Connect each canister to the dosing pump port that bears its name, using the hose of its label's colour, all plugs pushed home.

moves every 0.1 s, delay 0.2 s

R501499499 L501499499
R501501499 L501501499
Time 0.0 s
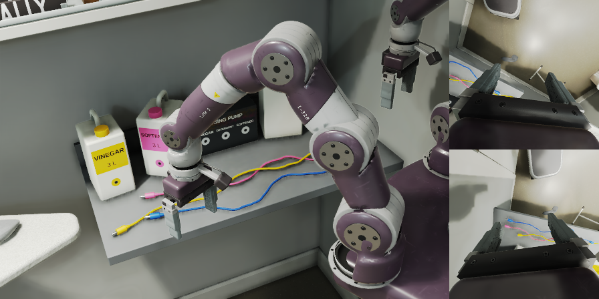C535 R595674547500600501431500428094e611580491 L466691456500600500432500427094e514588435

R501505500e500506500 L501505500e500506500
R501511500e500512500 L501511500e500512500
R501516499e500518499 L501516500e501517500
R500521499e500520500 L500520499e500520500
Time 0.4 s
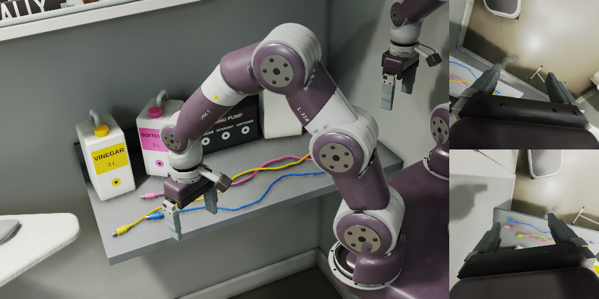C535 R595676547500600501431500428094e611581491 L466693456501600500432500427094e514589435

R500525499e499522502 L500525499e498523501
R501526499e499522503 L501526499e498523501
R501523500e500522501 L501523500e499522500
R501520500e500521500 L501519500e501521500
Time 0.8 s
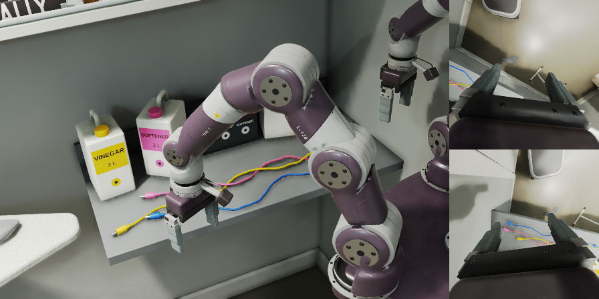C535 R595686547500600501431500428094e611589491 L466703456501600500432500427094e513597435

R501520499e500521499 L501520499e501521500
R501520499e500521500 L501520499e500521500
R501519500e500521499 L501520499e500521500
R501520500e500521500 L501520500e500521500
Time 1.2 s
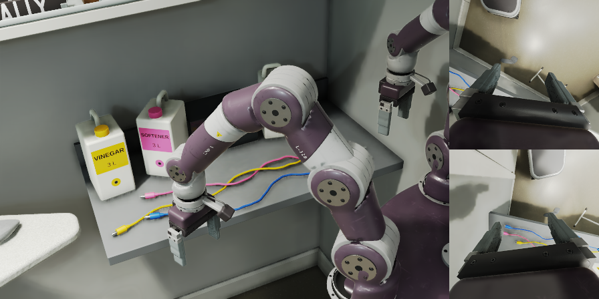C535 R595695547500600501431500428094e611598492 L466713456501600500432500427094e513607435

R501521499e500521500 L500520500e500521500
R500521499e500521500 L500520500e500521500
R500520500e500521500 L501520499e500521500
R501520500e500521500 L501520499e501521500
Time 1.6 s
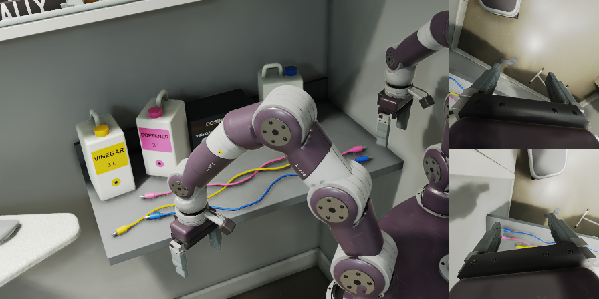C535 R595705547500600501431500428094e611607492 L466722457501600500432500427094e513616435

R501520499e500521499 L501520499e500521500
R501520499e500521499 L501520500e500521500
R501520499e500521500 L501521500e500521500
R501519499e500521499 L500519499e501520500
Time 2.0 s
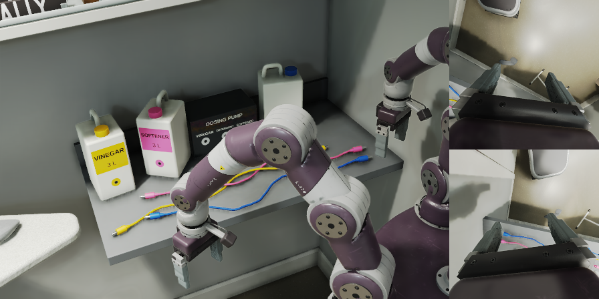C535 R595713547500600501431500428094e611616492 L466731456501600500432500427094e513625435

R501518500e500521499 L500517499e501520499
R501515500e501521497 L501515499e503519499
R501511499e501516497 L501511500e503515499
R500505499e500507498
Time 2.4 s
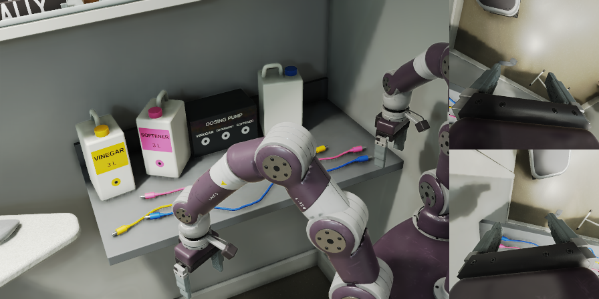C535 R595722547500600501431500428094e611627491 L466740456501600500432500427094e513636435

hold
hold
hold
hold
B502500499
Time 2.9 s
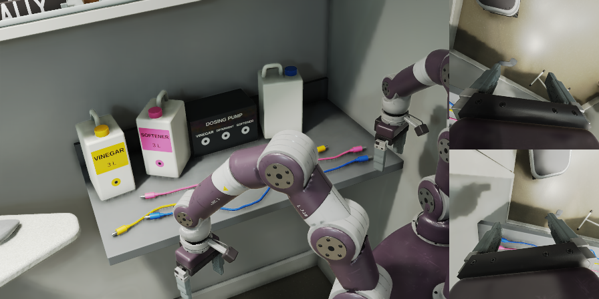C535 R595724547500600501431500428094e611629491 L466741457501600500432500427094e514638434

B509501497
B520503492
B532504488
B543505484
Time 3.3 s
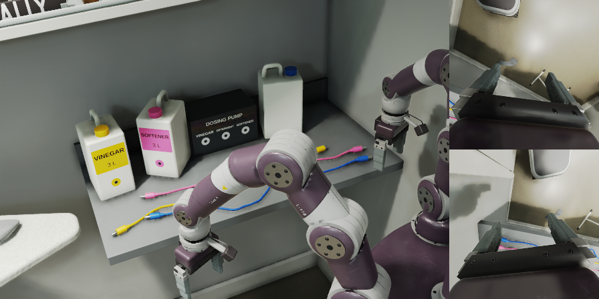C535 R594724548499600501431500428094e610629492 L465740458500600500431500427094e513638436

B553506480
B559507477
B564508476
B565508475
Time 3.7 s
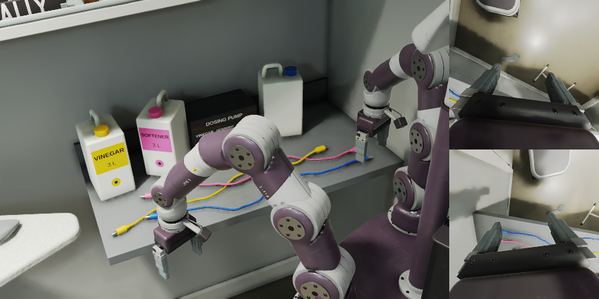C535 R583724559500600501427500432094e599629501 L450741477500600500428500431094e499638450

B565507475
B562507476
R502500500 B557507479
B551506481
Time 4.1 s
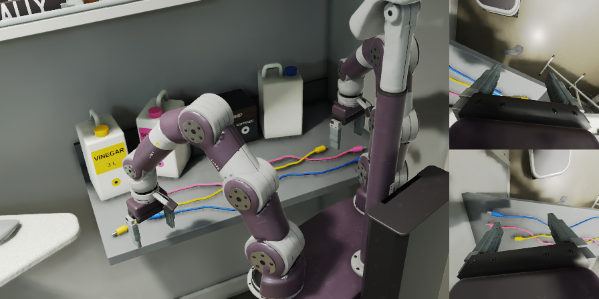C535 R569724577500600501422500437094e581629517 L430741504501600500423500436094e477638473

B541505484
B530504488
B517502493
hold
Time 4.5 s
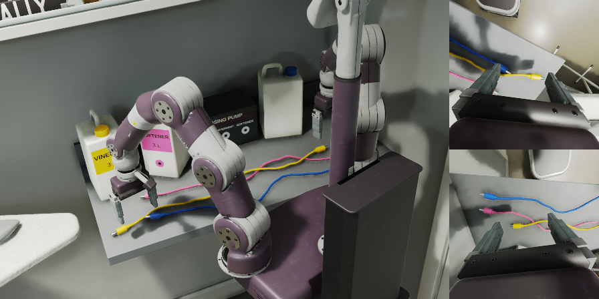C535 R560724590500600500419500442094e568629531 L417741525501600499419500441094e462638493

hold
hold
hold
hold
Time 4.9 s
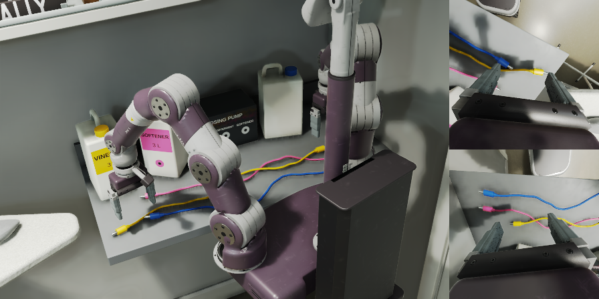C535 R560724591500600501418500442094e565629533 L417741527500600500419500441094e459637497

hold
hold
hold
R501501501502508500460 L500499499500493502460
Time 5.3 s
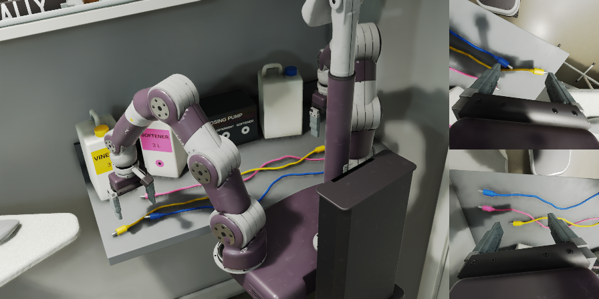C535 R560724592500600501418500442094e565629534 L416741528501600499419500441094e459638497

R500502504504515499460 L497500499501486504460
R499505507506518499460e499497503 L495501500501483506460e502500499
R499506509506518499475 L494501499501483506477
R498508510505518499500 L494501499501483506500
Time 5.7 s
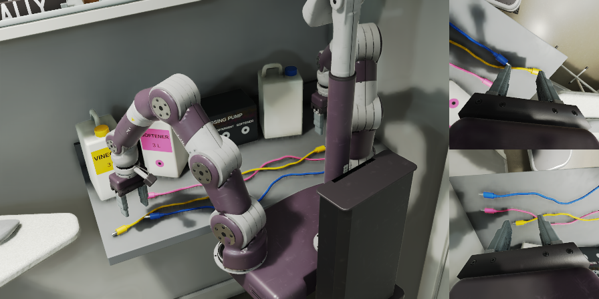C535 R560725593501600504411503454054e565629534 L415741528497600500428498431054e459638497

R498509511505518499500 L493502499501483505500
R498510512506519499500 L492502499501483505500
R498509511506518498500 L492502499501484505500
R499509511505518499500 L493502499500483505500
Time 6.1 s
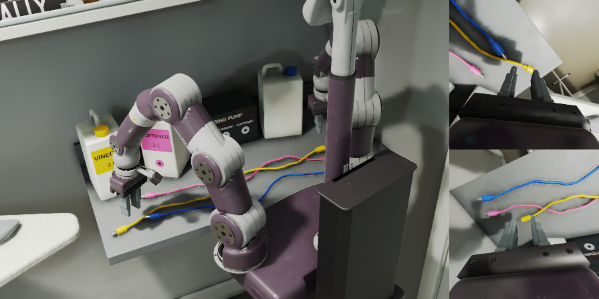C535 R559729598505599511402507480030e565629537 L412742528489599499448494415031e460638497

R499510511505519499500 L493502499500483506500
R499510511506519499500 L494502499501483506500
R499510510506518499500 L494502498501483506500
R499510509506518499500 L493503498501483506500
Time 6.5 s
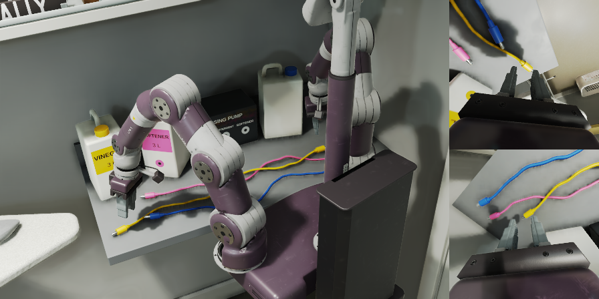C535 R558733603511598516401510509030e563630543 L409743528481598496471491405031e460638498

R499511509506518499500 L493503498501483505500
R499511509506519499500 L494503499501483505500
R499511508506519499500 L495504498501483506500
R500512507505518499500 L496504498501483506500
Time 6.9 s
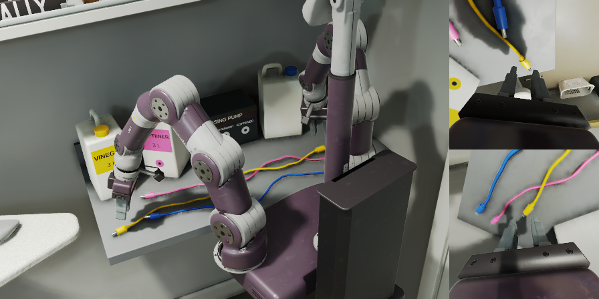C535 R557738608518596520407510535030e560632549 L406745527475597492496491400031e459640500

R500512506506518499500 L496504498501483506500
R501512504506518499500 L497505498501483505500
R501511503506519499500 L498505498501483505500
R501509502506519499500 L498503498501483506500
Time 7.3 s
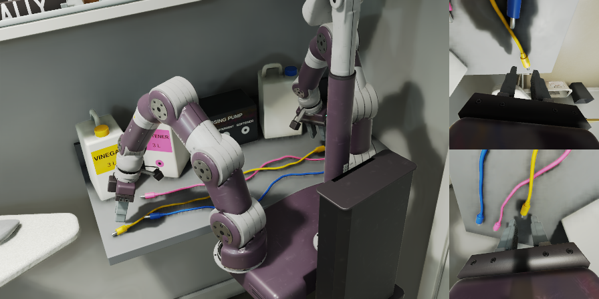C535 R557743611525594522420508560030e557636556 L404747527470594486522493403031e458642503

R502508501506518499500 L499503498501483506500
R502506499505518499500 L500502498501483505500
R502503499505517499500 L501501498500484505500
R502501499504513499500e494502507 L500500498500488504500e500504504
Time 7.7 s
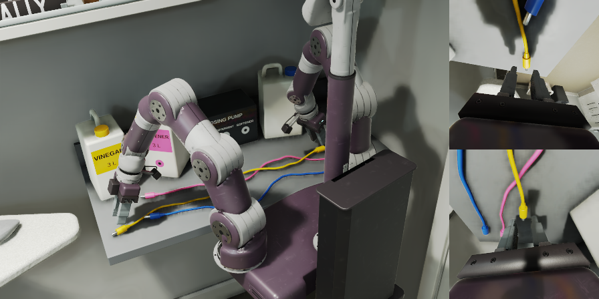C535 R558748612533592521439503580030e554639560 L403749526467592480546497411031e457644505

R501501499503508499500 L500500498500493503500
R501500499501504500500 L501499499501497501500
hold
L501499499500500500500
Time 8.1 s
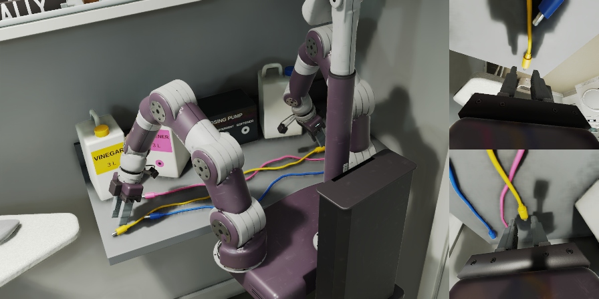C535 R558749612538590520454500589030e552641563 L403750526466590474559500419031e457646507

hold
hold
hold
hold
L501498499
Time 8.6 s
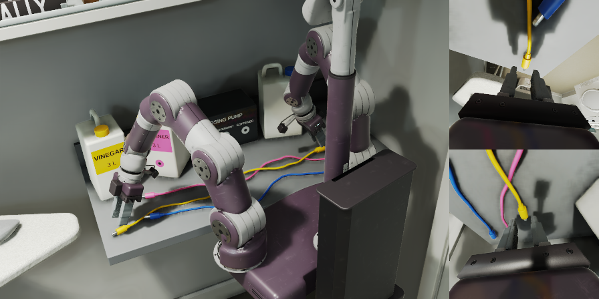C535 R558749612537591519454500589030e552641563 L403750526466591475559500419031e457646507

R501499498
hold
hold
hold
hold
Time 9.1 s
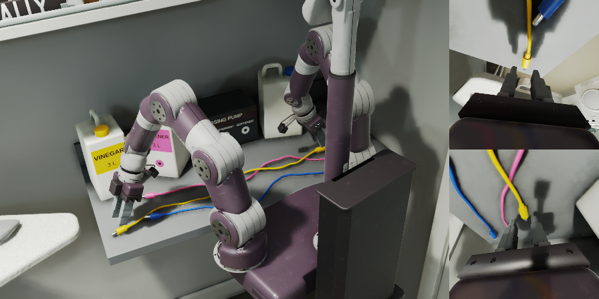C535 R558748612537591519454500589030e552640563 L403749526466591475559500419031e457646507

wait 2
R500504499500499500500 L501504499
R500509499500498500500 L502510499
R499514499500498500500 L502515499500499500500
R499516499500498500500 L502517499
R500515499 L501516499
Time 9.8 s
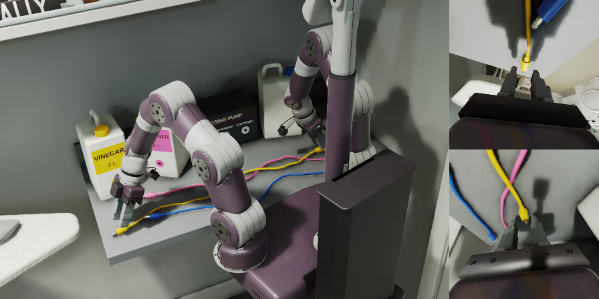C535 R558751612537591520453500588030e551642564 L404752526466591474559500420031e456647508

R501511499 L501512499
R501506499 L501507499
hold
hold
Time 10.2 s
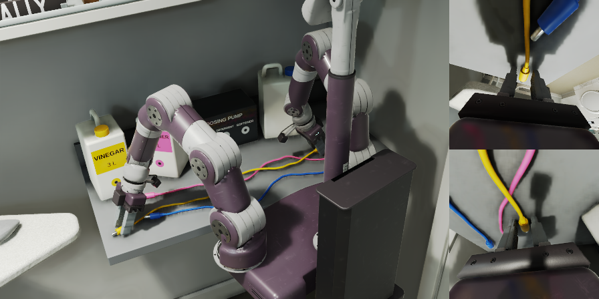C535 R558757612537591520452500587030e550645567 L404759526466591474560499420031e454651511

R501499499500500500470 L501499499501500500469
hold
hold
hold
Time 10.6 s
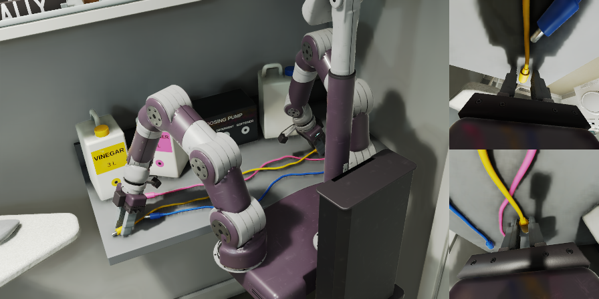C535 R558757612537591520451500587018e550645568 L404759526466591475560500420018e454651511

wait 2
R499493499 L500497499
R497487499500499500500 L500494499500501500500
R491480498501493500500 L500491500500508500500
R483476497501487500500 L500489501500515500500
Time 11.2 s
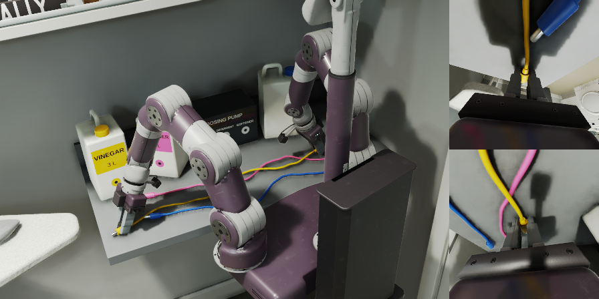C535 R557756612537591520451500587017e550645567 L404759526466591475560500420017e454651510

R474477494501485500500 L500486502500518500500
R467481493500485500500 L499485502500519500500
R463486492500484500500 L499485503500519500500
R461489492501484500500 L500486505500519500500
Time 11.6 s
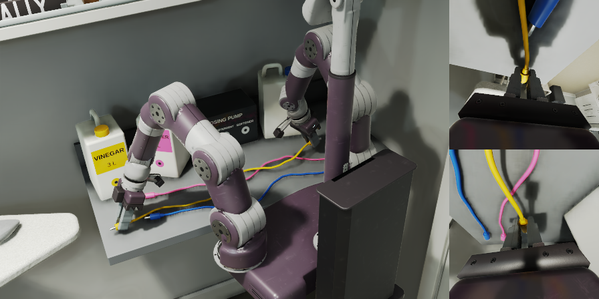C535 R550747610534590527438499579017e550640559 L404754526462591481544500410017e457647507

R460491492501484500500 L501486506500518500500
R459493492500484500500 L501486507500518500500
R459495491500484501500 L502486508500519500500
R459496491501484501500 L502487510500519500500
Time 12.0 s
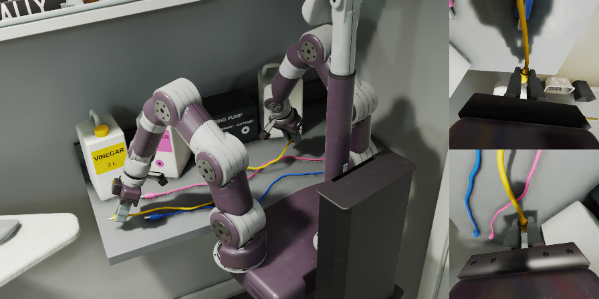C535 R534742607528589535422499563017e546638553 L403748529459591493518500402017e460642502

R460497491501484501500 L502490512500519500500
R459498491500484500500 L502492514500519500500
R458499492500484500500 L502494515500519500500
R458500491501484500500 L502496515500519500500
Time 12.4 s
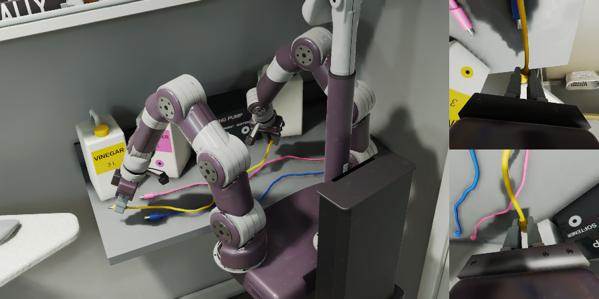C535 R516740604519589542410499543017e541638550 L404743533458591504490500401017e463639499

R458500491501484501500 L503499515500519500500
R458501491501484501500 L503501515500519500500
R459502492500484501500 L502502515500519500500
R459503493500484500500 L501504515501519500500
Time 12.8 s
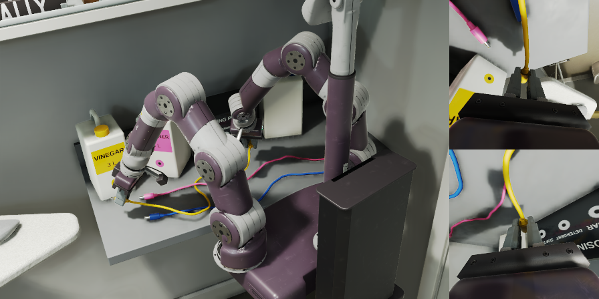C535 R498740601509588546402499521017e534640549 L404742540461591515462500407017e462638499

R460503494501484500500 L501505515501520500500
R463504495501484501500 L501506513500520500500
R469505497501484501500 L502505510500519500500
R475506498501483501500 L502504508500520500500
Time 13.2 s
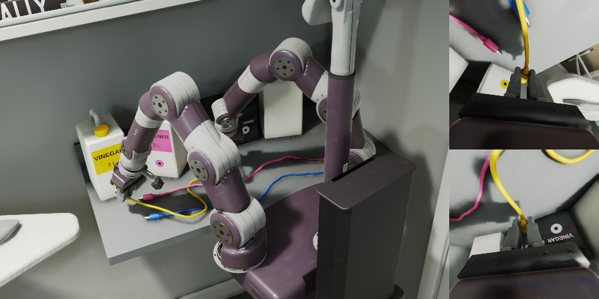C535 R480742598499588548400500497017e526644549 L405744546467591526438500421017e459638501

R483506500501484500500 L502502506501520500500
R489505501500485500500 L502502505501519500500
R495504502500489500500 L502500503500514501500
R499502501500493501500 L502500501500509500500
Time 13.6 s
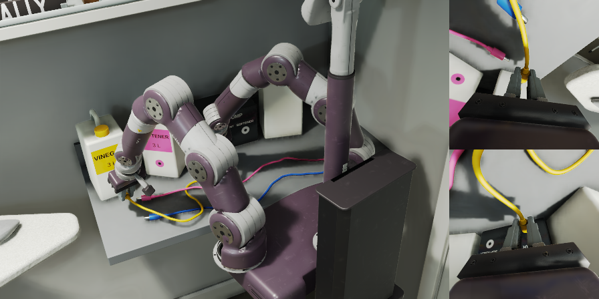C535 R469744598487587548404500474017e522647549 L405746550476591534419500441017e455641502

L502499500500504500500
R501499500
R501499500500500500500
L501499500
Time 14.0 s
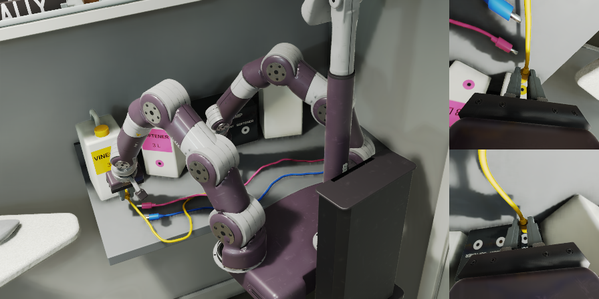C535 R467746598481587546407500463017e523647550 L405747551481591537411500454017e454642501

hold
hold
R502499500
R503499500 L502499500
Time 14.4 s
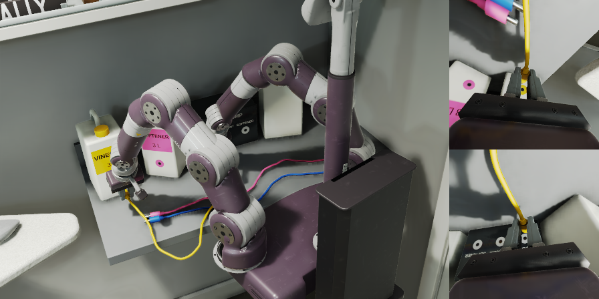C535 R467746599481587546407500462017e522647551 L405747551481591537411500454017e454642501

hold
hold
hold
R501499500
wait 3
R501499505 L497499503
R501499511 L492498507
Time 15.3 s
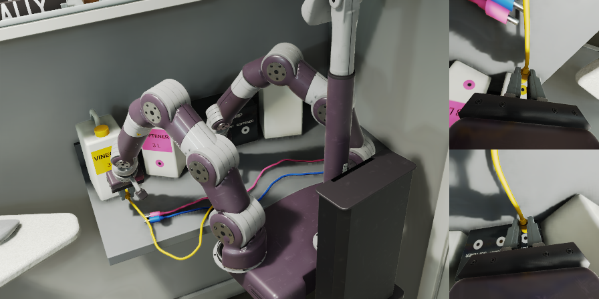C535 R467746599481587546407500463017e523647551 L405747551481591537411500454017e454642501

R499498517 L489499511
R498498519 L489499513
R497498516 L491498513500500501500
R497498512 L494498511
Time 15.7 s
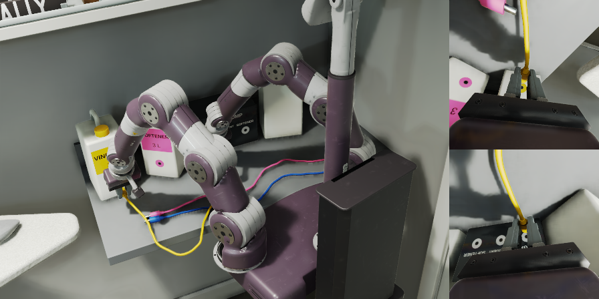C535 R467745603482587546407500462017e522648553 L402747554481591537411500454017e452644503

R498499508 L496499508
R499500506 L498500505
R499500505 L499500503
R500499505 L500499502
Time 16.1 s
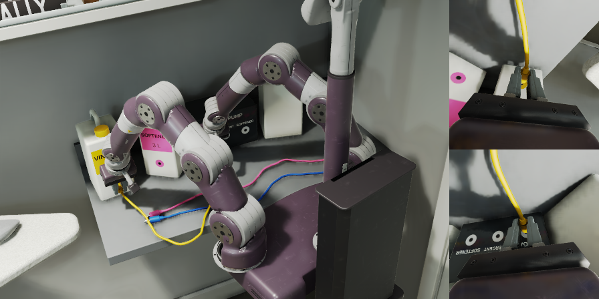C535 R465745609482587546407500463017e521649556 L398747559480591537411500454017e450646506

hold
L500499501
hold
hold
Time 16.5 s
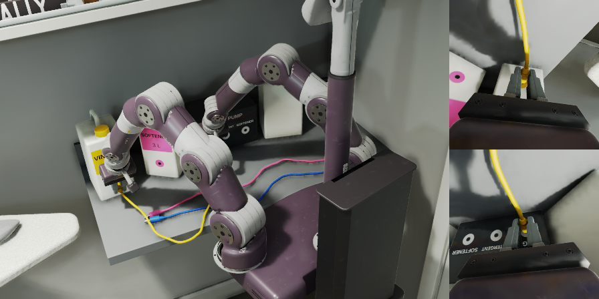C535 R465745610481587545407500462017e521650557 L398747559481591537411500454017e449646507

R498500508 L500499501
R495500515501500500500
R494500516
R495500514501501501500
R495500515
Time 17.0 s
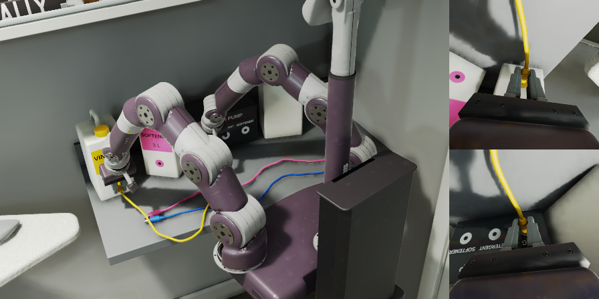C535 R464745613481587546408500462017e520651559 L398747559481591537411500454017e449647507

R495500514501500501500
R498500509
R500500504500499501500
R501500502
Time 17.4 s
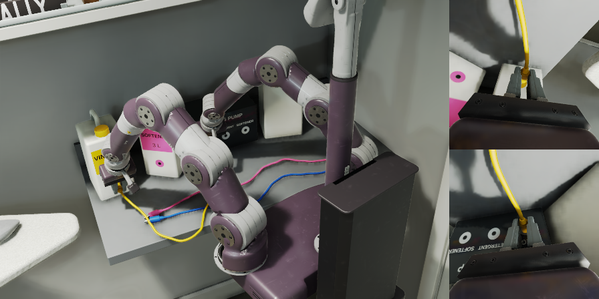C535 R463745613482588545407500463017e519652560 L398747558480590538411500454017e449647507

R501500501501500500500
R501500501
L501499500500500500500
hold
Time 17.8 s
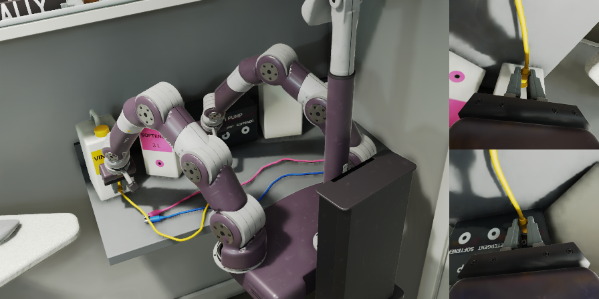C535 R464745613482588545407500462017e520651559 L398747560481591537411500454017e449647507

hold
R501500500500500500514
hold
hold
hold
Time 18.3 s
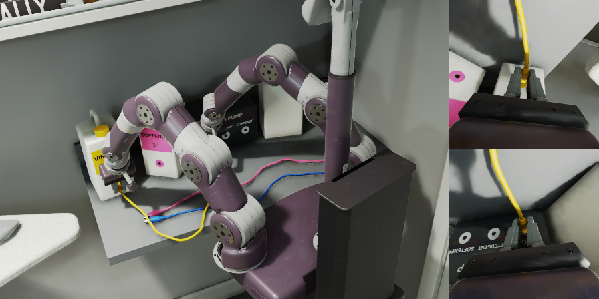C535 R464745613482588545407500462019e520651559 L398747560481591537411500454017e449647507

R502494498
R502487495 L501499499
R501477491498500503500
R498467486496499508500
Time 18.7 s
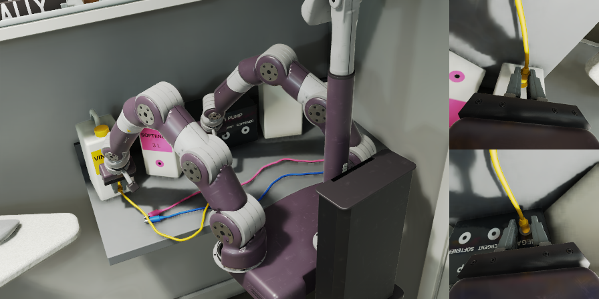C535 R464745613482588545407500462031e520651558 L398747560481591537411500454017e449646507

R495459482494498511504
R491454478493498513500
R488451475492499513500
R484452475492499513500
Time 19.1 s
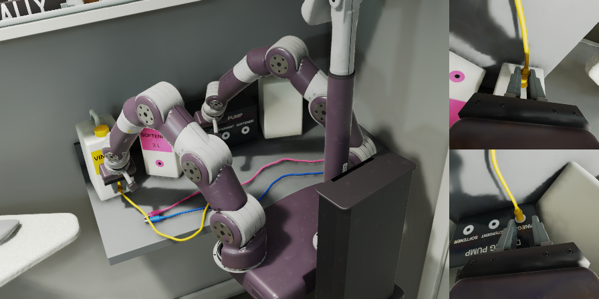C535 R462732607473587540408489461035e527643554 L398747560481591537411500454017e449647507

R480452475492498513500
R477452476492498513500
R473454476492498513500
R468457477492498513500
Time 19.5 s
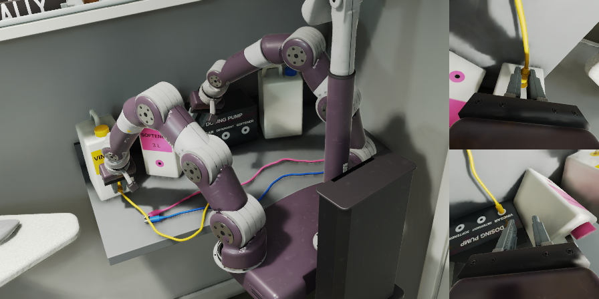C535 R455712597456584531413468462035e536636547 L398747560481591537411500454017e449647507

R463460480493498513500
R458464482493498513500
R453470486492498514500
R449477490492498514500
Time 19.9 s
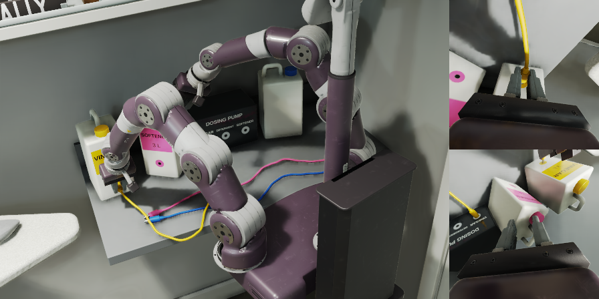C535 R442694588440577521422449464035e537635545 L398747560481591537411500454017e449647507

R446485495493498514500
R445494500493498514500
R445502504493498514500
R447509507493499514500
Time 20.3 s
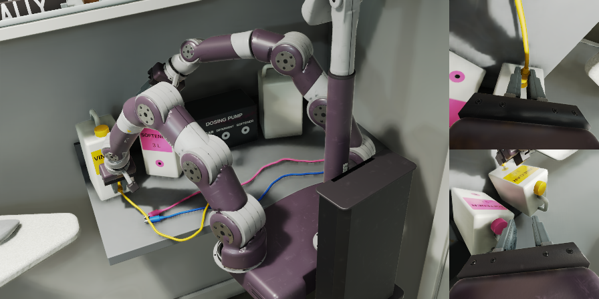C535 R421684584426566512434432468035e526640549 L398747560481591537411500454017e449647507

R451514508492499514500
R457516508493498515500
R465515505493498515500
R474512501493499514500
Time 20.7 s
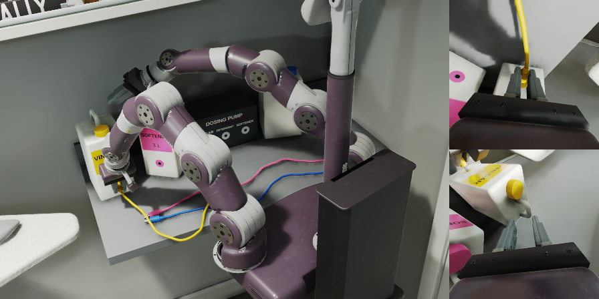C535 R398688587415553504448418475035e510655556 L398747560481591537411500454017e449646507

R482508498494499511500
R486506496497500507500
R491504496
R497502497500500501500
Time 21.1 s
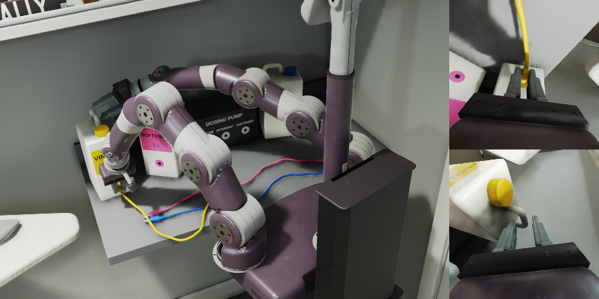C535 R386693588407536497465408482035e503669560 L398747560481591537411500454017e449646506

hold
hold
R502499500500500500465
hold
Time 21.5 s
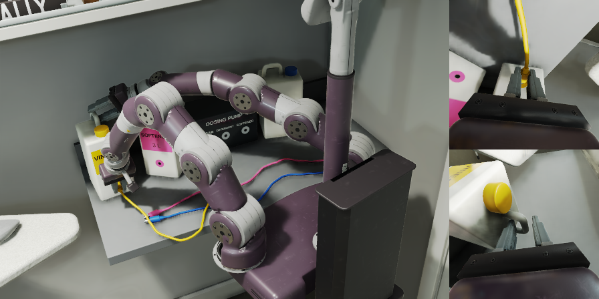C535 R383694587406534497467407483035e501672560 L398747560481591537411500454017e449646507

hold
hold
hold
hold
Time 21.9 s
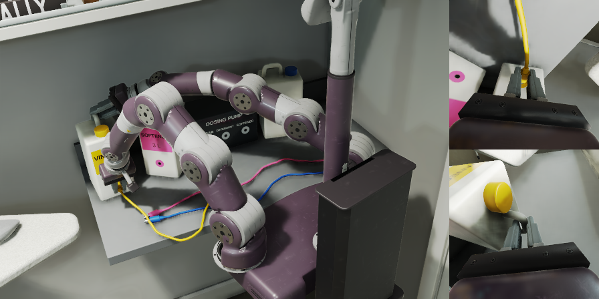C535 R383694587406534497467407483017e501672560 L398747560481591537411500454017e449646507

R502508499 L500499501
R502516498 L500499502
R503522497 L499499504
R504526495e499500499 L497499507e499503502
R505529494 L495499510e497505505
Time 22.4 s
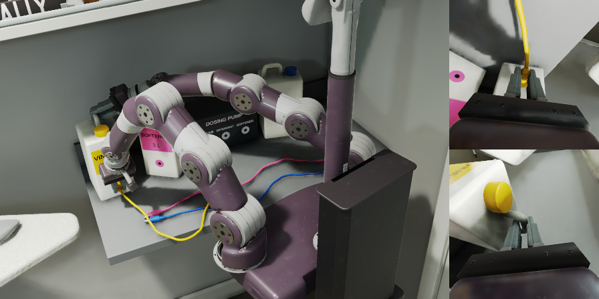C535 R383694587405532498469407482017e501672560 L398747560481591537411500454017e449647507

R505532493 L495499511501500501500e497504506
R505533493 L494499513502500501500e497505506
R500500500500500500500 L500500500500500500500
R499500501500500500500
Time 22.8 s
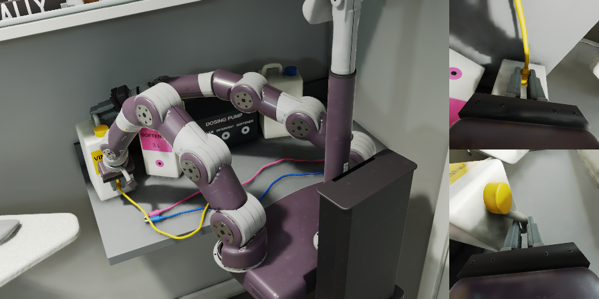C535 R383694587404528499472405483017e501671560 L397747563481591537411500454017e448648509

hold
hold
hold
R501501501499501499518 L501500500500500500514
hold
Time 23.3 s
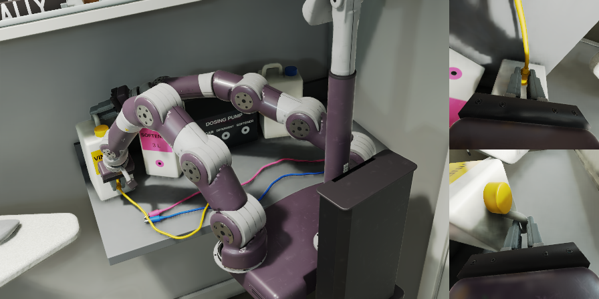C535 R383694587404528499473405482017e501671560 L396747563481591537411500454017e448648508

hold
R502499499500500500500
R503497499500500501496
R509495501 L503496498
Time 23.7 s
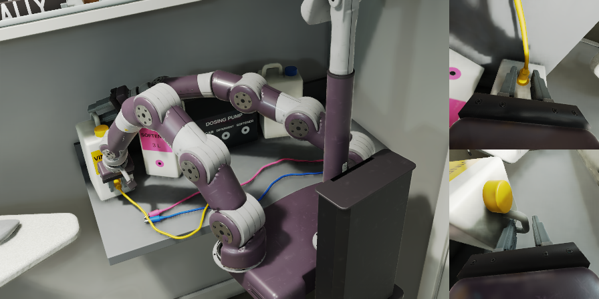C535 R382695588404529499472406483035e501671560 L396748563481591537411500454031e448648509

R516493503 L502495498
R527490506499504497500 L503493497500494500500
R539489508497508493500 L503491495500486500500
R549488507496510491500 L505488493500481500500
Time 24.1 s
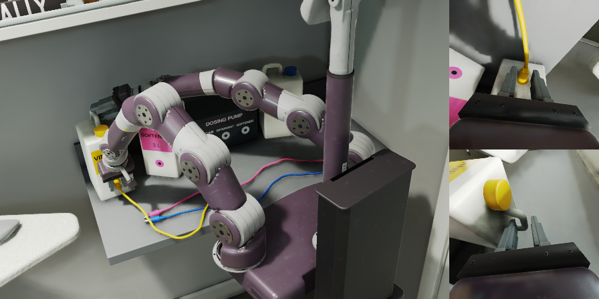C535 R385693588404528500473405483031e503668560 L396746563481591537411500454031e449647508

R555489507496511490500 L506487492500480501500
R558492507496511490500 L506488492500480501500
R559494506496511490500 L506488492500481500500
R559497506495512490500 L506489491500480500500
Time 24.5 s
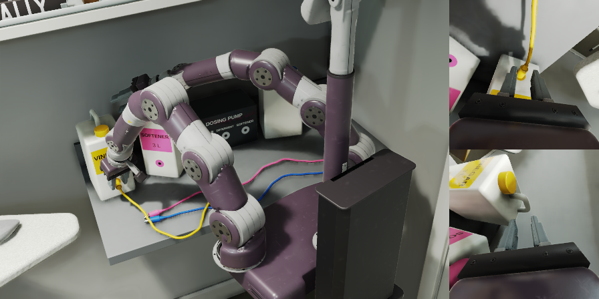C535 R404689591408538511461408493031e517650555 L398742560472591531425500434031e453643507

R559499505495512490500 L507489491500480500500
R560501505496511490500 L509490490500480500500
R560503505496511490500 L510490490500481500500
R560504505496511490500 L510491490500480500500
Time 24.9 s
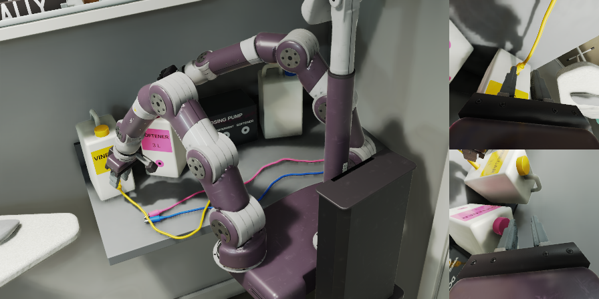C535 R431687594418552523448415508031e538634547 L400737556464591521449500414031e460639505

R560506505496511490500 L510493491500480500500
R559508505495512490500 L510493491500480500500
R559509505495512490500 L512494490500481500500
R560509504496512490500 L512495489500481500500
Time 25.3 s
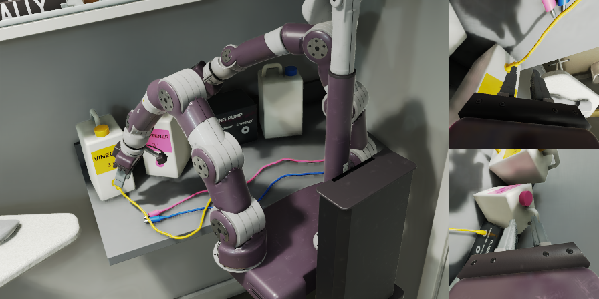C535 R453689595428563531441422520031e549630541 L404734552459591511473500404031e463638505

R560510504496512490500 L513497489500480500500
R559512504496511490500 L513498489500481500500
R559514504496511490500 L513499490500481500500
R559515503495512490500 L513501490500485500500
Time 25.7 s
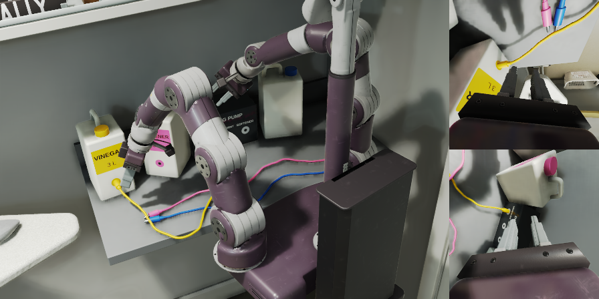C535 R477693596443573537436432535031e561627534 L409732548458591499501500400031e467637505

R559516502495512490500 L513502490500491500500
R559517502496512489500 L512503491500496500500
R558518502496512489500 L512504492
R558519502496512490500 L512505492
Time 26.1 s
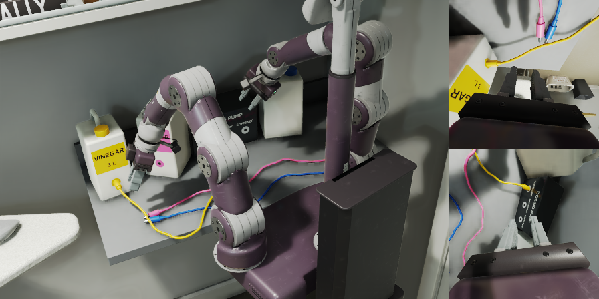C535 R501699597459582539435443550031e569627527 L414733544458590490522500402031e469637505

R558521501496512490500 L512506492
R557522501496512489500 L511507493
R556523501495512489500 L510508493
R555524501495512490500 L509509494
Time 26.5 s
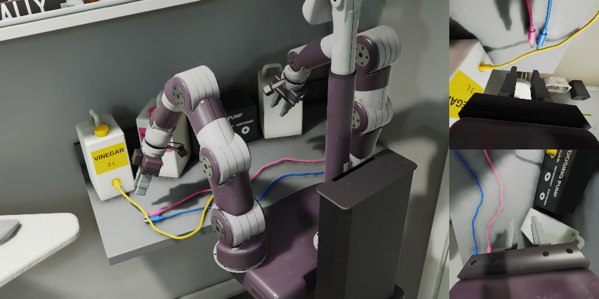C535 R525708597476589539437455564031e571628521 L419735541458590490523500403031e471636503

R554525501496512490500 L509510494
R554527500496512490500 L508511495
R554529500496512490500 L508512495
R552530500496511489500 L507512496
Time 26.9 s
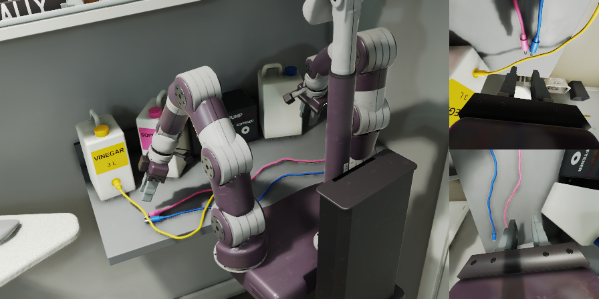C535 R548718597495594535444468576031e568628521 L423739538458590490523500403031e472636503

R550531500496511489500 L506512496
R547531499496512490500 L505512497
R543530499496512490500 L504512497
R536527499496511489500 L503510498
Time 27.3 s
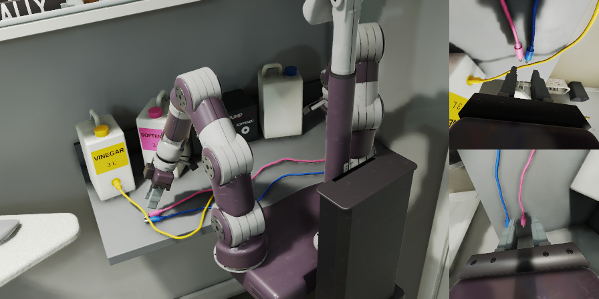C535 R570732597513595528454481586031e565628532 L425744536459590490523500403031e472638505

R529524499496511489500 L502508498
R521519498497511490500 L500506499
R514514498497511490500 L500505499
R508508499498509492500 L500503499
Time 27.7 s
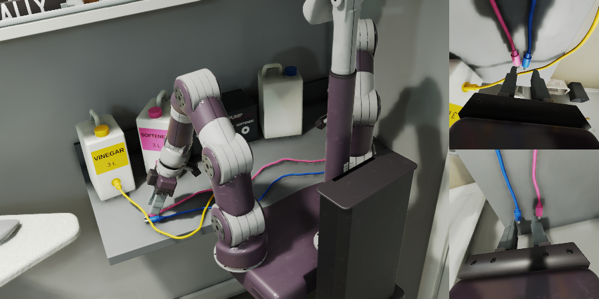C535 R585744596529594517467493594031e566632548 L427749536459590490523500403031e471640507

R503504499498506495500
R501502499 L500500499
R501500499500501499500
hold
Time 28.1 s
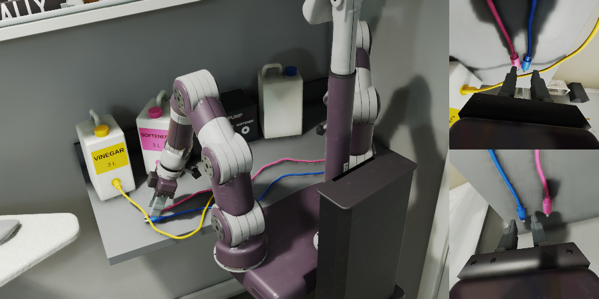C535 R589748596541591509479500598031e565637556 L427751536459591490523500403031e470641508

hold
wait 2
R499499499
R498499499 L499499498
hold
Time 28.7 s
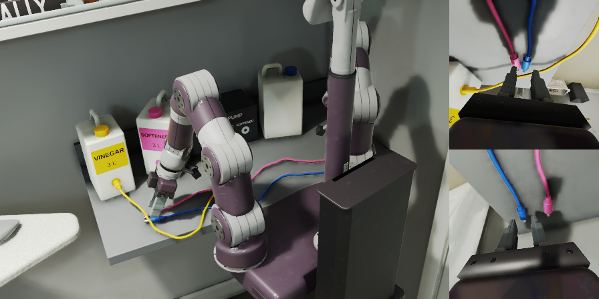C535 R589749596541591508480500598031e565637556 L427751536459591490523500403031e470641508

hold
hold
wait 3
L507501500500499500493
L514504502
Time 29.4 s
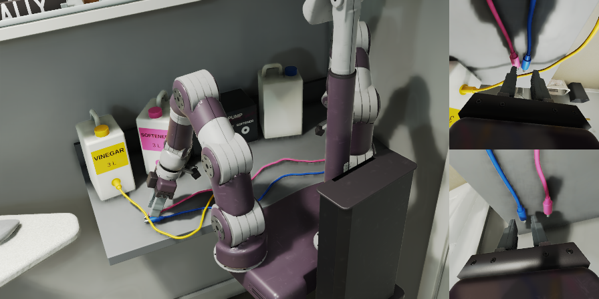C535 R588749596541591508480500598031e565637556 L426751535459591490523500403031e470641508

L519509503501500500500
L519513502
L513516501
L506515500500500499540
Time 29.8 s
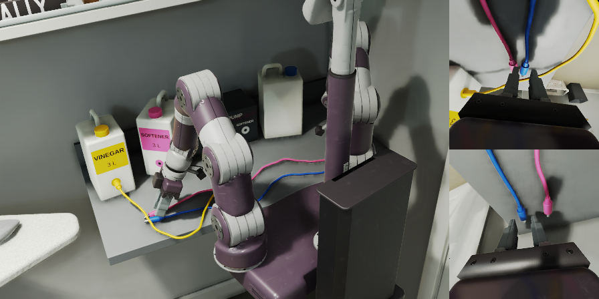C535 R588749596541591508480500598031e565637556 L431753536459590490524500403024e472641509

L502510500500500499540e496505508
L500503499500500500526e498502504
R500500499 Le499500501
L500500499
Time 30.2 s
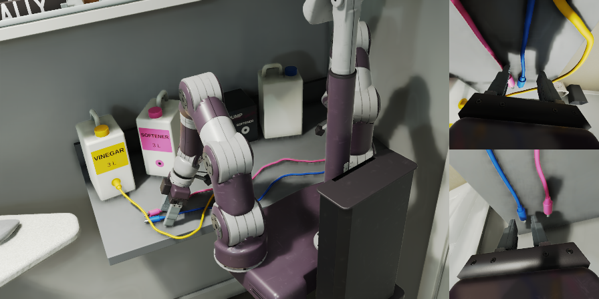C535 R589749596541591508480500598031e565637556 L435758537459591490524500403064e472644513

hold
hold
L500500499500500500460
L500500499500500500460
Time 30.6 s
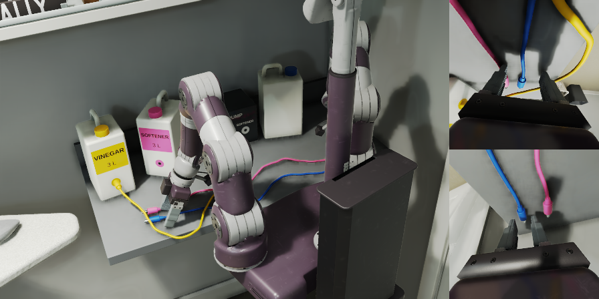C535 R589749596541591508480500598031e565637557 L435759537459591490524500403068e472644513

L499500499500500500477
hold
L500499499
hold
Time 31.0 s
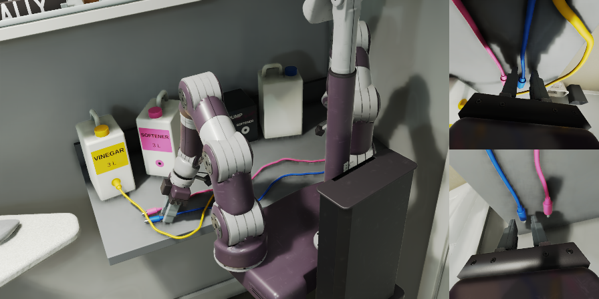C535 R589749596541591508480500598031e565637557 L435759537459591490524500403027e472645513

hold
hold
R502504498e501505498 L496500499e499502496
R503509497500499500500 L491500498
R503513497 L486499496
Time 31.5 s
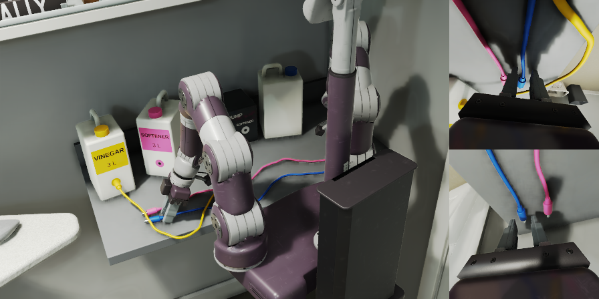C535 R589749596541591508480500598031e565637557 L435759537459591490524500403027e472645513

R502515498 L483500496
R501515498 L486500496
R500512498 L490500496
R500506499 L494501497
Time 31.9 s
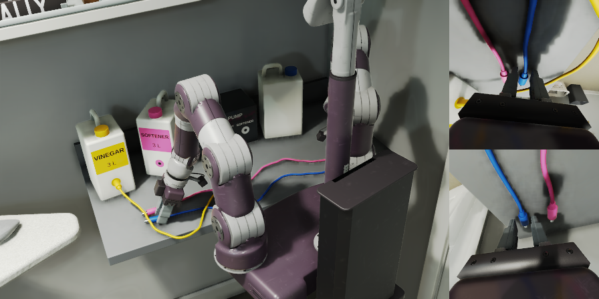C535 R590754595541591509479500598031e565641559 L430759536459591490524500403027e470646512

hold
hold
R500501499500500500469 L500500500500500500473
hold
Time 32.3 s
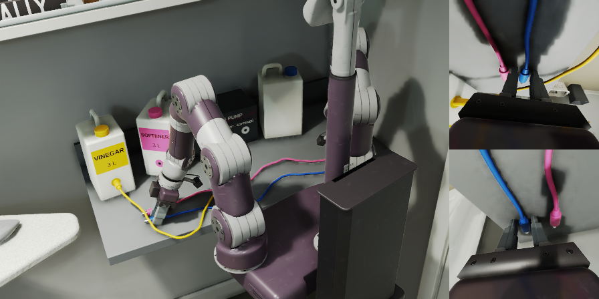C535 R590757595541591509479500598031e565643561 L427759535459591490524500403027e468646512

L499500500
hold
hold
hold
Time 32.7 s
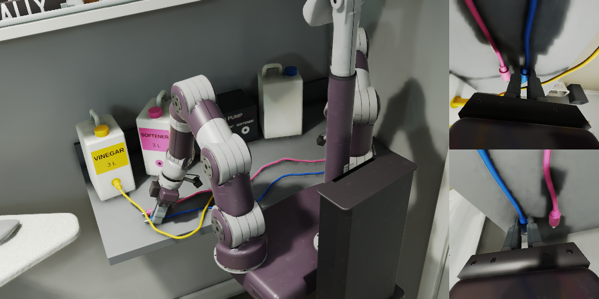C535 R590757595541591510479499598017e565643561 L427759535459591489524500403017e468646512

R501496498499497500500 L503497500
R500492499499493500500 L507494502500501500500
R499486502500487500500 L511490504500508500500
R497483505500483500500 L515487506500515500500
R495481508500481501500 L518486508500518500500
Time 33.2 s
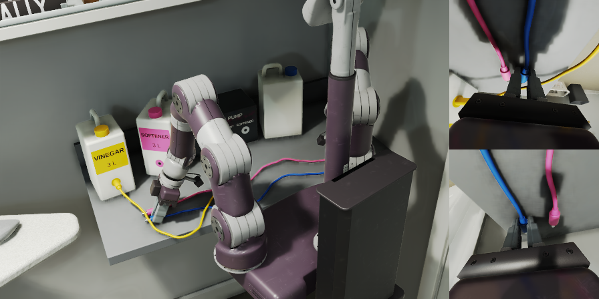C535 R590756595541591511474500597017e566642559 L428758536459591490524500403017e469645511

R493480511499480501500 L520485511500519500500
R491483514499481501500 L520486513500518499500
R489485517499481502500 L520487515500518499500
R488488518499480502500 L521488515500518499500
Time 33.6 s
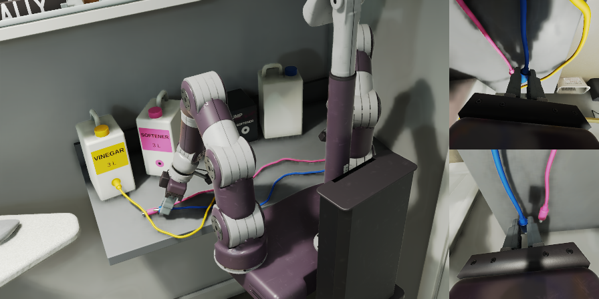C535 R587747600535591522446501584017e566635551 L437751540457590502496500400017e477639505

R488490519499480502500 L521488516500519500500
R489492520498480502500 L520489517500519500500
R489493520498480502500 L520490517500519499500
R488495521498480502500 L520491518500519499500
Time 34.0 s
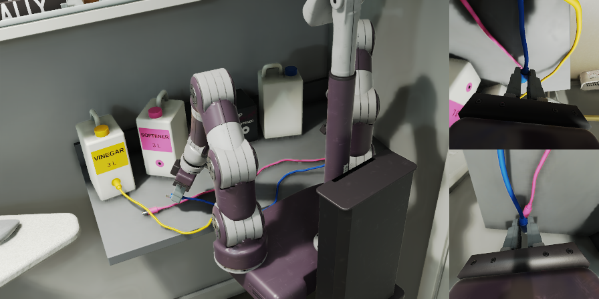C535 R583743607527592528427500568017e566633551 L444747546459590511472500404017e480637502

R488495521497480502500 L520492519500518499500
R489497520497480502500 L520493519500518499500
R490498520498480502500 L520493519500519500500
R490498520498480501500 L520494520501519500500
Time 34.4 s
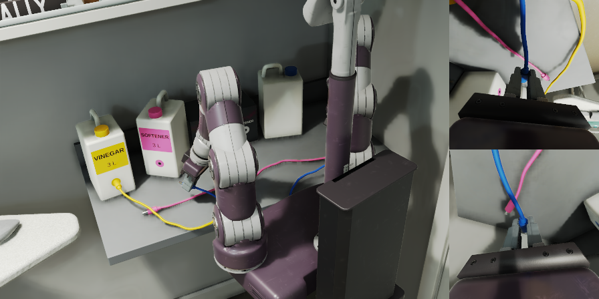C535 R578741616516594530410501544017e567632556 L453743554464591522447500415017e483635500

R491498519499480500500 L520495521501518499500
R491499517500480500500 L519496521500518499500
R492500516501480500500 L518496521500519500500
R492500515502480500500 L518496521500519500500
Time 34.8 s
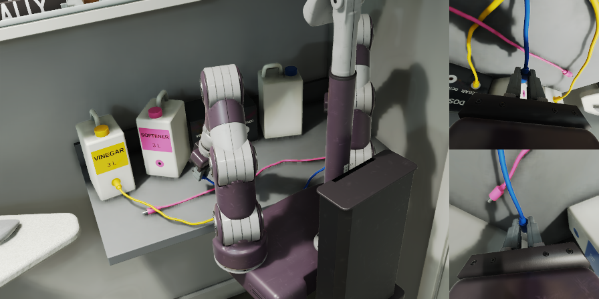C535 R574741625505595530401500517017e568634561 L462741563472591531426500433017e485634501

R493500513503480501500 L519497521500518499500
R494500511504480501500 L518498521500513499500
R494500510504480501500 L517499521501508500500
R494500509504480501500 L516500521501504500500
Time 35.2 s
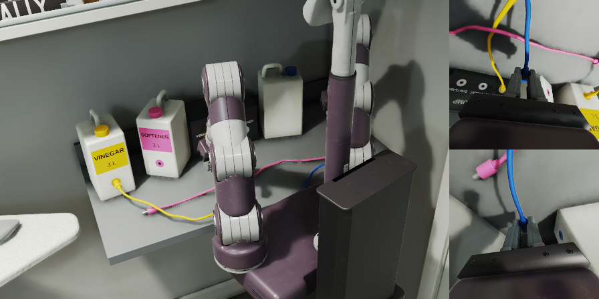C535 R571741632496594533401500488017e569636566 L470739572481591537411500455017e486634505

R494500508503480501500 L515500520
R494500507503480502500 L514501521
R494500506503480502500 L513501522
R495501504502480501500 L513502522
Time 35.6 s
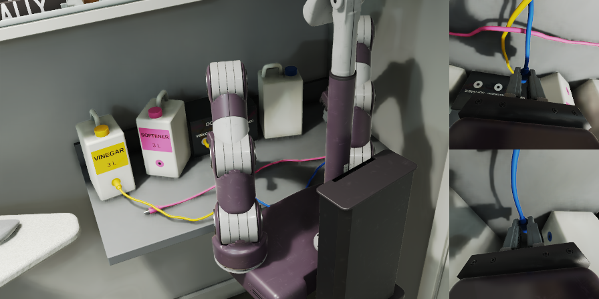C535 R569742637485593535408500460017e571638569 L477740582484591539408500462017e488637511

R495501503502480501500 L513503522
R495501503501480501500 L512504522
R495501503501480501500 L511505522
R496502502501480501500 L509506521
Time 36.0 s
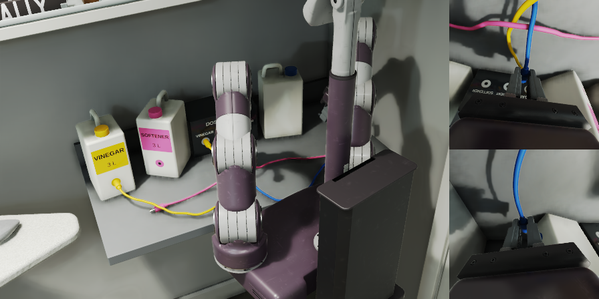C535 R566743639473591531424500435017e573641573 L483741592484591539408500462017e490641518

R496502501501481501500 L507507520
R496502499500481500500 L506506517
R496502498500481500500 L504506513
R496502498500481500500 L501505508
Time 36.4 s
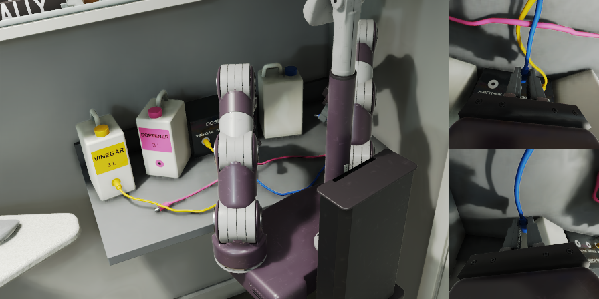C535 R565744641464590523446500416017e575644578 L487744602484591538408500462017e493646526

R497501497500481500500 L500504505
R498500497500486500500 L499502502
R499500497500492500500 L499500500
L500499499
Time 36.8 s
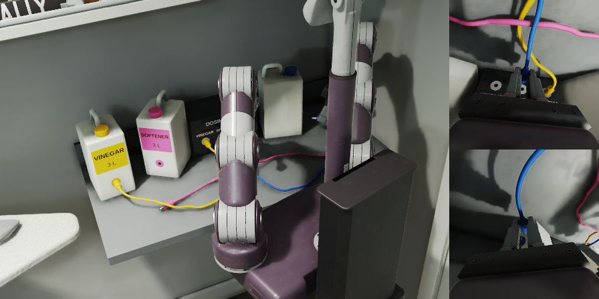C535 R563745641460591512472500404017e576648582 L488747606484591539407500462017e493650530

R500499499500499500500
R500499499
hold
hold
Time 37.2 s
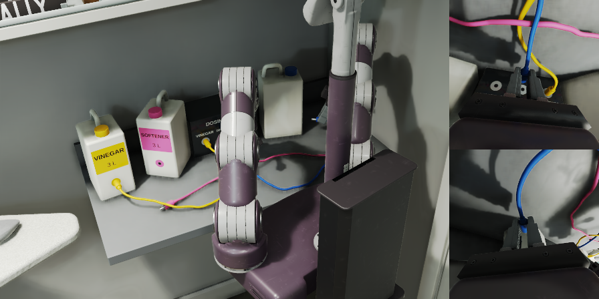C535 R563745640459591509479500402017e576649583 L488747607484591539407500462017e493650530

hold
R499498498 L499499498
hold
hold
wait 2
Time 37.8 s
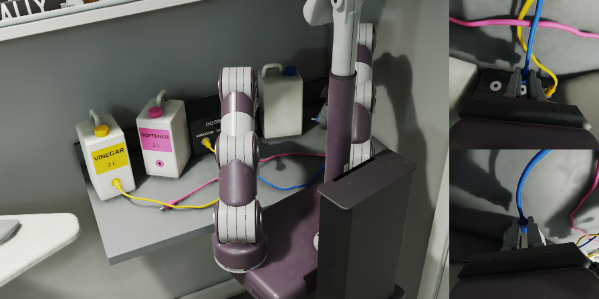C535 R563745640459591508479500402017e576649583 L488747607484591539407500462017e493650530

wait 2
L496499502
L492499507
L490499511
L490498513
L491498512500501500500
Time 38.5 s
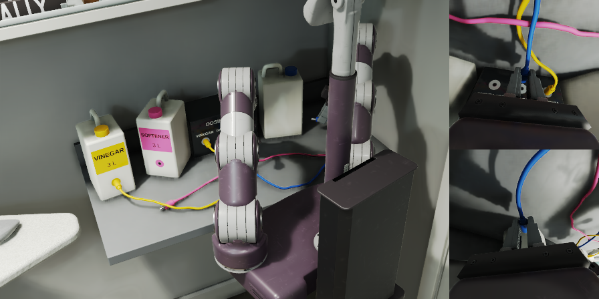C535 R563745640459591509479500402017e576649583 L486747608484591539407500462017e492651531

L493498510
L496499506
L497500504
L498500504
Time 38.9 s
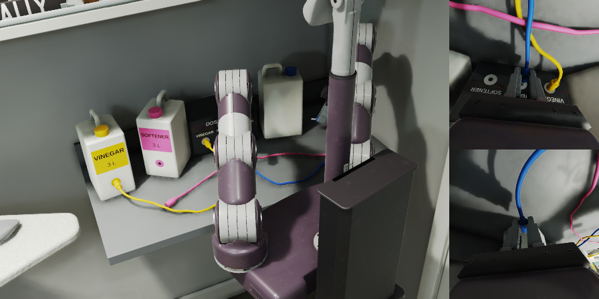C535 R563745640459591508479500402017e576649583 L483747614484591538407500463017e490654534

L498499504
L498499503
hold
hold
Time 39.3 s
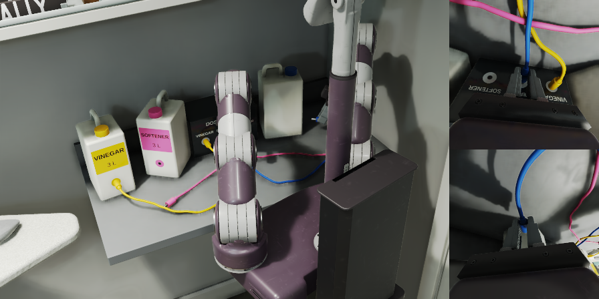C535 R563745640459591509479500402017e576649583 L482747616484591539407500463017e490655536

hold
hold
L496499507501500500500
L494499513
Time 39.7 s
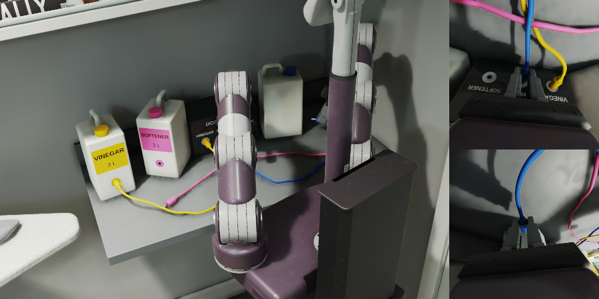C535 R563745640459591508479500402017e576649583 L482747616484591538407500463017e490656536

L493499514502500500500
R499499499 L493499514
L494499512
L494499512502500501500
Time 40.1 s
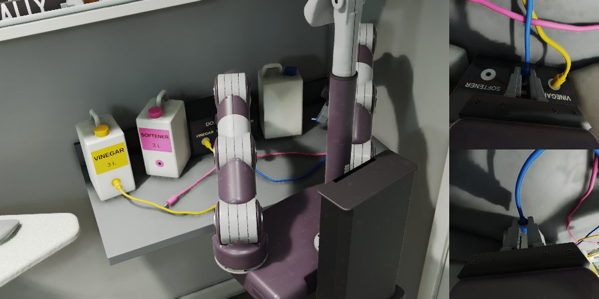C535 R563745640459591509479500402017e576649583 L481747619485591538407500463017e489658538

L496499507501500501500
L499499502501500500500
L500499499
L500499497
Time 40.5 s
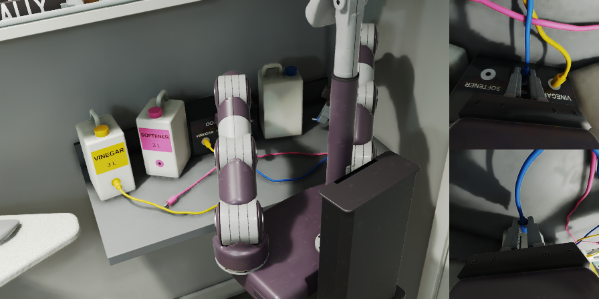C535 R563745640459591509479500402017e576649583 L481747619485592537407500462017e489658538

L500499497
hold
hold
hold
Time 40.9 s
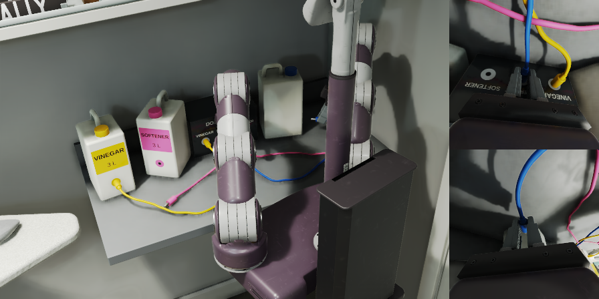C535 R563745640459591508479500402017e576649583 L481747619485591538407500463017e489657537

L500499498500500500514
L500498499
L501494498
L502488496501499499500
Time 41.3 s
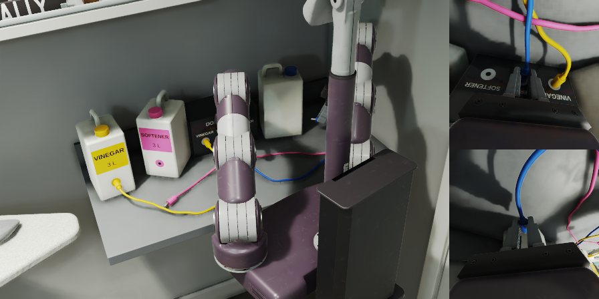C535 R563745640459591508479500402017e576649583 L481747619485591538407500463031e489657537

L504480495505495496500
L507473495509490494504
L511467496511487492500
L515465497511487491500
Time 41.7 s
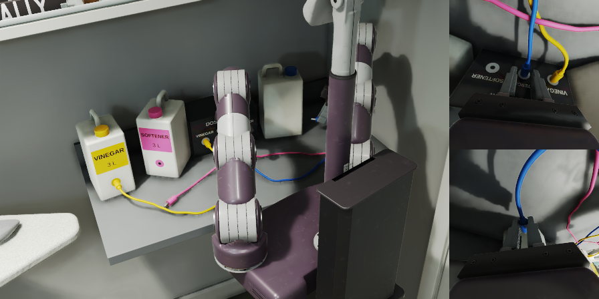C535 R563745640459591508479500402017e576649583 L482741618486590542409505458035e489654535

L518466499511487491500
R500499499 L520466501511487491500
L521468502511487492500
L523468505512487492500
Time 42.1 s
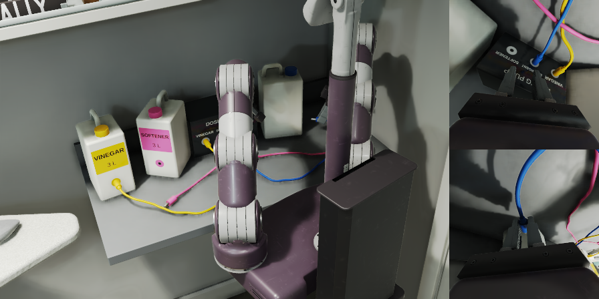C535 R563745640459591508479500402017e576649583 L489727618488584553421524444035e492646526

L524470507512487491500
L525472509511486491500
L525473511511486491500
L524474513512487491500
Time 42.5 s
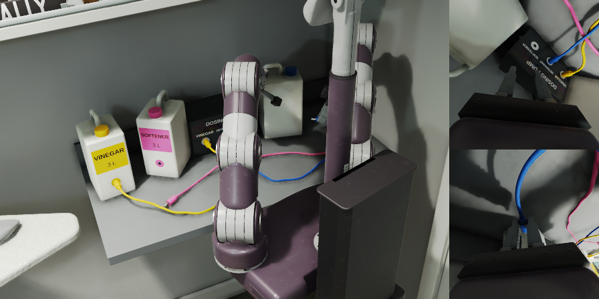C535 R563745640459591508479500402017e576649583 L500713621486575565440545435035e497642520

L524475515512487491500
L524476517512487491500
L523478520512487491500
L522479522512487491500
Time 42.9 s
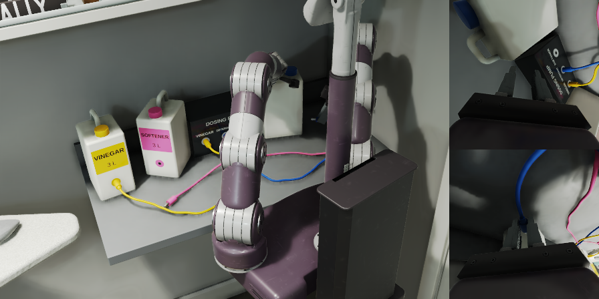C535 R563745640459591509479500402017e576649583 L511703628482566573460563433035e503644521

L521482524512487492500
L519485526512487492500
L515490527512487491500
L511494526512487491500
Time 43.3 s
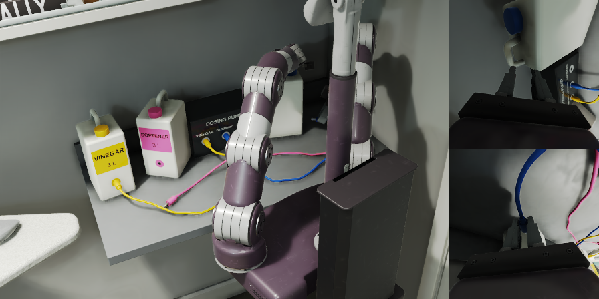C535 R563745640459591509479500402017e576649583 L519696637475557578479575438035e508649526

L505499521513487492500
L500502515512488493500
L498505512508492495500
L498505510
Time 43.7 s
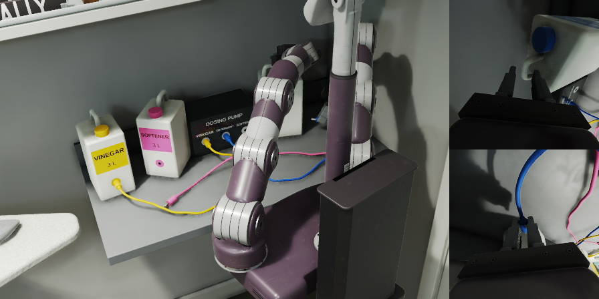C535 R563745640459591508479500402017e576649583 L523695648466548581500586449035e515662535

L498504506
hold
hold
L500498498500501500465
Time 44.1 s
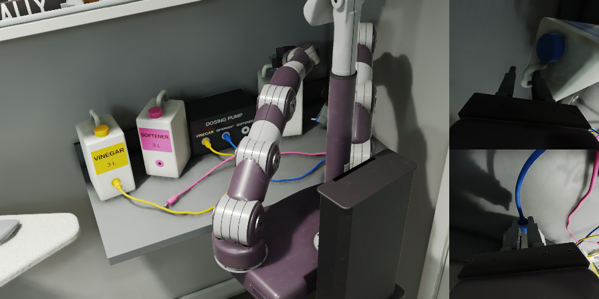C535 R563745640459591508479500402017e576649583 L523697652464545581505588453035e517669540

hold
L500498498
hold
hold
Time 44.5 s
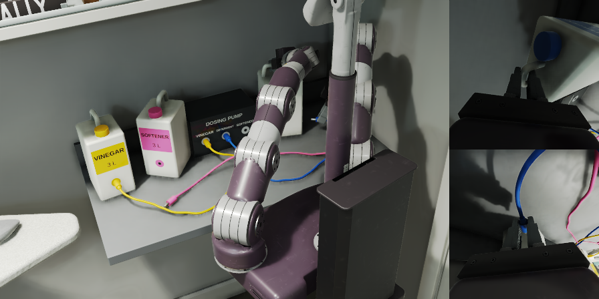C535 R563745640459591508479500402017e576649583 L523698652464546581505588453017e517669540

hold
L501493499501504500500
L501491500501510500500
L501491500502515499500
L502492498502517498500
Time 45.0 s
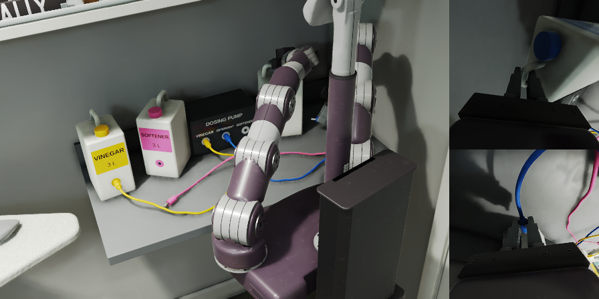C535 R563745640459591508479500402017e576649583 L523698651465546582503588452017e516668539

L503493496501516499500
L501494495502513500500
L500494495502508500500
hold
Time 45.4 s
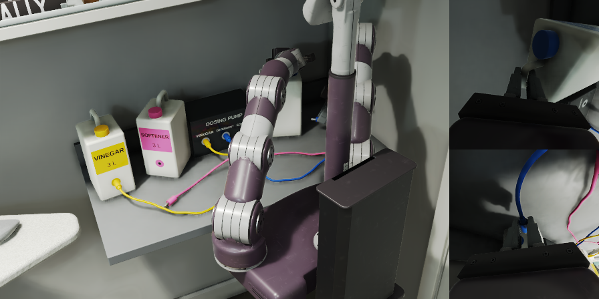C535 R563745641459591508479500402017e576648583 L523698652485546587494588452017e510659536

hold
hold
R497498504502497500500
R494497511504494500500
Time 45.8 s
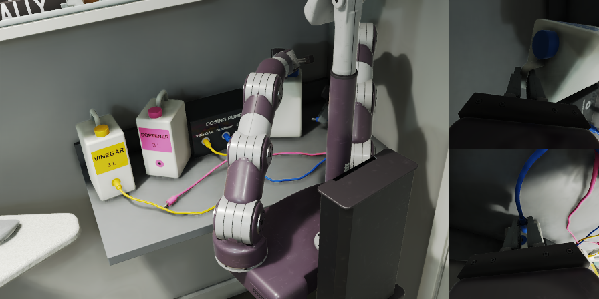C535 R563745640459591508479500402017e576648583 L524698652491546588491588453017e508657534

R489497515505492500500
R486497515506491500500
R485497510
R487498505
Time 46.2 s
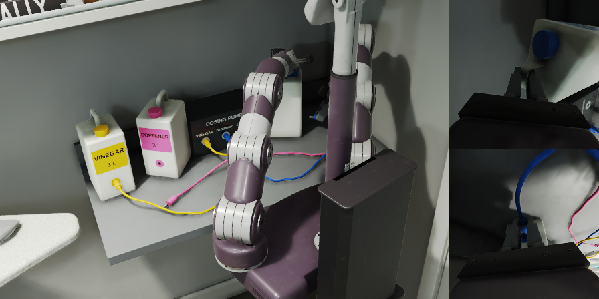C535 R561745645458590509487504401017e575650585 L524698652492546588491588453017e508657534

R490499501
R492499499
R495499498
R495498498
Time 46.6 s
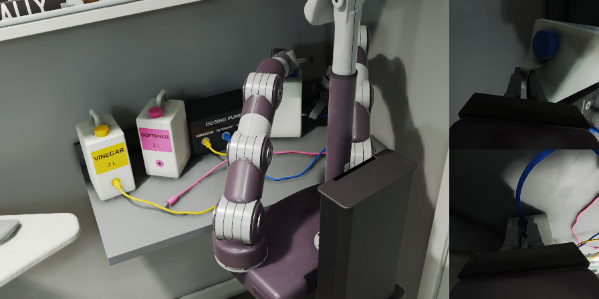C535 R555745649458590510492507401017e572652587 L524698652492546588491588453017e508657534

hold
hold
hold
hold
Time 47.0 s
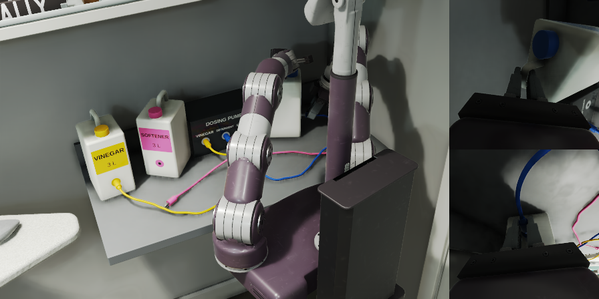C535 R554745649458590510491507401017e572652587 L523698652491546588491588453017e508657534

R499500497
R500500495
R499500495
R499499497
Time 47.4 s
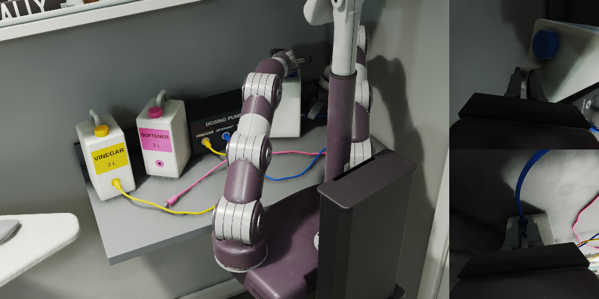C535 R554745648458590510491507401017e572652587 L523698652491546588491588453017e508657534

R497499498
R496498498
hold
hold
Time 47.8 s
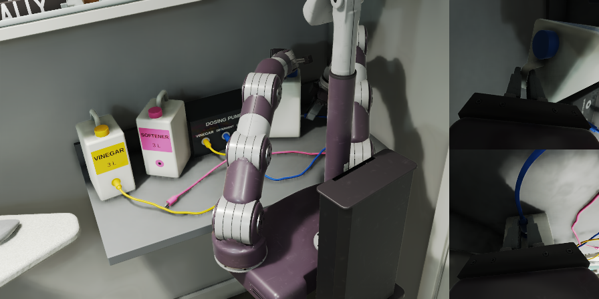C535 R553745648458590510492507401017e572651587 L523698652491546588491588453017e508657534

hold
R498499498 L501504498
R497499498 L502513499
R494499498 L503519499501500501500
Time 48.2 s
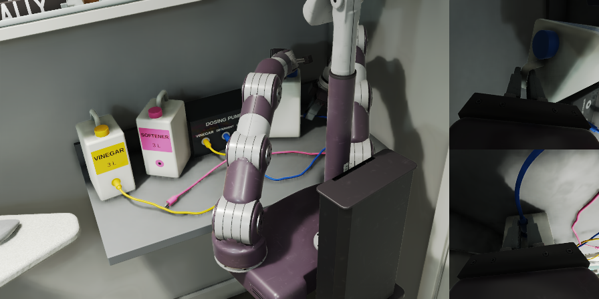C535 R553745648458590510491507401017e571651587 L523698652491546588491588454017e508657534

R492499499500499500500 L505523499
R490499499 L506526499
R488499499499499502500 L507528499
R485499499499499503500 L508530499
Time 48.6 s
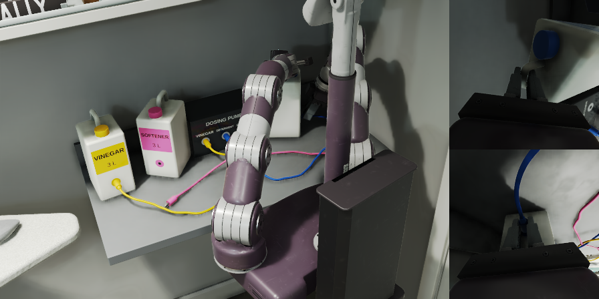C535 R551745648459591511491508401017e570651587 L523698652490542590491590457017e508658535

R482499500
R481499500
R483499500499498503500 L507529499
R489499499499498502500 L504523499
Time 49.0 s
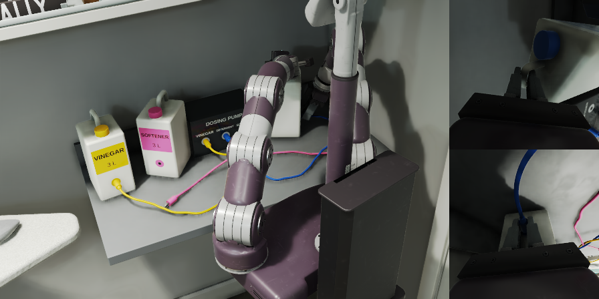C535 R550745648460591511490508401017e569652587 L524698652489540591491591459017e508659535

R496499499499498502500 L502515499
R499499498499498502500 L502508499
R500499498 L501502498
R500499498 L500501498
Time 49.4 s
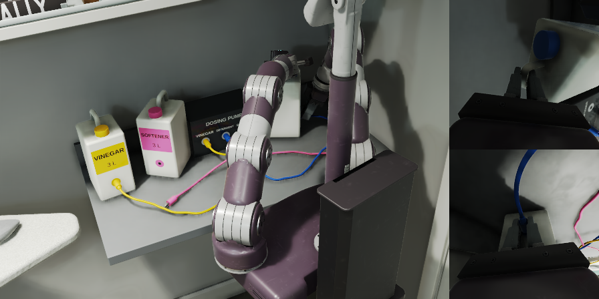C535 R550745648461592510491507401017e569651587 L523698652490542590491590457017e508659535

hold
hold
hold
hold
R499499498500500500514 L500500498499501500518
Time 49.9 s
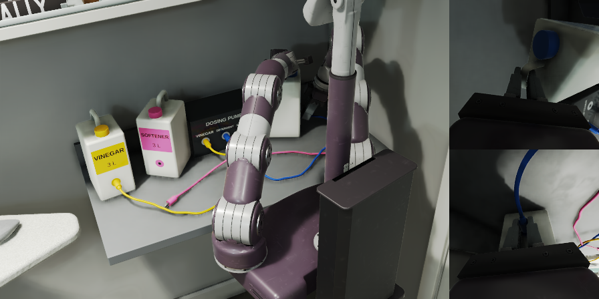C535 R550745648460591510492507401017e569651587 L523698652491545589491589455017e508658535

R499498498 L500499498499501500516
R500496498 L499500494
R502493498501501500500 L498499488499499500500
R504490498501508500500 L495496480497497500500
R506487497500515501500 L491494473494495499500
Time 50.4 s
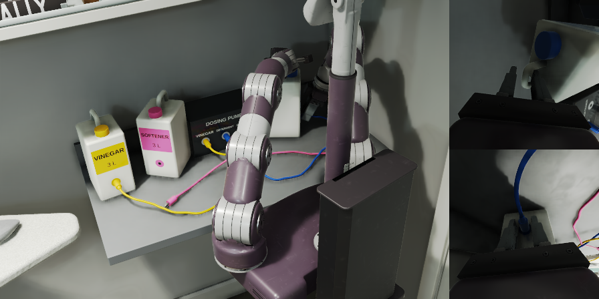C535 R550745648460591509492507401031e569651587 L523697652492545589490589454033e508657534

R508484496500519501500 L486498468492494499500
R510483496500520500500 L481502466491493499500
R510483495500519500500 L478506467491493499500
R510483494500519500500 L476509468491493498500
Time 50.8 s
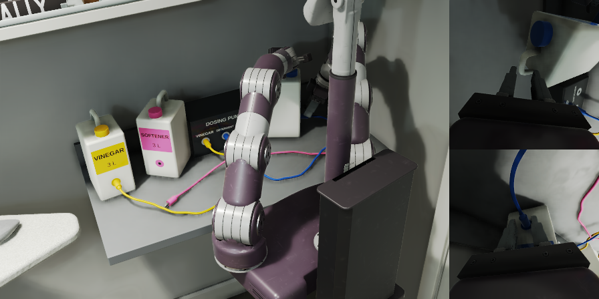C535 R552740647461591517473507404031e570647582 L520695642487551585494585448033e506650528

R511484493500519501500 L476511469491493498500
R512485493500519501500 L475511469491493499500
R512486492500519500500 L475512470491493499500
R513487492500519500500 L474514470491492499500
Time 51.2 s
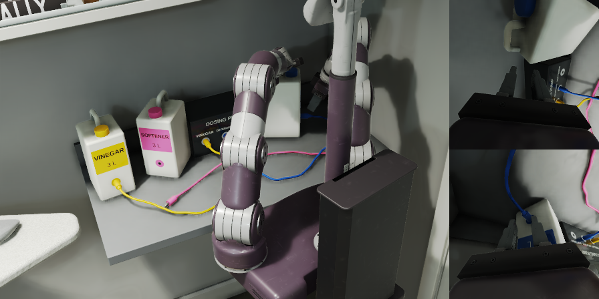C535 R557733645467590528447507415031e570641573 L510698630480561577501579438033e502644520

R513487491500519500500 L474514470491492499500
R514488490500519500500 L474514471491493499500
R515489489500519500500 L474515472491493499500
R515491488500520500500 L474516472491493499500
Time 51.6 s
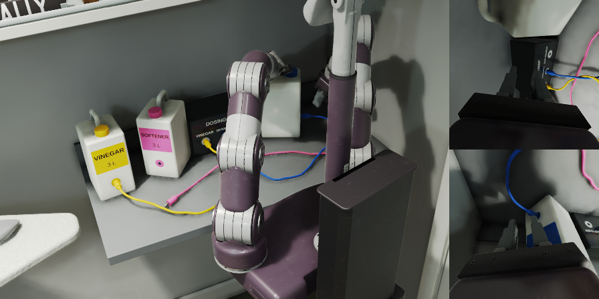C535 R562728642475590536425506434031e570636565 L499703618473569567509571430033e499640515

R515493488500519500500 L475515472491493499500
R516494488500519501500 L475515472492493499500
R516496487500519501500 L475514473492493498500
R516498486500519500500 L475514473492493498500
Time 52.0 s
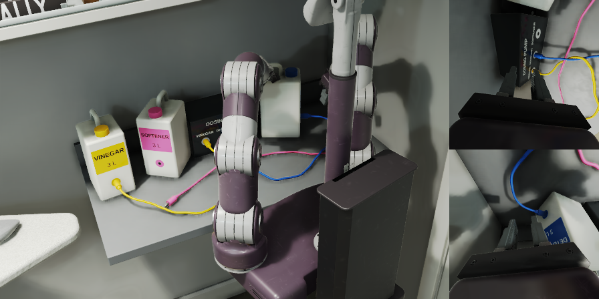C535 R569724638486590542410506457031e569633558 L489709607469577555517562423033e495638511

R516501486500520500500 L475515473492493499500
R516503487500520500500 L475515474492493499500
R516504487500519500500 L475515475491493499500
R516506487500519500500 L476515474491493499500
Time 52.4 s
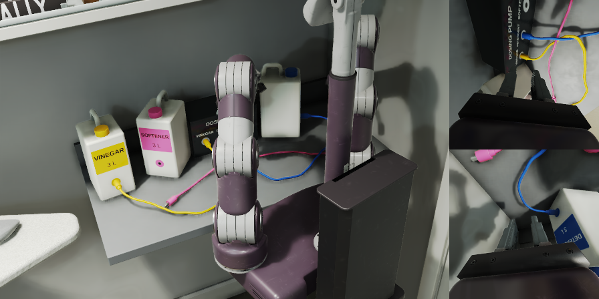C535 R576724632499590545401504489031e569631551 L476716595465584541527551418033e491636509

R514507487500519500500 L476515474492493499500
R514509487500520500500 L475516474492493499500
R513510488500520501500 L475516475492494499500
R512512488500520501500 L476516475492494499500
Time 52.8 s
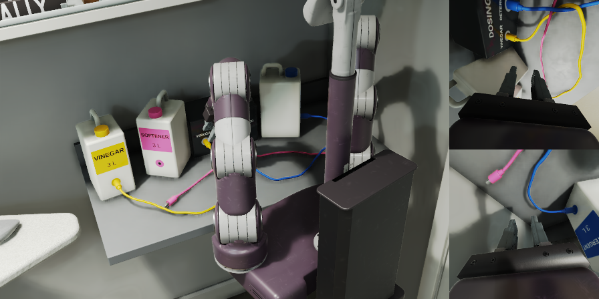C535 R582727627509590544401504513031e569630550 L467722586463589528535541416033e489636509

R512512489500520500500 L476517475492493499500
R511512489500520500500 L477517476492493499500
R511514489500520500500 L476517476492493499500
R510515490500520500500 L476518475492493499500
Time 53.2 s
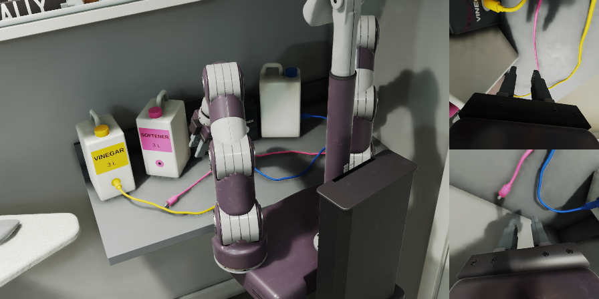C535 R588732623520590539409502541031e569631552 L457730576463592514544531416033e485637510

R508515491501519500500e500507513 L477519476492493499500
R508515491501520500500e500506515 L478519477492494499500
R507515492500520501500 L480519479493494500500
R505515493500520501500 L483519481493493500500
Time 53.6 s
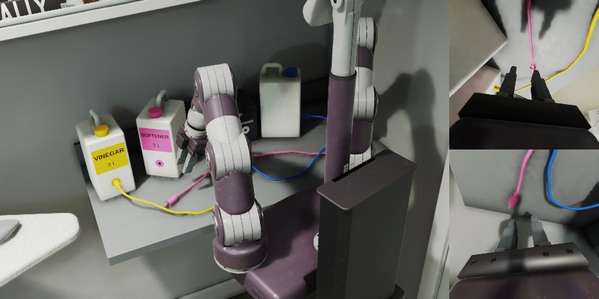C535 R592739619530590532424502565031e569634556 L446738566464593499553520418033e480640514

R504513494500520500500 L486518483492493499500
R503510495500519500500 L490515487492494499500
R502508495501519501500 L494512490492494499500
R501505496501518501500 L497509494493494499500
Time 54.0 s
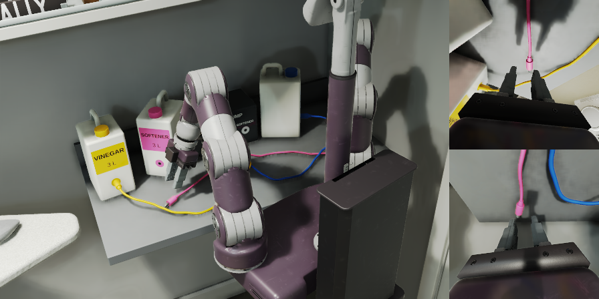C535 R594745617537590522446501584031e569638563 L439746558466593485561510421033e475644519

R501502497500514500500 L499505496495495499500
R500500498500508500500 L500502497497497500500
R500499498500503500500
R500499498500501500500
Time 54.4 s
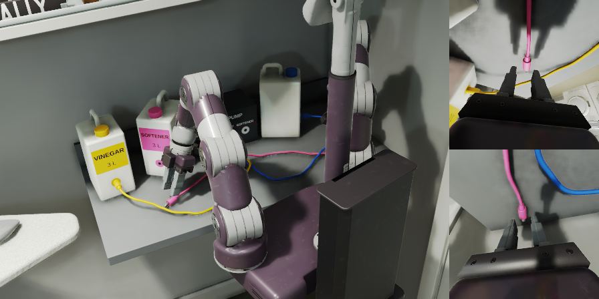C535 R595748616541591513469500595031e568640567 L437750556469591473567501426033e472649524

L500500499500500500500
L500500499
hold
hold
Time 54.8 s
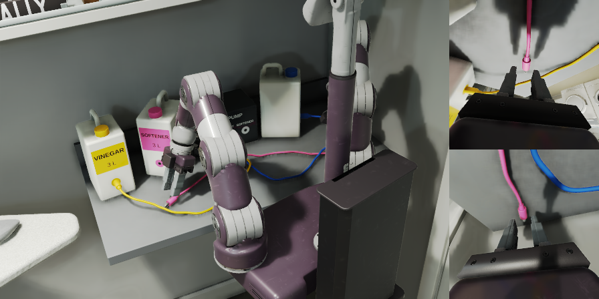C535 R595748615541591512472500596031e568641568 L437751556469591472568500427033e472650525

hold
hold
R501504498500501500500 L500504498
R501509498500503500500 L500509497
R501514498500504500500 L500513498500501500500
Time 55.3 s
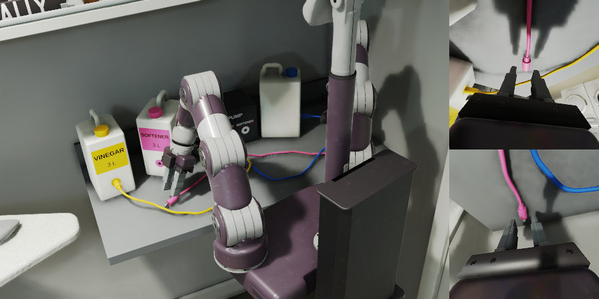C535 R595749616541591512472500596031e568641568 L437751556469591472568500427033e472650525

R500516498501503500500 L500514498
R500515498 L501514498
R500510498 L501511498
R500505499 L500505499500500500500
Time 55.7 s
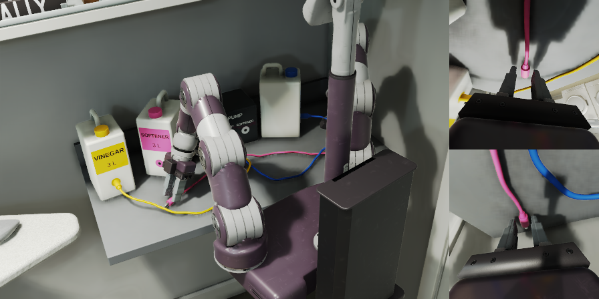C535 R595755615541591510477500597031e568644572 L437757555469591471568500426033e471652527

hold
hold
R499499499500500501469 L500500499500500500467
hold
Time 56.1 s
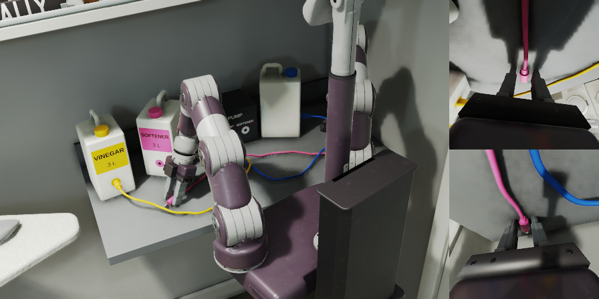C535 R595757615541590510477500597031e568646574 L437759555469591471568500426033e471654529

R500499498
hold
hold
hold
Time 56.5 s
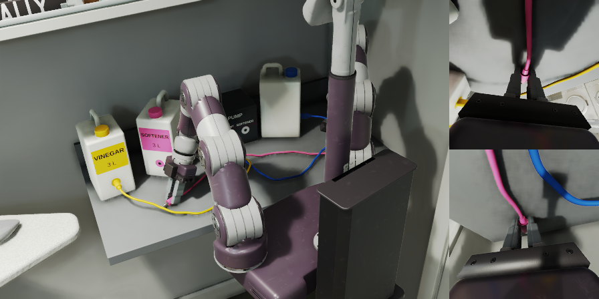C535 R595757615541591510476500597017e569646574 L437759555469591471568500426017e471654529

R500495499 L499498499500502500500
R499491499 L499496499500506500500
R495485499500495499500 L499494499500511501500
R491481499500490499500 L499492499499516501500
R486481498500488500500 L498491500499519501500
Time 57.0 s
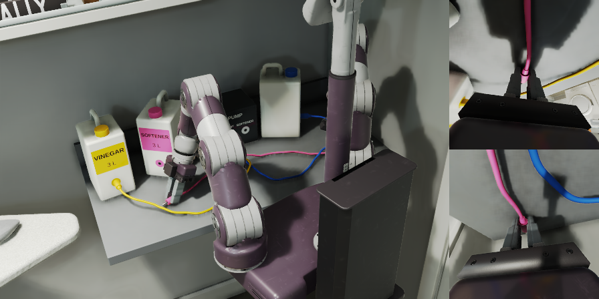C535 R594754615541591511474500596017e568644571 L437758555466590474561500421017e471652527

R481482498500487501500 L498490500499520502500
R478485497500487500500 L498490501499519502500
R476488497500488500500 L497490501499518501500
R475490497500488500500 L497490501499518499500
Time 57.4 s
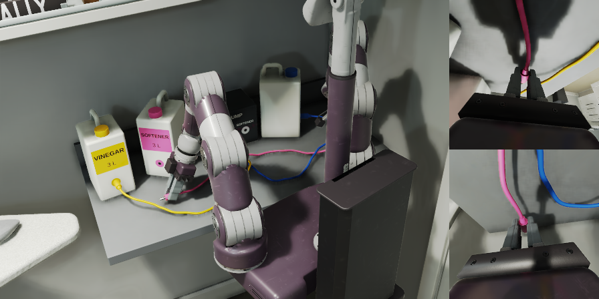C535 R588747615538591518458500591017e566640565 L437755556459589482539500408017e474650524

R474491497500488501500 L498491501499519499500
R474492496499487501500 L498491501500519499500
R473494497499487501500 L497491501500519499500
R473495497500487500500 L497491502499518498500
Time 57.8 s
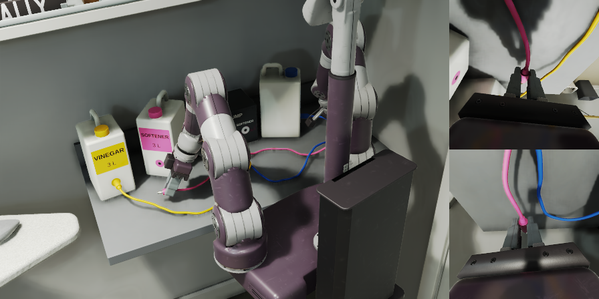C535 R577743614535590525442500582017e562637559 L436751557456589493512498401017e475646520

R472495497500487500500 L497491502498519498500
R473496497500488501500 L496491501498519497500
R473496496500488501500 L496492501498519497500
R473497496500487501500 L496493501498518497500
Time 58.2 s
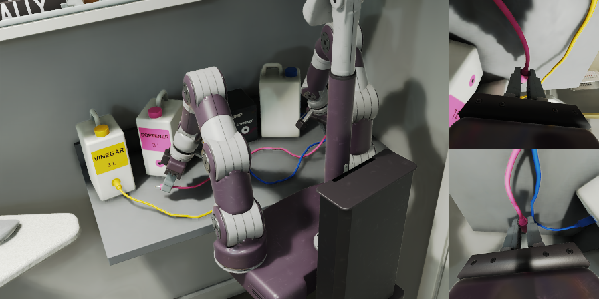C535 R565741614530590530428501569017e559635555 L434747558458591503484496401017e475642514

R473497497500487501500 L495493502498518497500
R472498497500487501500 L494494502497519497500
R473498497500488500500 L494495502497519497500
R473499496500488500500 L494496502497519497500
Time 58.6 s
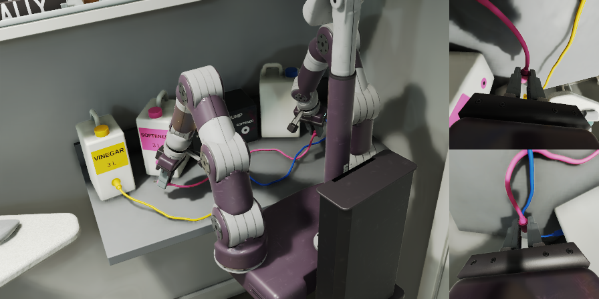C535 R553740613523591536416500555017e557634552 L432745559465593511458495409017e473639510

R472499496499487501500 L493497502497519498500
R472499497499487501500 L493498502497519500500
R473499497500487501500 L493498503497519501500
R473500497500487501500 L493499503498519501500
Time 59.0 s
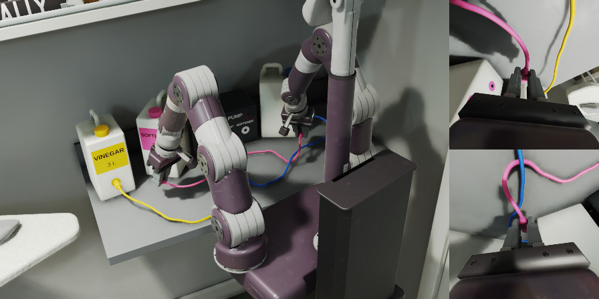C535 R541740612517591539408501538017e554634551 L429743561472595516435493425017e470639509

R473500497500487501500 L493499503499520501500
R472500497500488500500 L492500503499520501500
R472500497500488500500 L493501504499519501500
R472501497500487501500 L493502505500519502500
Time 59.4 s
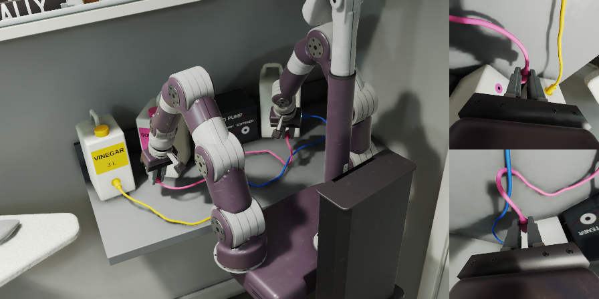C535 R530740611509591541402500520017e551635551 L426743562476595521416490446017e468639509

R472502498500487501500 L494503505502519503500
R473502498500487501500 L495503505503519503500
R473502498500488501500 L497503505503519503500
R475503499500488501500 L498503506504519503500
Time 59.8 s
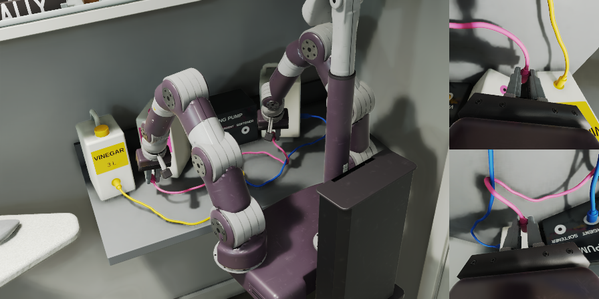C535 R517741611501591542400501501017e547636552 L423745565480594528405488471017e464640509

R476504499500487500500 L499504506505519502500
R480504501500487500500 L500503506506519502500
R484505501500487501500 L502502505506519502500e491506498
R489505501500488501500 L503501504506520501500e490506498
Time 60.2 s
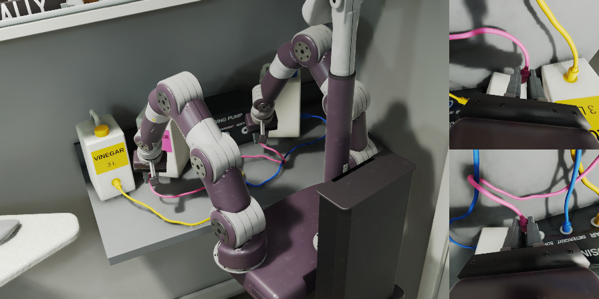C535 R506743611493591542402501483017e542638554 L422747568486591538401486496017e461642509

R493503501500488501500 L503500503505518501500e491506498
R497502501500491500500 L503499502504514501500
R500501500500495500500 L502498501503508500500
R501500500
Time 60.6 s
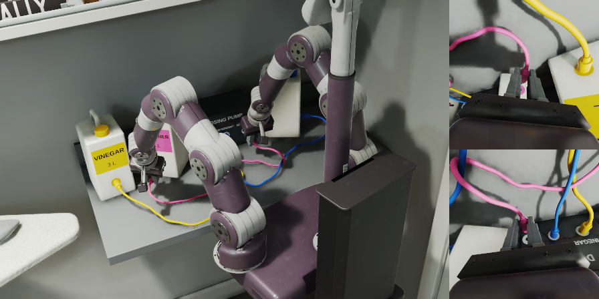C535 R502745612485591540406500465017e540639557 L423748569496588548404484521017e457644508

L501499499501501500500
hold
hold
hold
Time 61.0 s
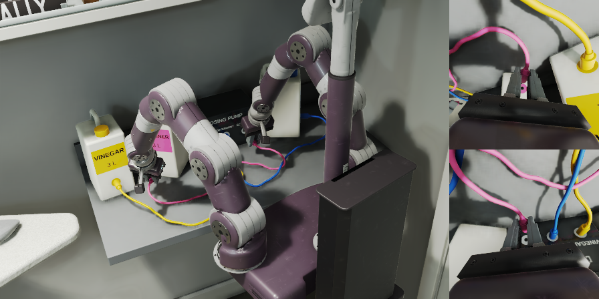C535 R502745612484591539407500463017e540639558 L423748570499587550405484526017e456645508

hold
L502500500
R501500500 L502500500499501500500
hold
L501499499500500500500
R501499499
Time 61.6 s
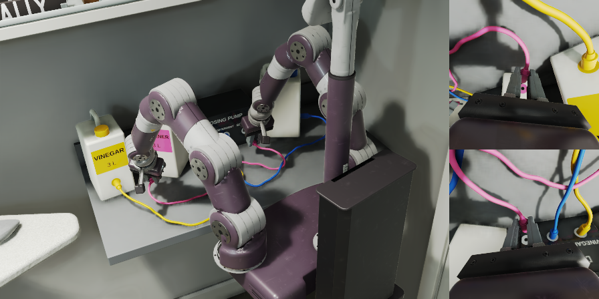C535 R502745612485591539407500463017e540639558 L423748570499587549405484526017e456645508

hold
hold
hold
hold
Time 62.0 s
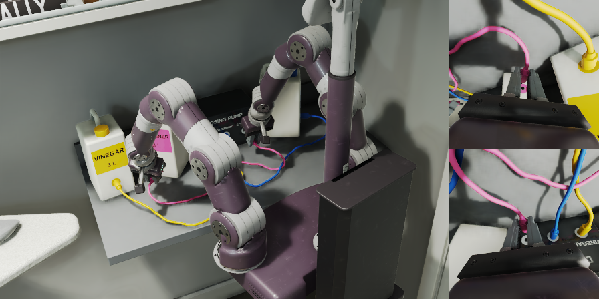C535 R502745612485591539407500463017e540639558 L423748570499587549405484526017e457645508

hold
R500499505 L500498504
R499498511499500501500 L500498510
R498498516 L500498515499500500500
R497498518 L501498517
R496498516 L502497515
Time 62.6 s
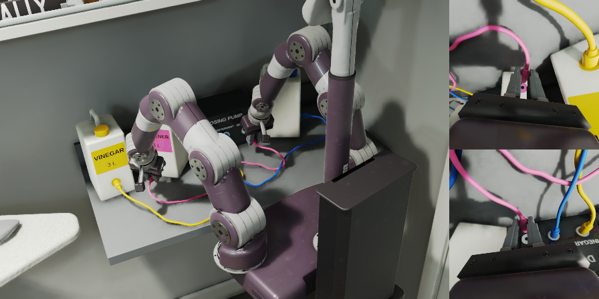C535 R501745615484591539407500463017e540639560 L423748572499587549405484526017e456646509

R497498512 L503498511
R498499508 L502499507
R498500506 L502500505
R498500505 L502500503
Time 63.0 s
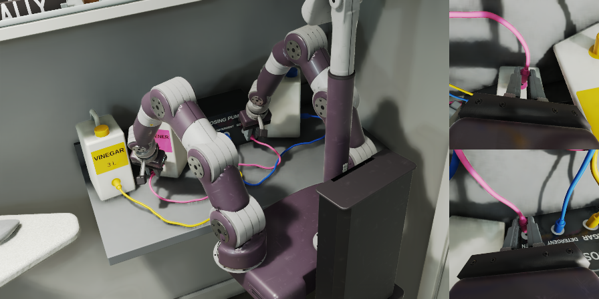C535 R500745622484591538407499463017e539641563 L424747578499587548405485526017e456647513

R498499505 L501499502
L501499501
hold
L501499500
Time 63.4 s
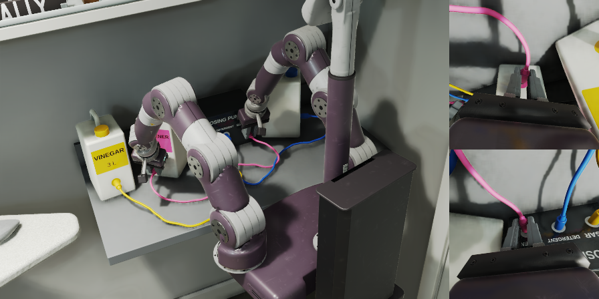C535 R499745624484591538407499462017e538642565 L424747580499587549405484526017e456648514

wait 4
L501499501
hold
hold
hold
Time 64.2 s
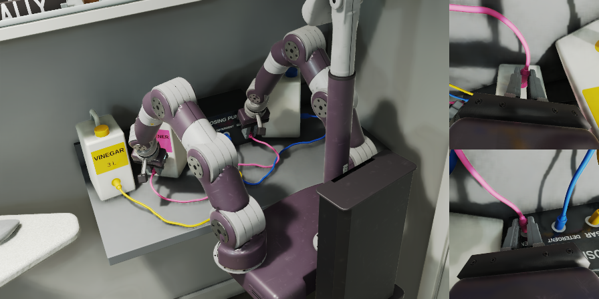C535 R499745624484591538407499462017e538642565 L424747580499587549405484526017e456648514

R498500508501500500500
R495500515
R494500516501500501500
R494500515
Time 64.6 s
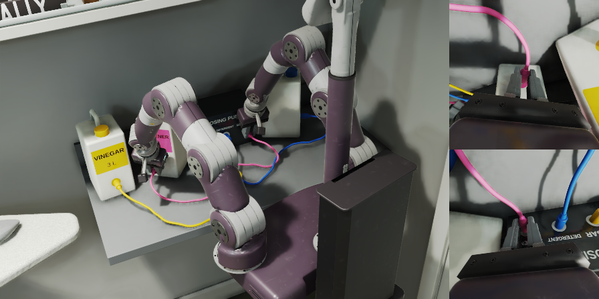C535 R498745626484591538407500462017e537642566 L424747580499587549405484526017e456648514

R495500514
R495500514501500501500
R497500509
R500499503500500500500
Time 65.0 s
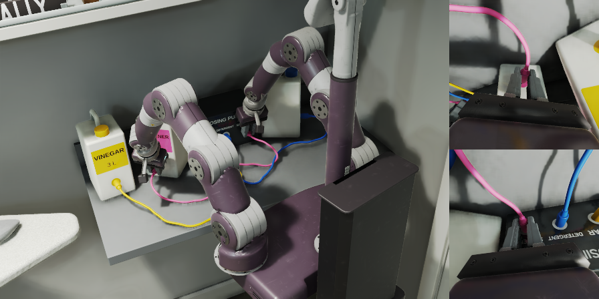C535 R498745627484591538407499462017e536644568 L424747579499587549405484526017e456648514

R501499501
R501500499
R501500499
hold
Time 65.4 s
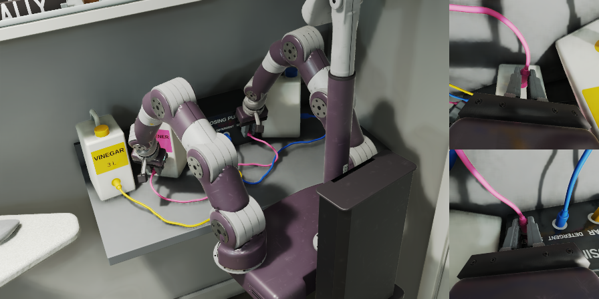C535 R498745627484591537407499462017e537643567 L424747581499587549405485526017e456648514

hold
R501500499500500500513
hold
R501499499
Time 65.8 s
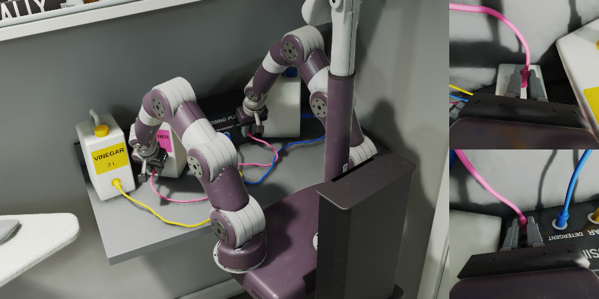C535 R498745627484591538407499462023e537643567 L424747581499587549405485526017e456648514

hold
R501495498
R501488496
R499478493500502503500
R496468489498505508500
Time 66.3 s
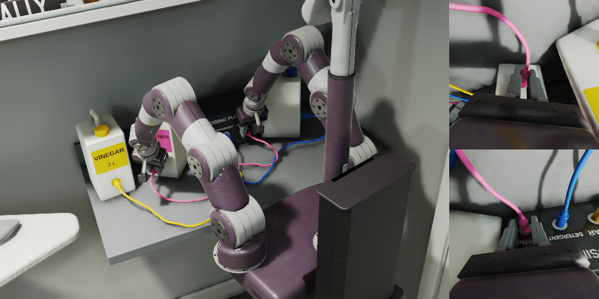C535 R498745626484591537407499462030e537642566 L424747581499587549405484526017e457648514

R490461486497507512504
R484458482497509513500
R477457480498509513500
R472458480497509513500
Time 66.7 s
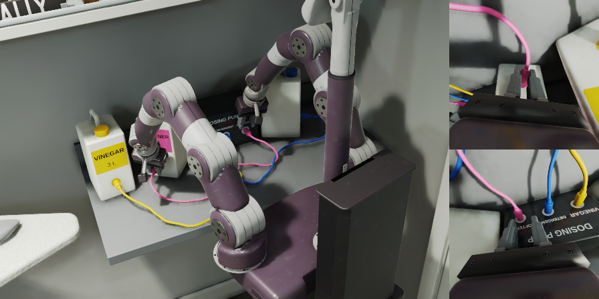C535 R496732622477590537406489468034e543637559 L424747581499587549405484526017e457648514

R468461482497508513500
R464464483497508513500
R461466485497508514500
R458467486497508514500
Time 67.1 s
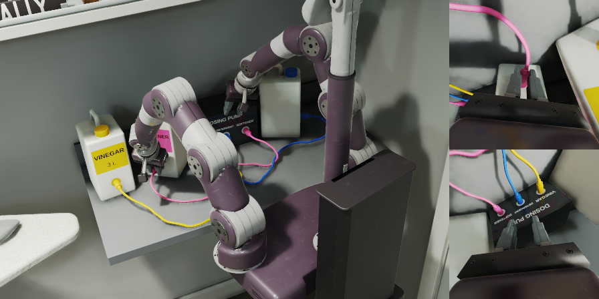C535 R484715615465586538406471481034e547632549 L424747581499587549405484526017e456648514

R457470488498508514500
R454472490498509514500
R452475493497509514500
R451478496497508514500
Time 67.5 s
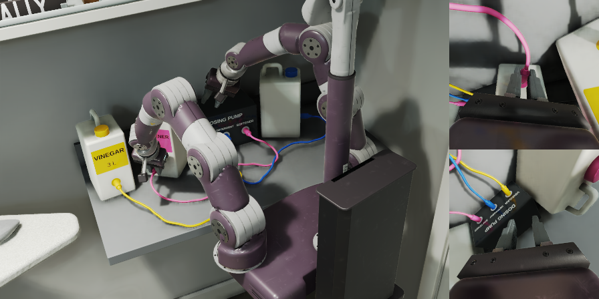C535 R467702609454579540412453493034e545632546 L424747581499587549405484526017e457648514

R452482498498508514500
R455488500498508514500
R462496502498508514500
R472503504498508514500
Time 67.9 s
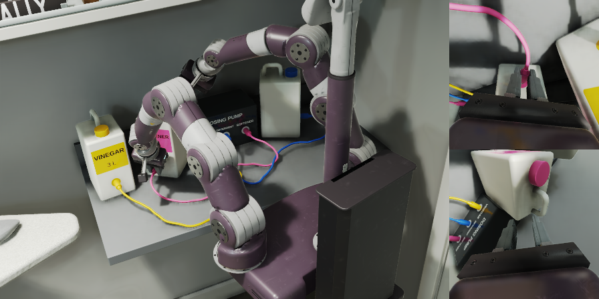C535 R447692608445571544423437506034e536635548 L424747581499587549405485526017e457648514

R481506503499507512500
R487508502
R491507501
hold
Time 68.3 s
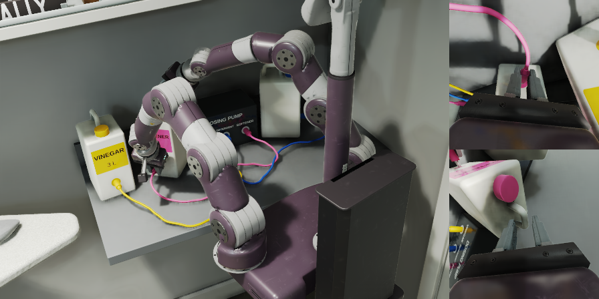C535 R434693610438562549437424516034e529639550 L424747581499587549405485526017e457648514

R500500500
hold
R502499500500500501466
hold
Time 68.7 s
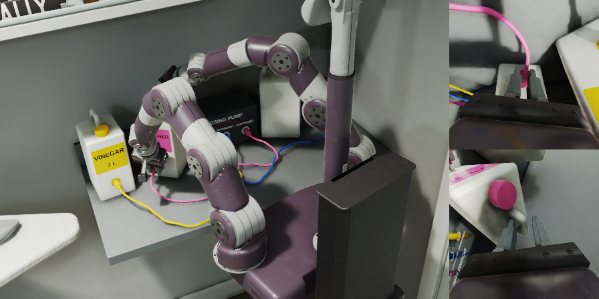C535 R431695610438561549438423517034e526641551 L424747581499587549405485526017e457648514

R501499499
hold
hold
hold
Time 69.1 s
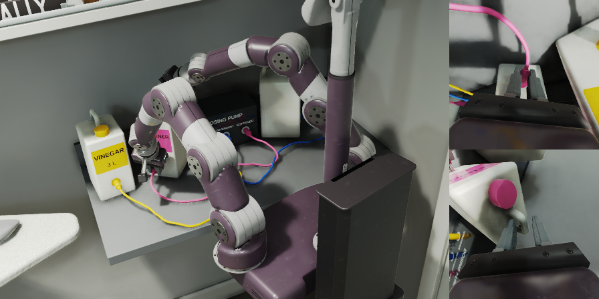C535 R431695610437560549439423517034e526641551 L424747581499587549405485526017e457648514

hold
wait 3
R500505498 L501499501
R501512497 L501499502
R500516496499500500500 L502499504
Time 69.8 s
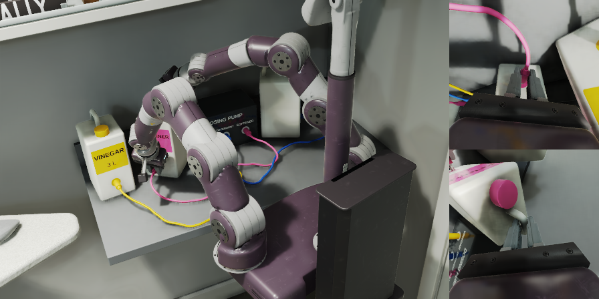C535 R431695610438561549438423516017e526641551 L424747581499587549405484526017e457648514

R500520494 L502499507
R500523493 L503499510
R500525492 L504499511502501499500
R500526492 L504499514
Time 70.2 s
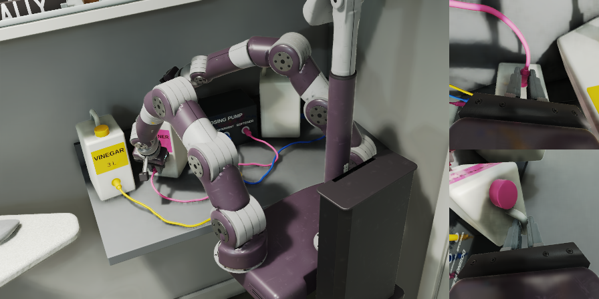C535 R431695610436558550441421515017e526641551 L425747583498588548405484526017e457648516

L505499516
L505499517
R499525493 L504499516502501499500
R499502504499500500500 L499501502500500500500
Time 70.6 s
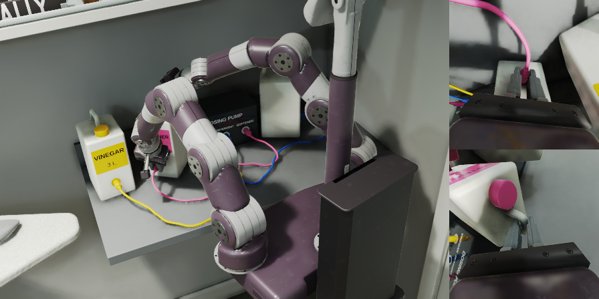C535 R431695610436556552442420514017e526641551 L425747584498588548405484525017e457649517

hold
R500501501
hold
hold
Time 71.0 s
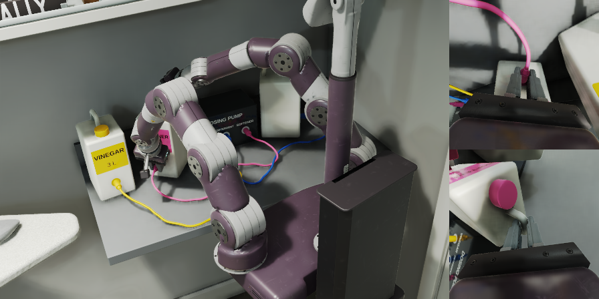C535 R431695611435556551442420514017e527641551 L425747584498588548405484526017e457649516

R501501502500500500518 L502501503500500500514
hold
L501500501
hold
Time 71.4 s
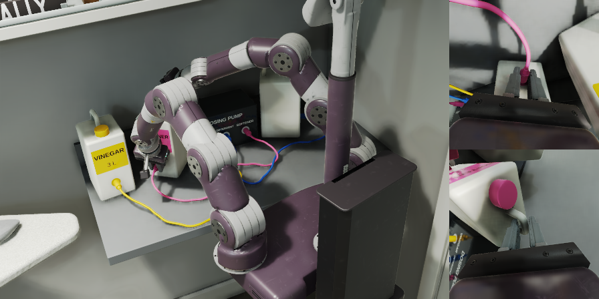C535 R431695611435556552442420514035e527641551 L425747584498588548405484526031e457649517

R506495496 L502495496
R512489493 L501488490
R520484487500501500515 L500481482500500500519
R527480478 L499475472
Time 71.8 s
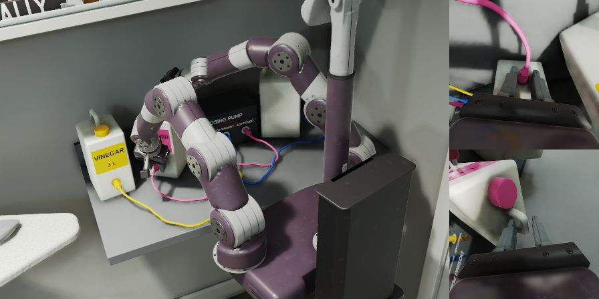C535 R431695611435556551442420514035e527640550 L425747584498588548405484526031e457648516

R531481470500500500500 L497473465
R533485466 L496475461
R529489468 L495480464
R521494475 L496487472
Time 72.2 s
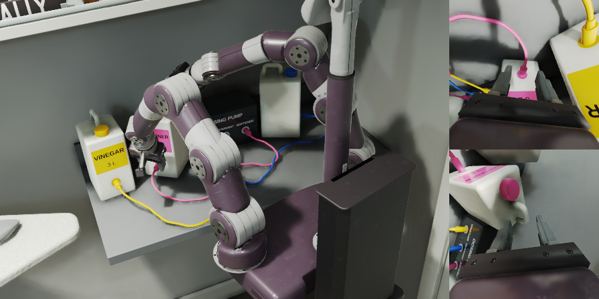C535 R441687603435556552442420515050e538634544 L424738574498588548405484525050e460641507

R513497485 L497493483499500500500
R506499493 L499497493
hold
R501500500
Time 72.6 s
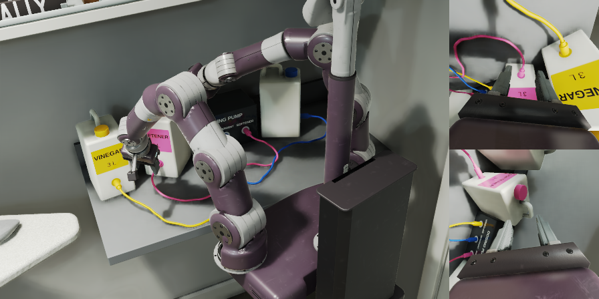C535 R450684592435556552442420515050e548630537 L421731562498588548405484526050e463637498

L501499499
hold
hold
R502499498 L501499498
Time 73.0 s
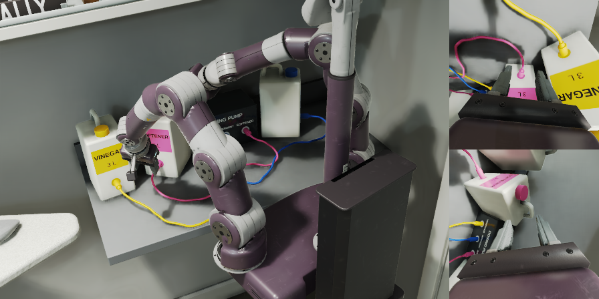C535 R450684591436556552442420515050e549630537 L421731562498588547405484526050e463637498

L501499498
hold
hold
hold
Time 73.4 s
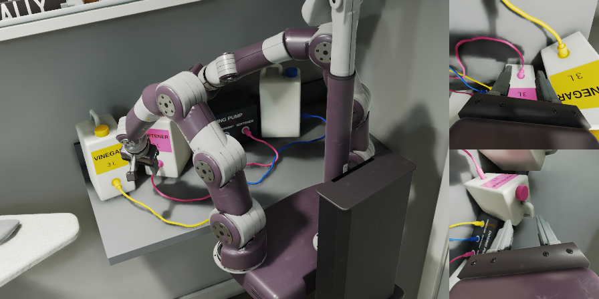C535 R451684591436556552442420515050e549630537 L421731561498588547405484526050e463637498

hold
hold
hold
hold
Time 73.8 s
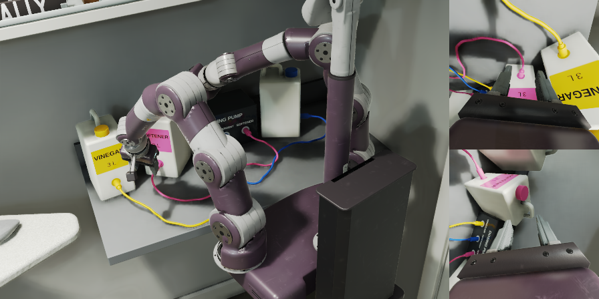C535 R451684591436556552442420515050e549630537 L421731561498588547405484526050e463637498

hold
hold
hold
hold
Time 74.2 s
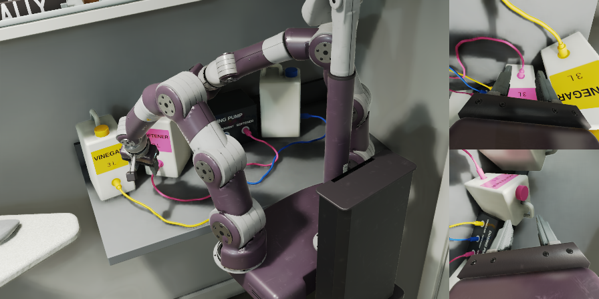C535 R451684591436556552442420515050e549630537 L421731561498588547405484526050e463637498

done
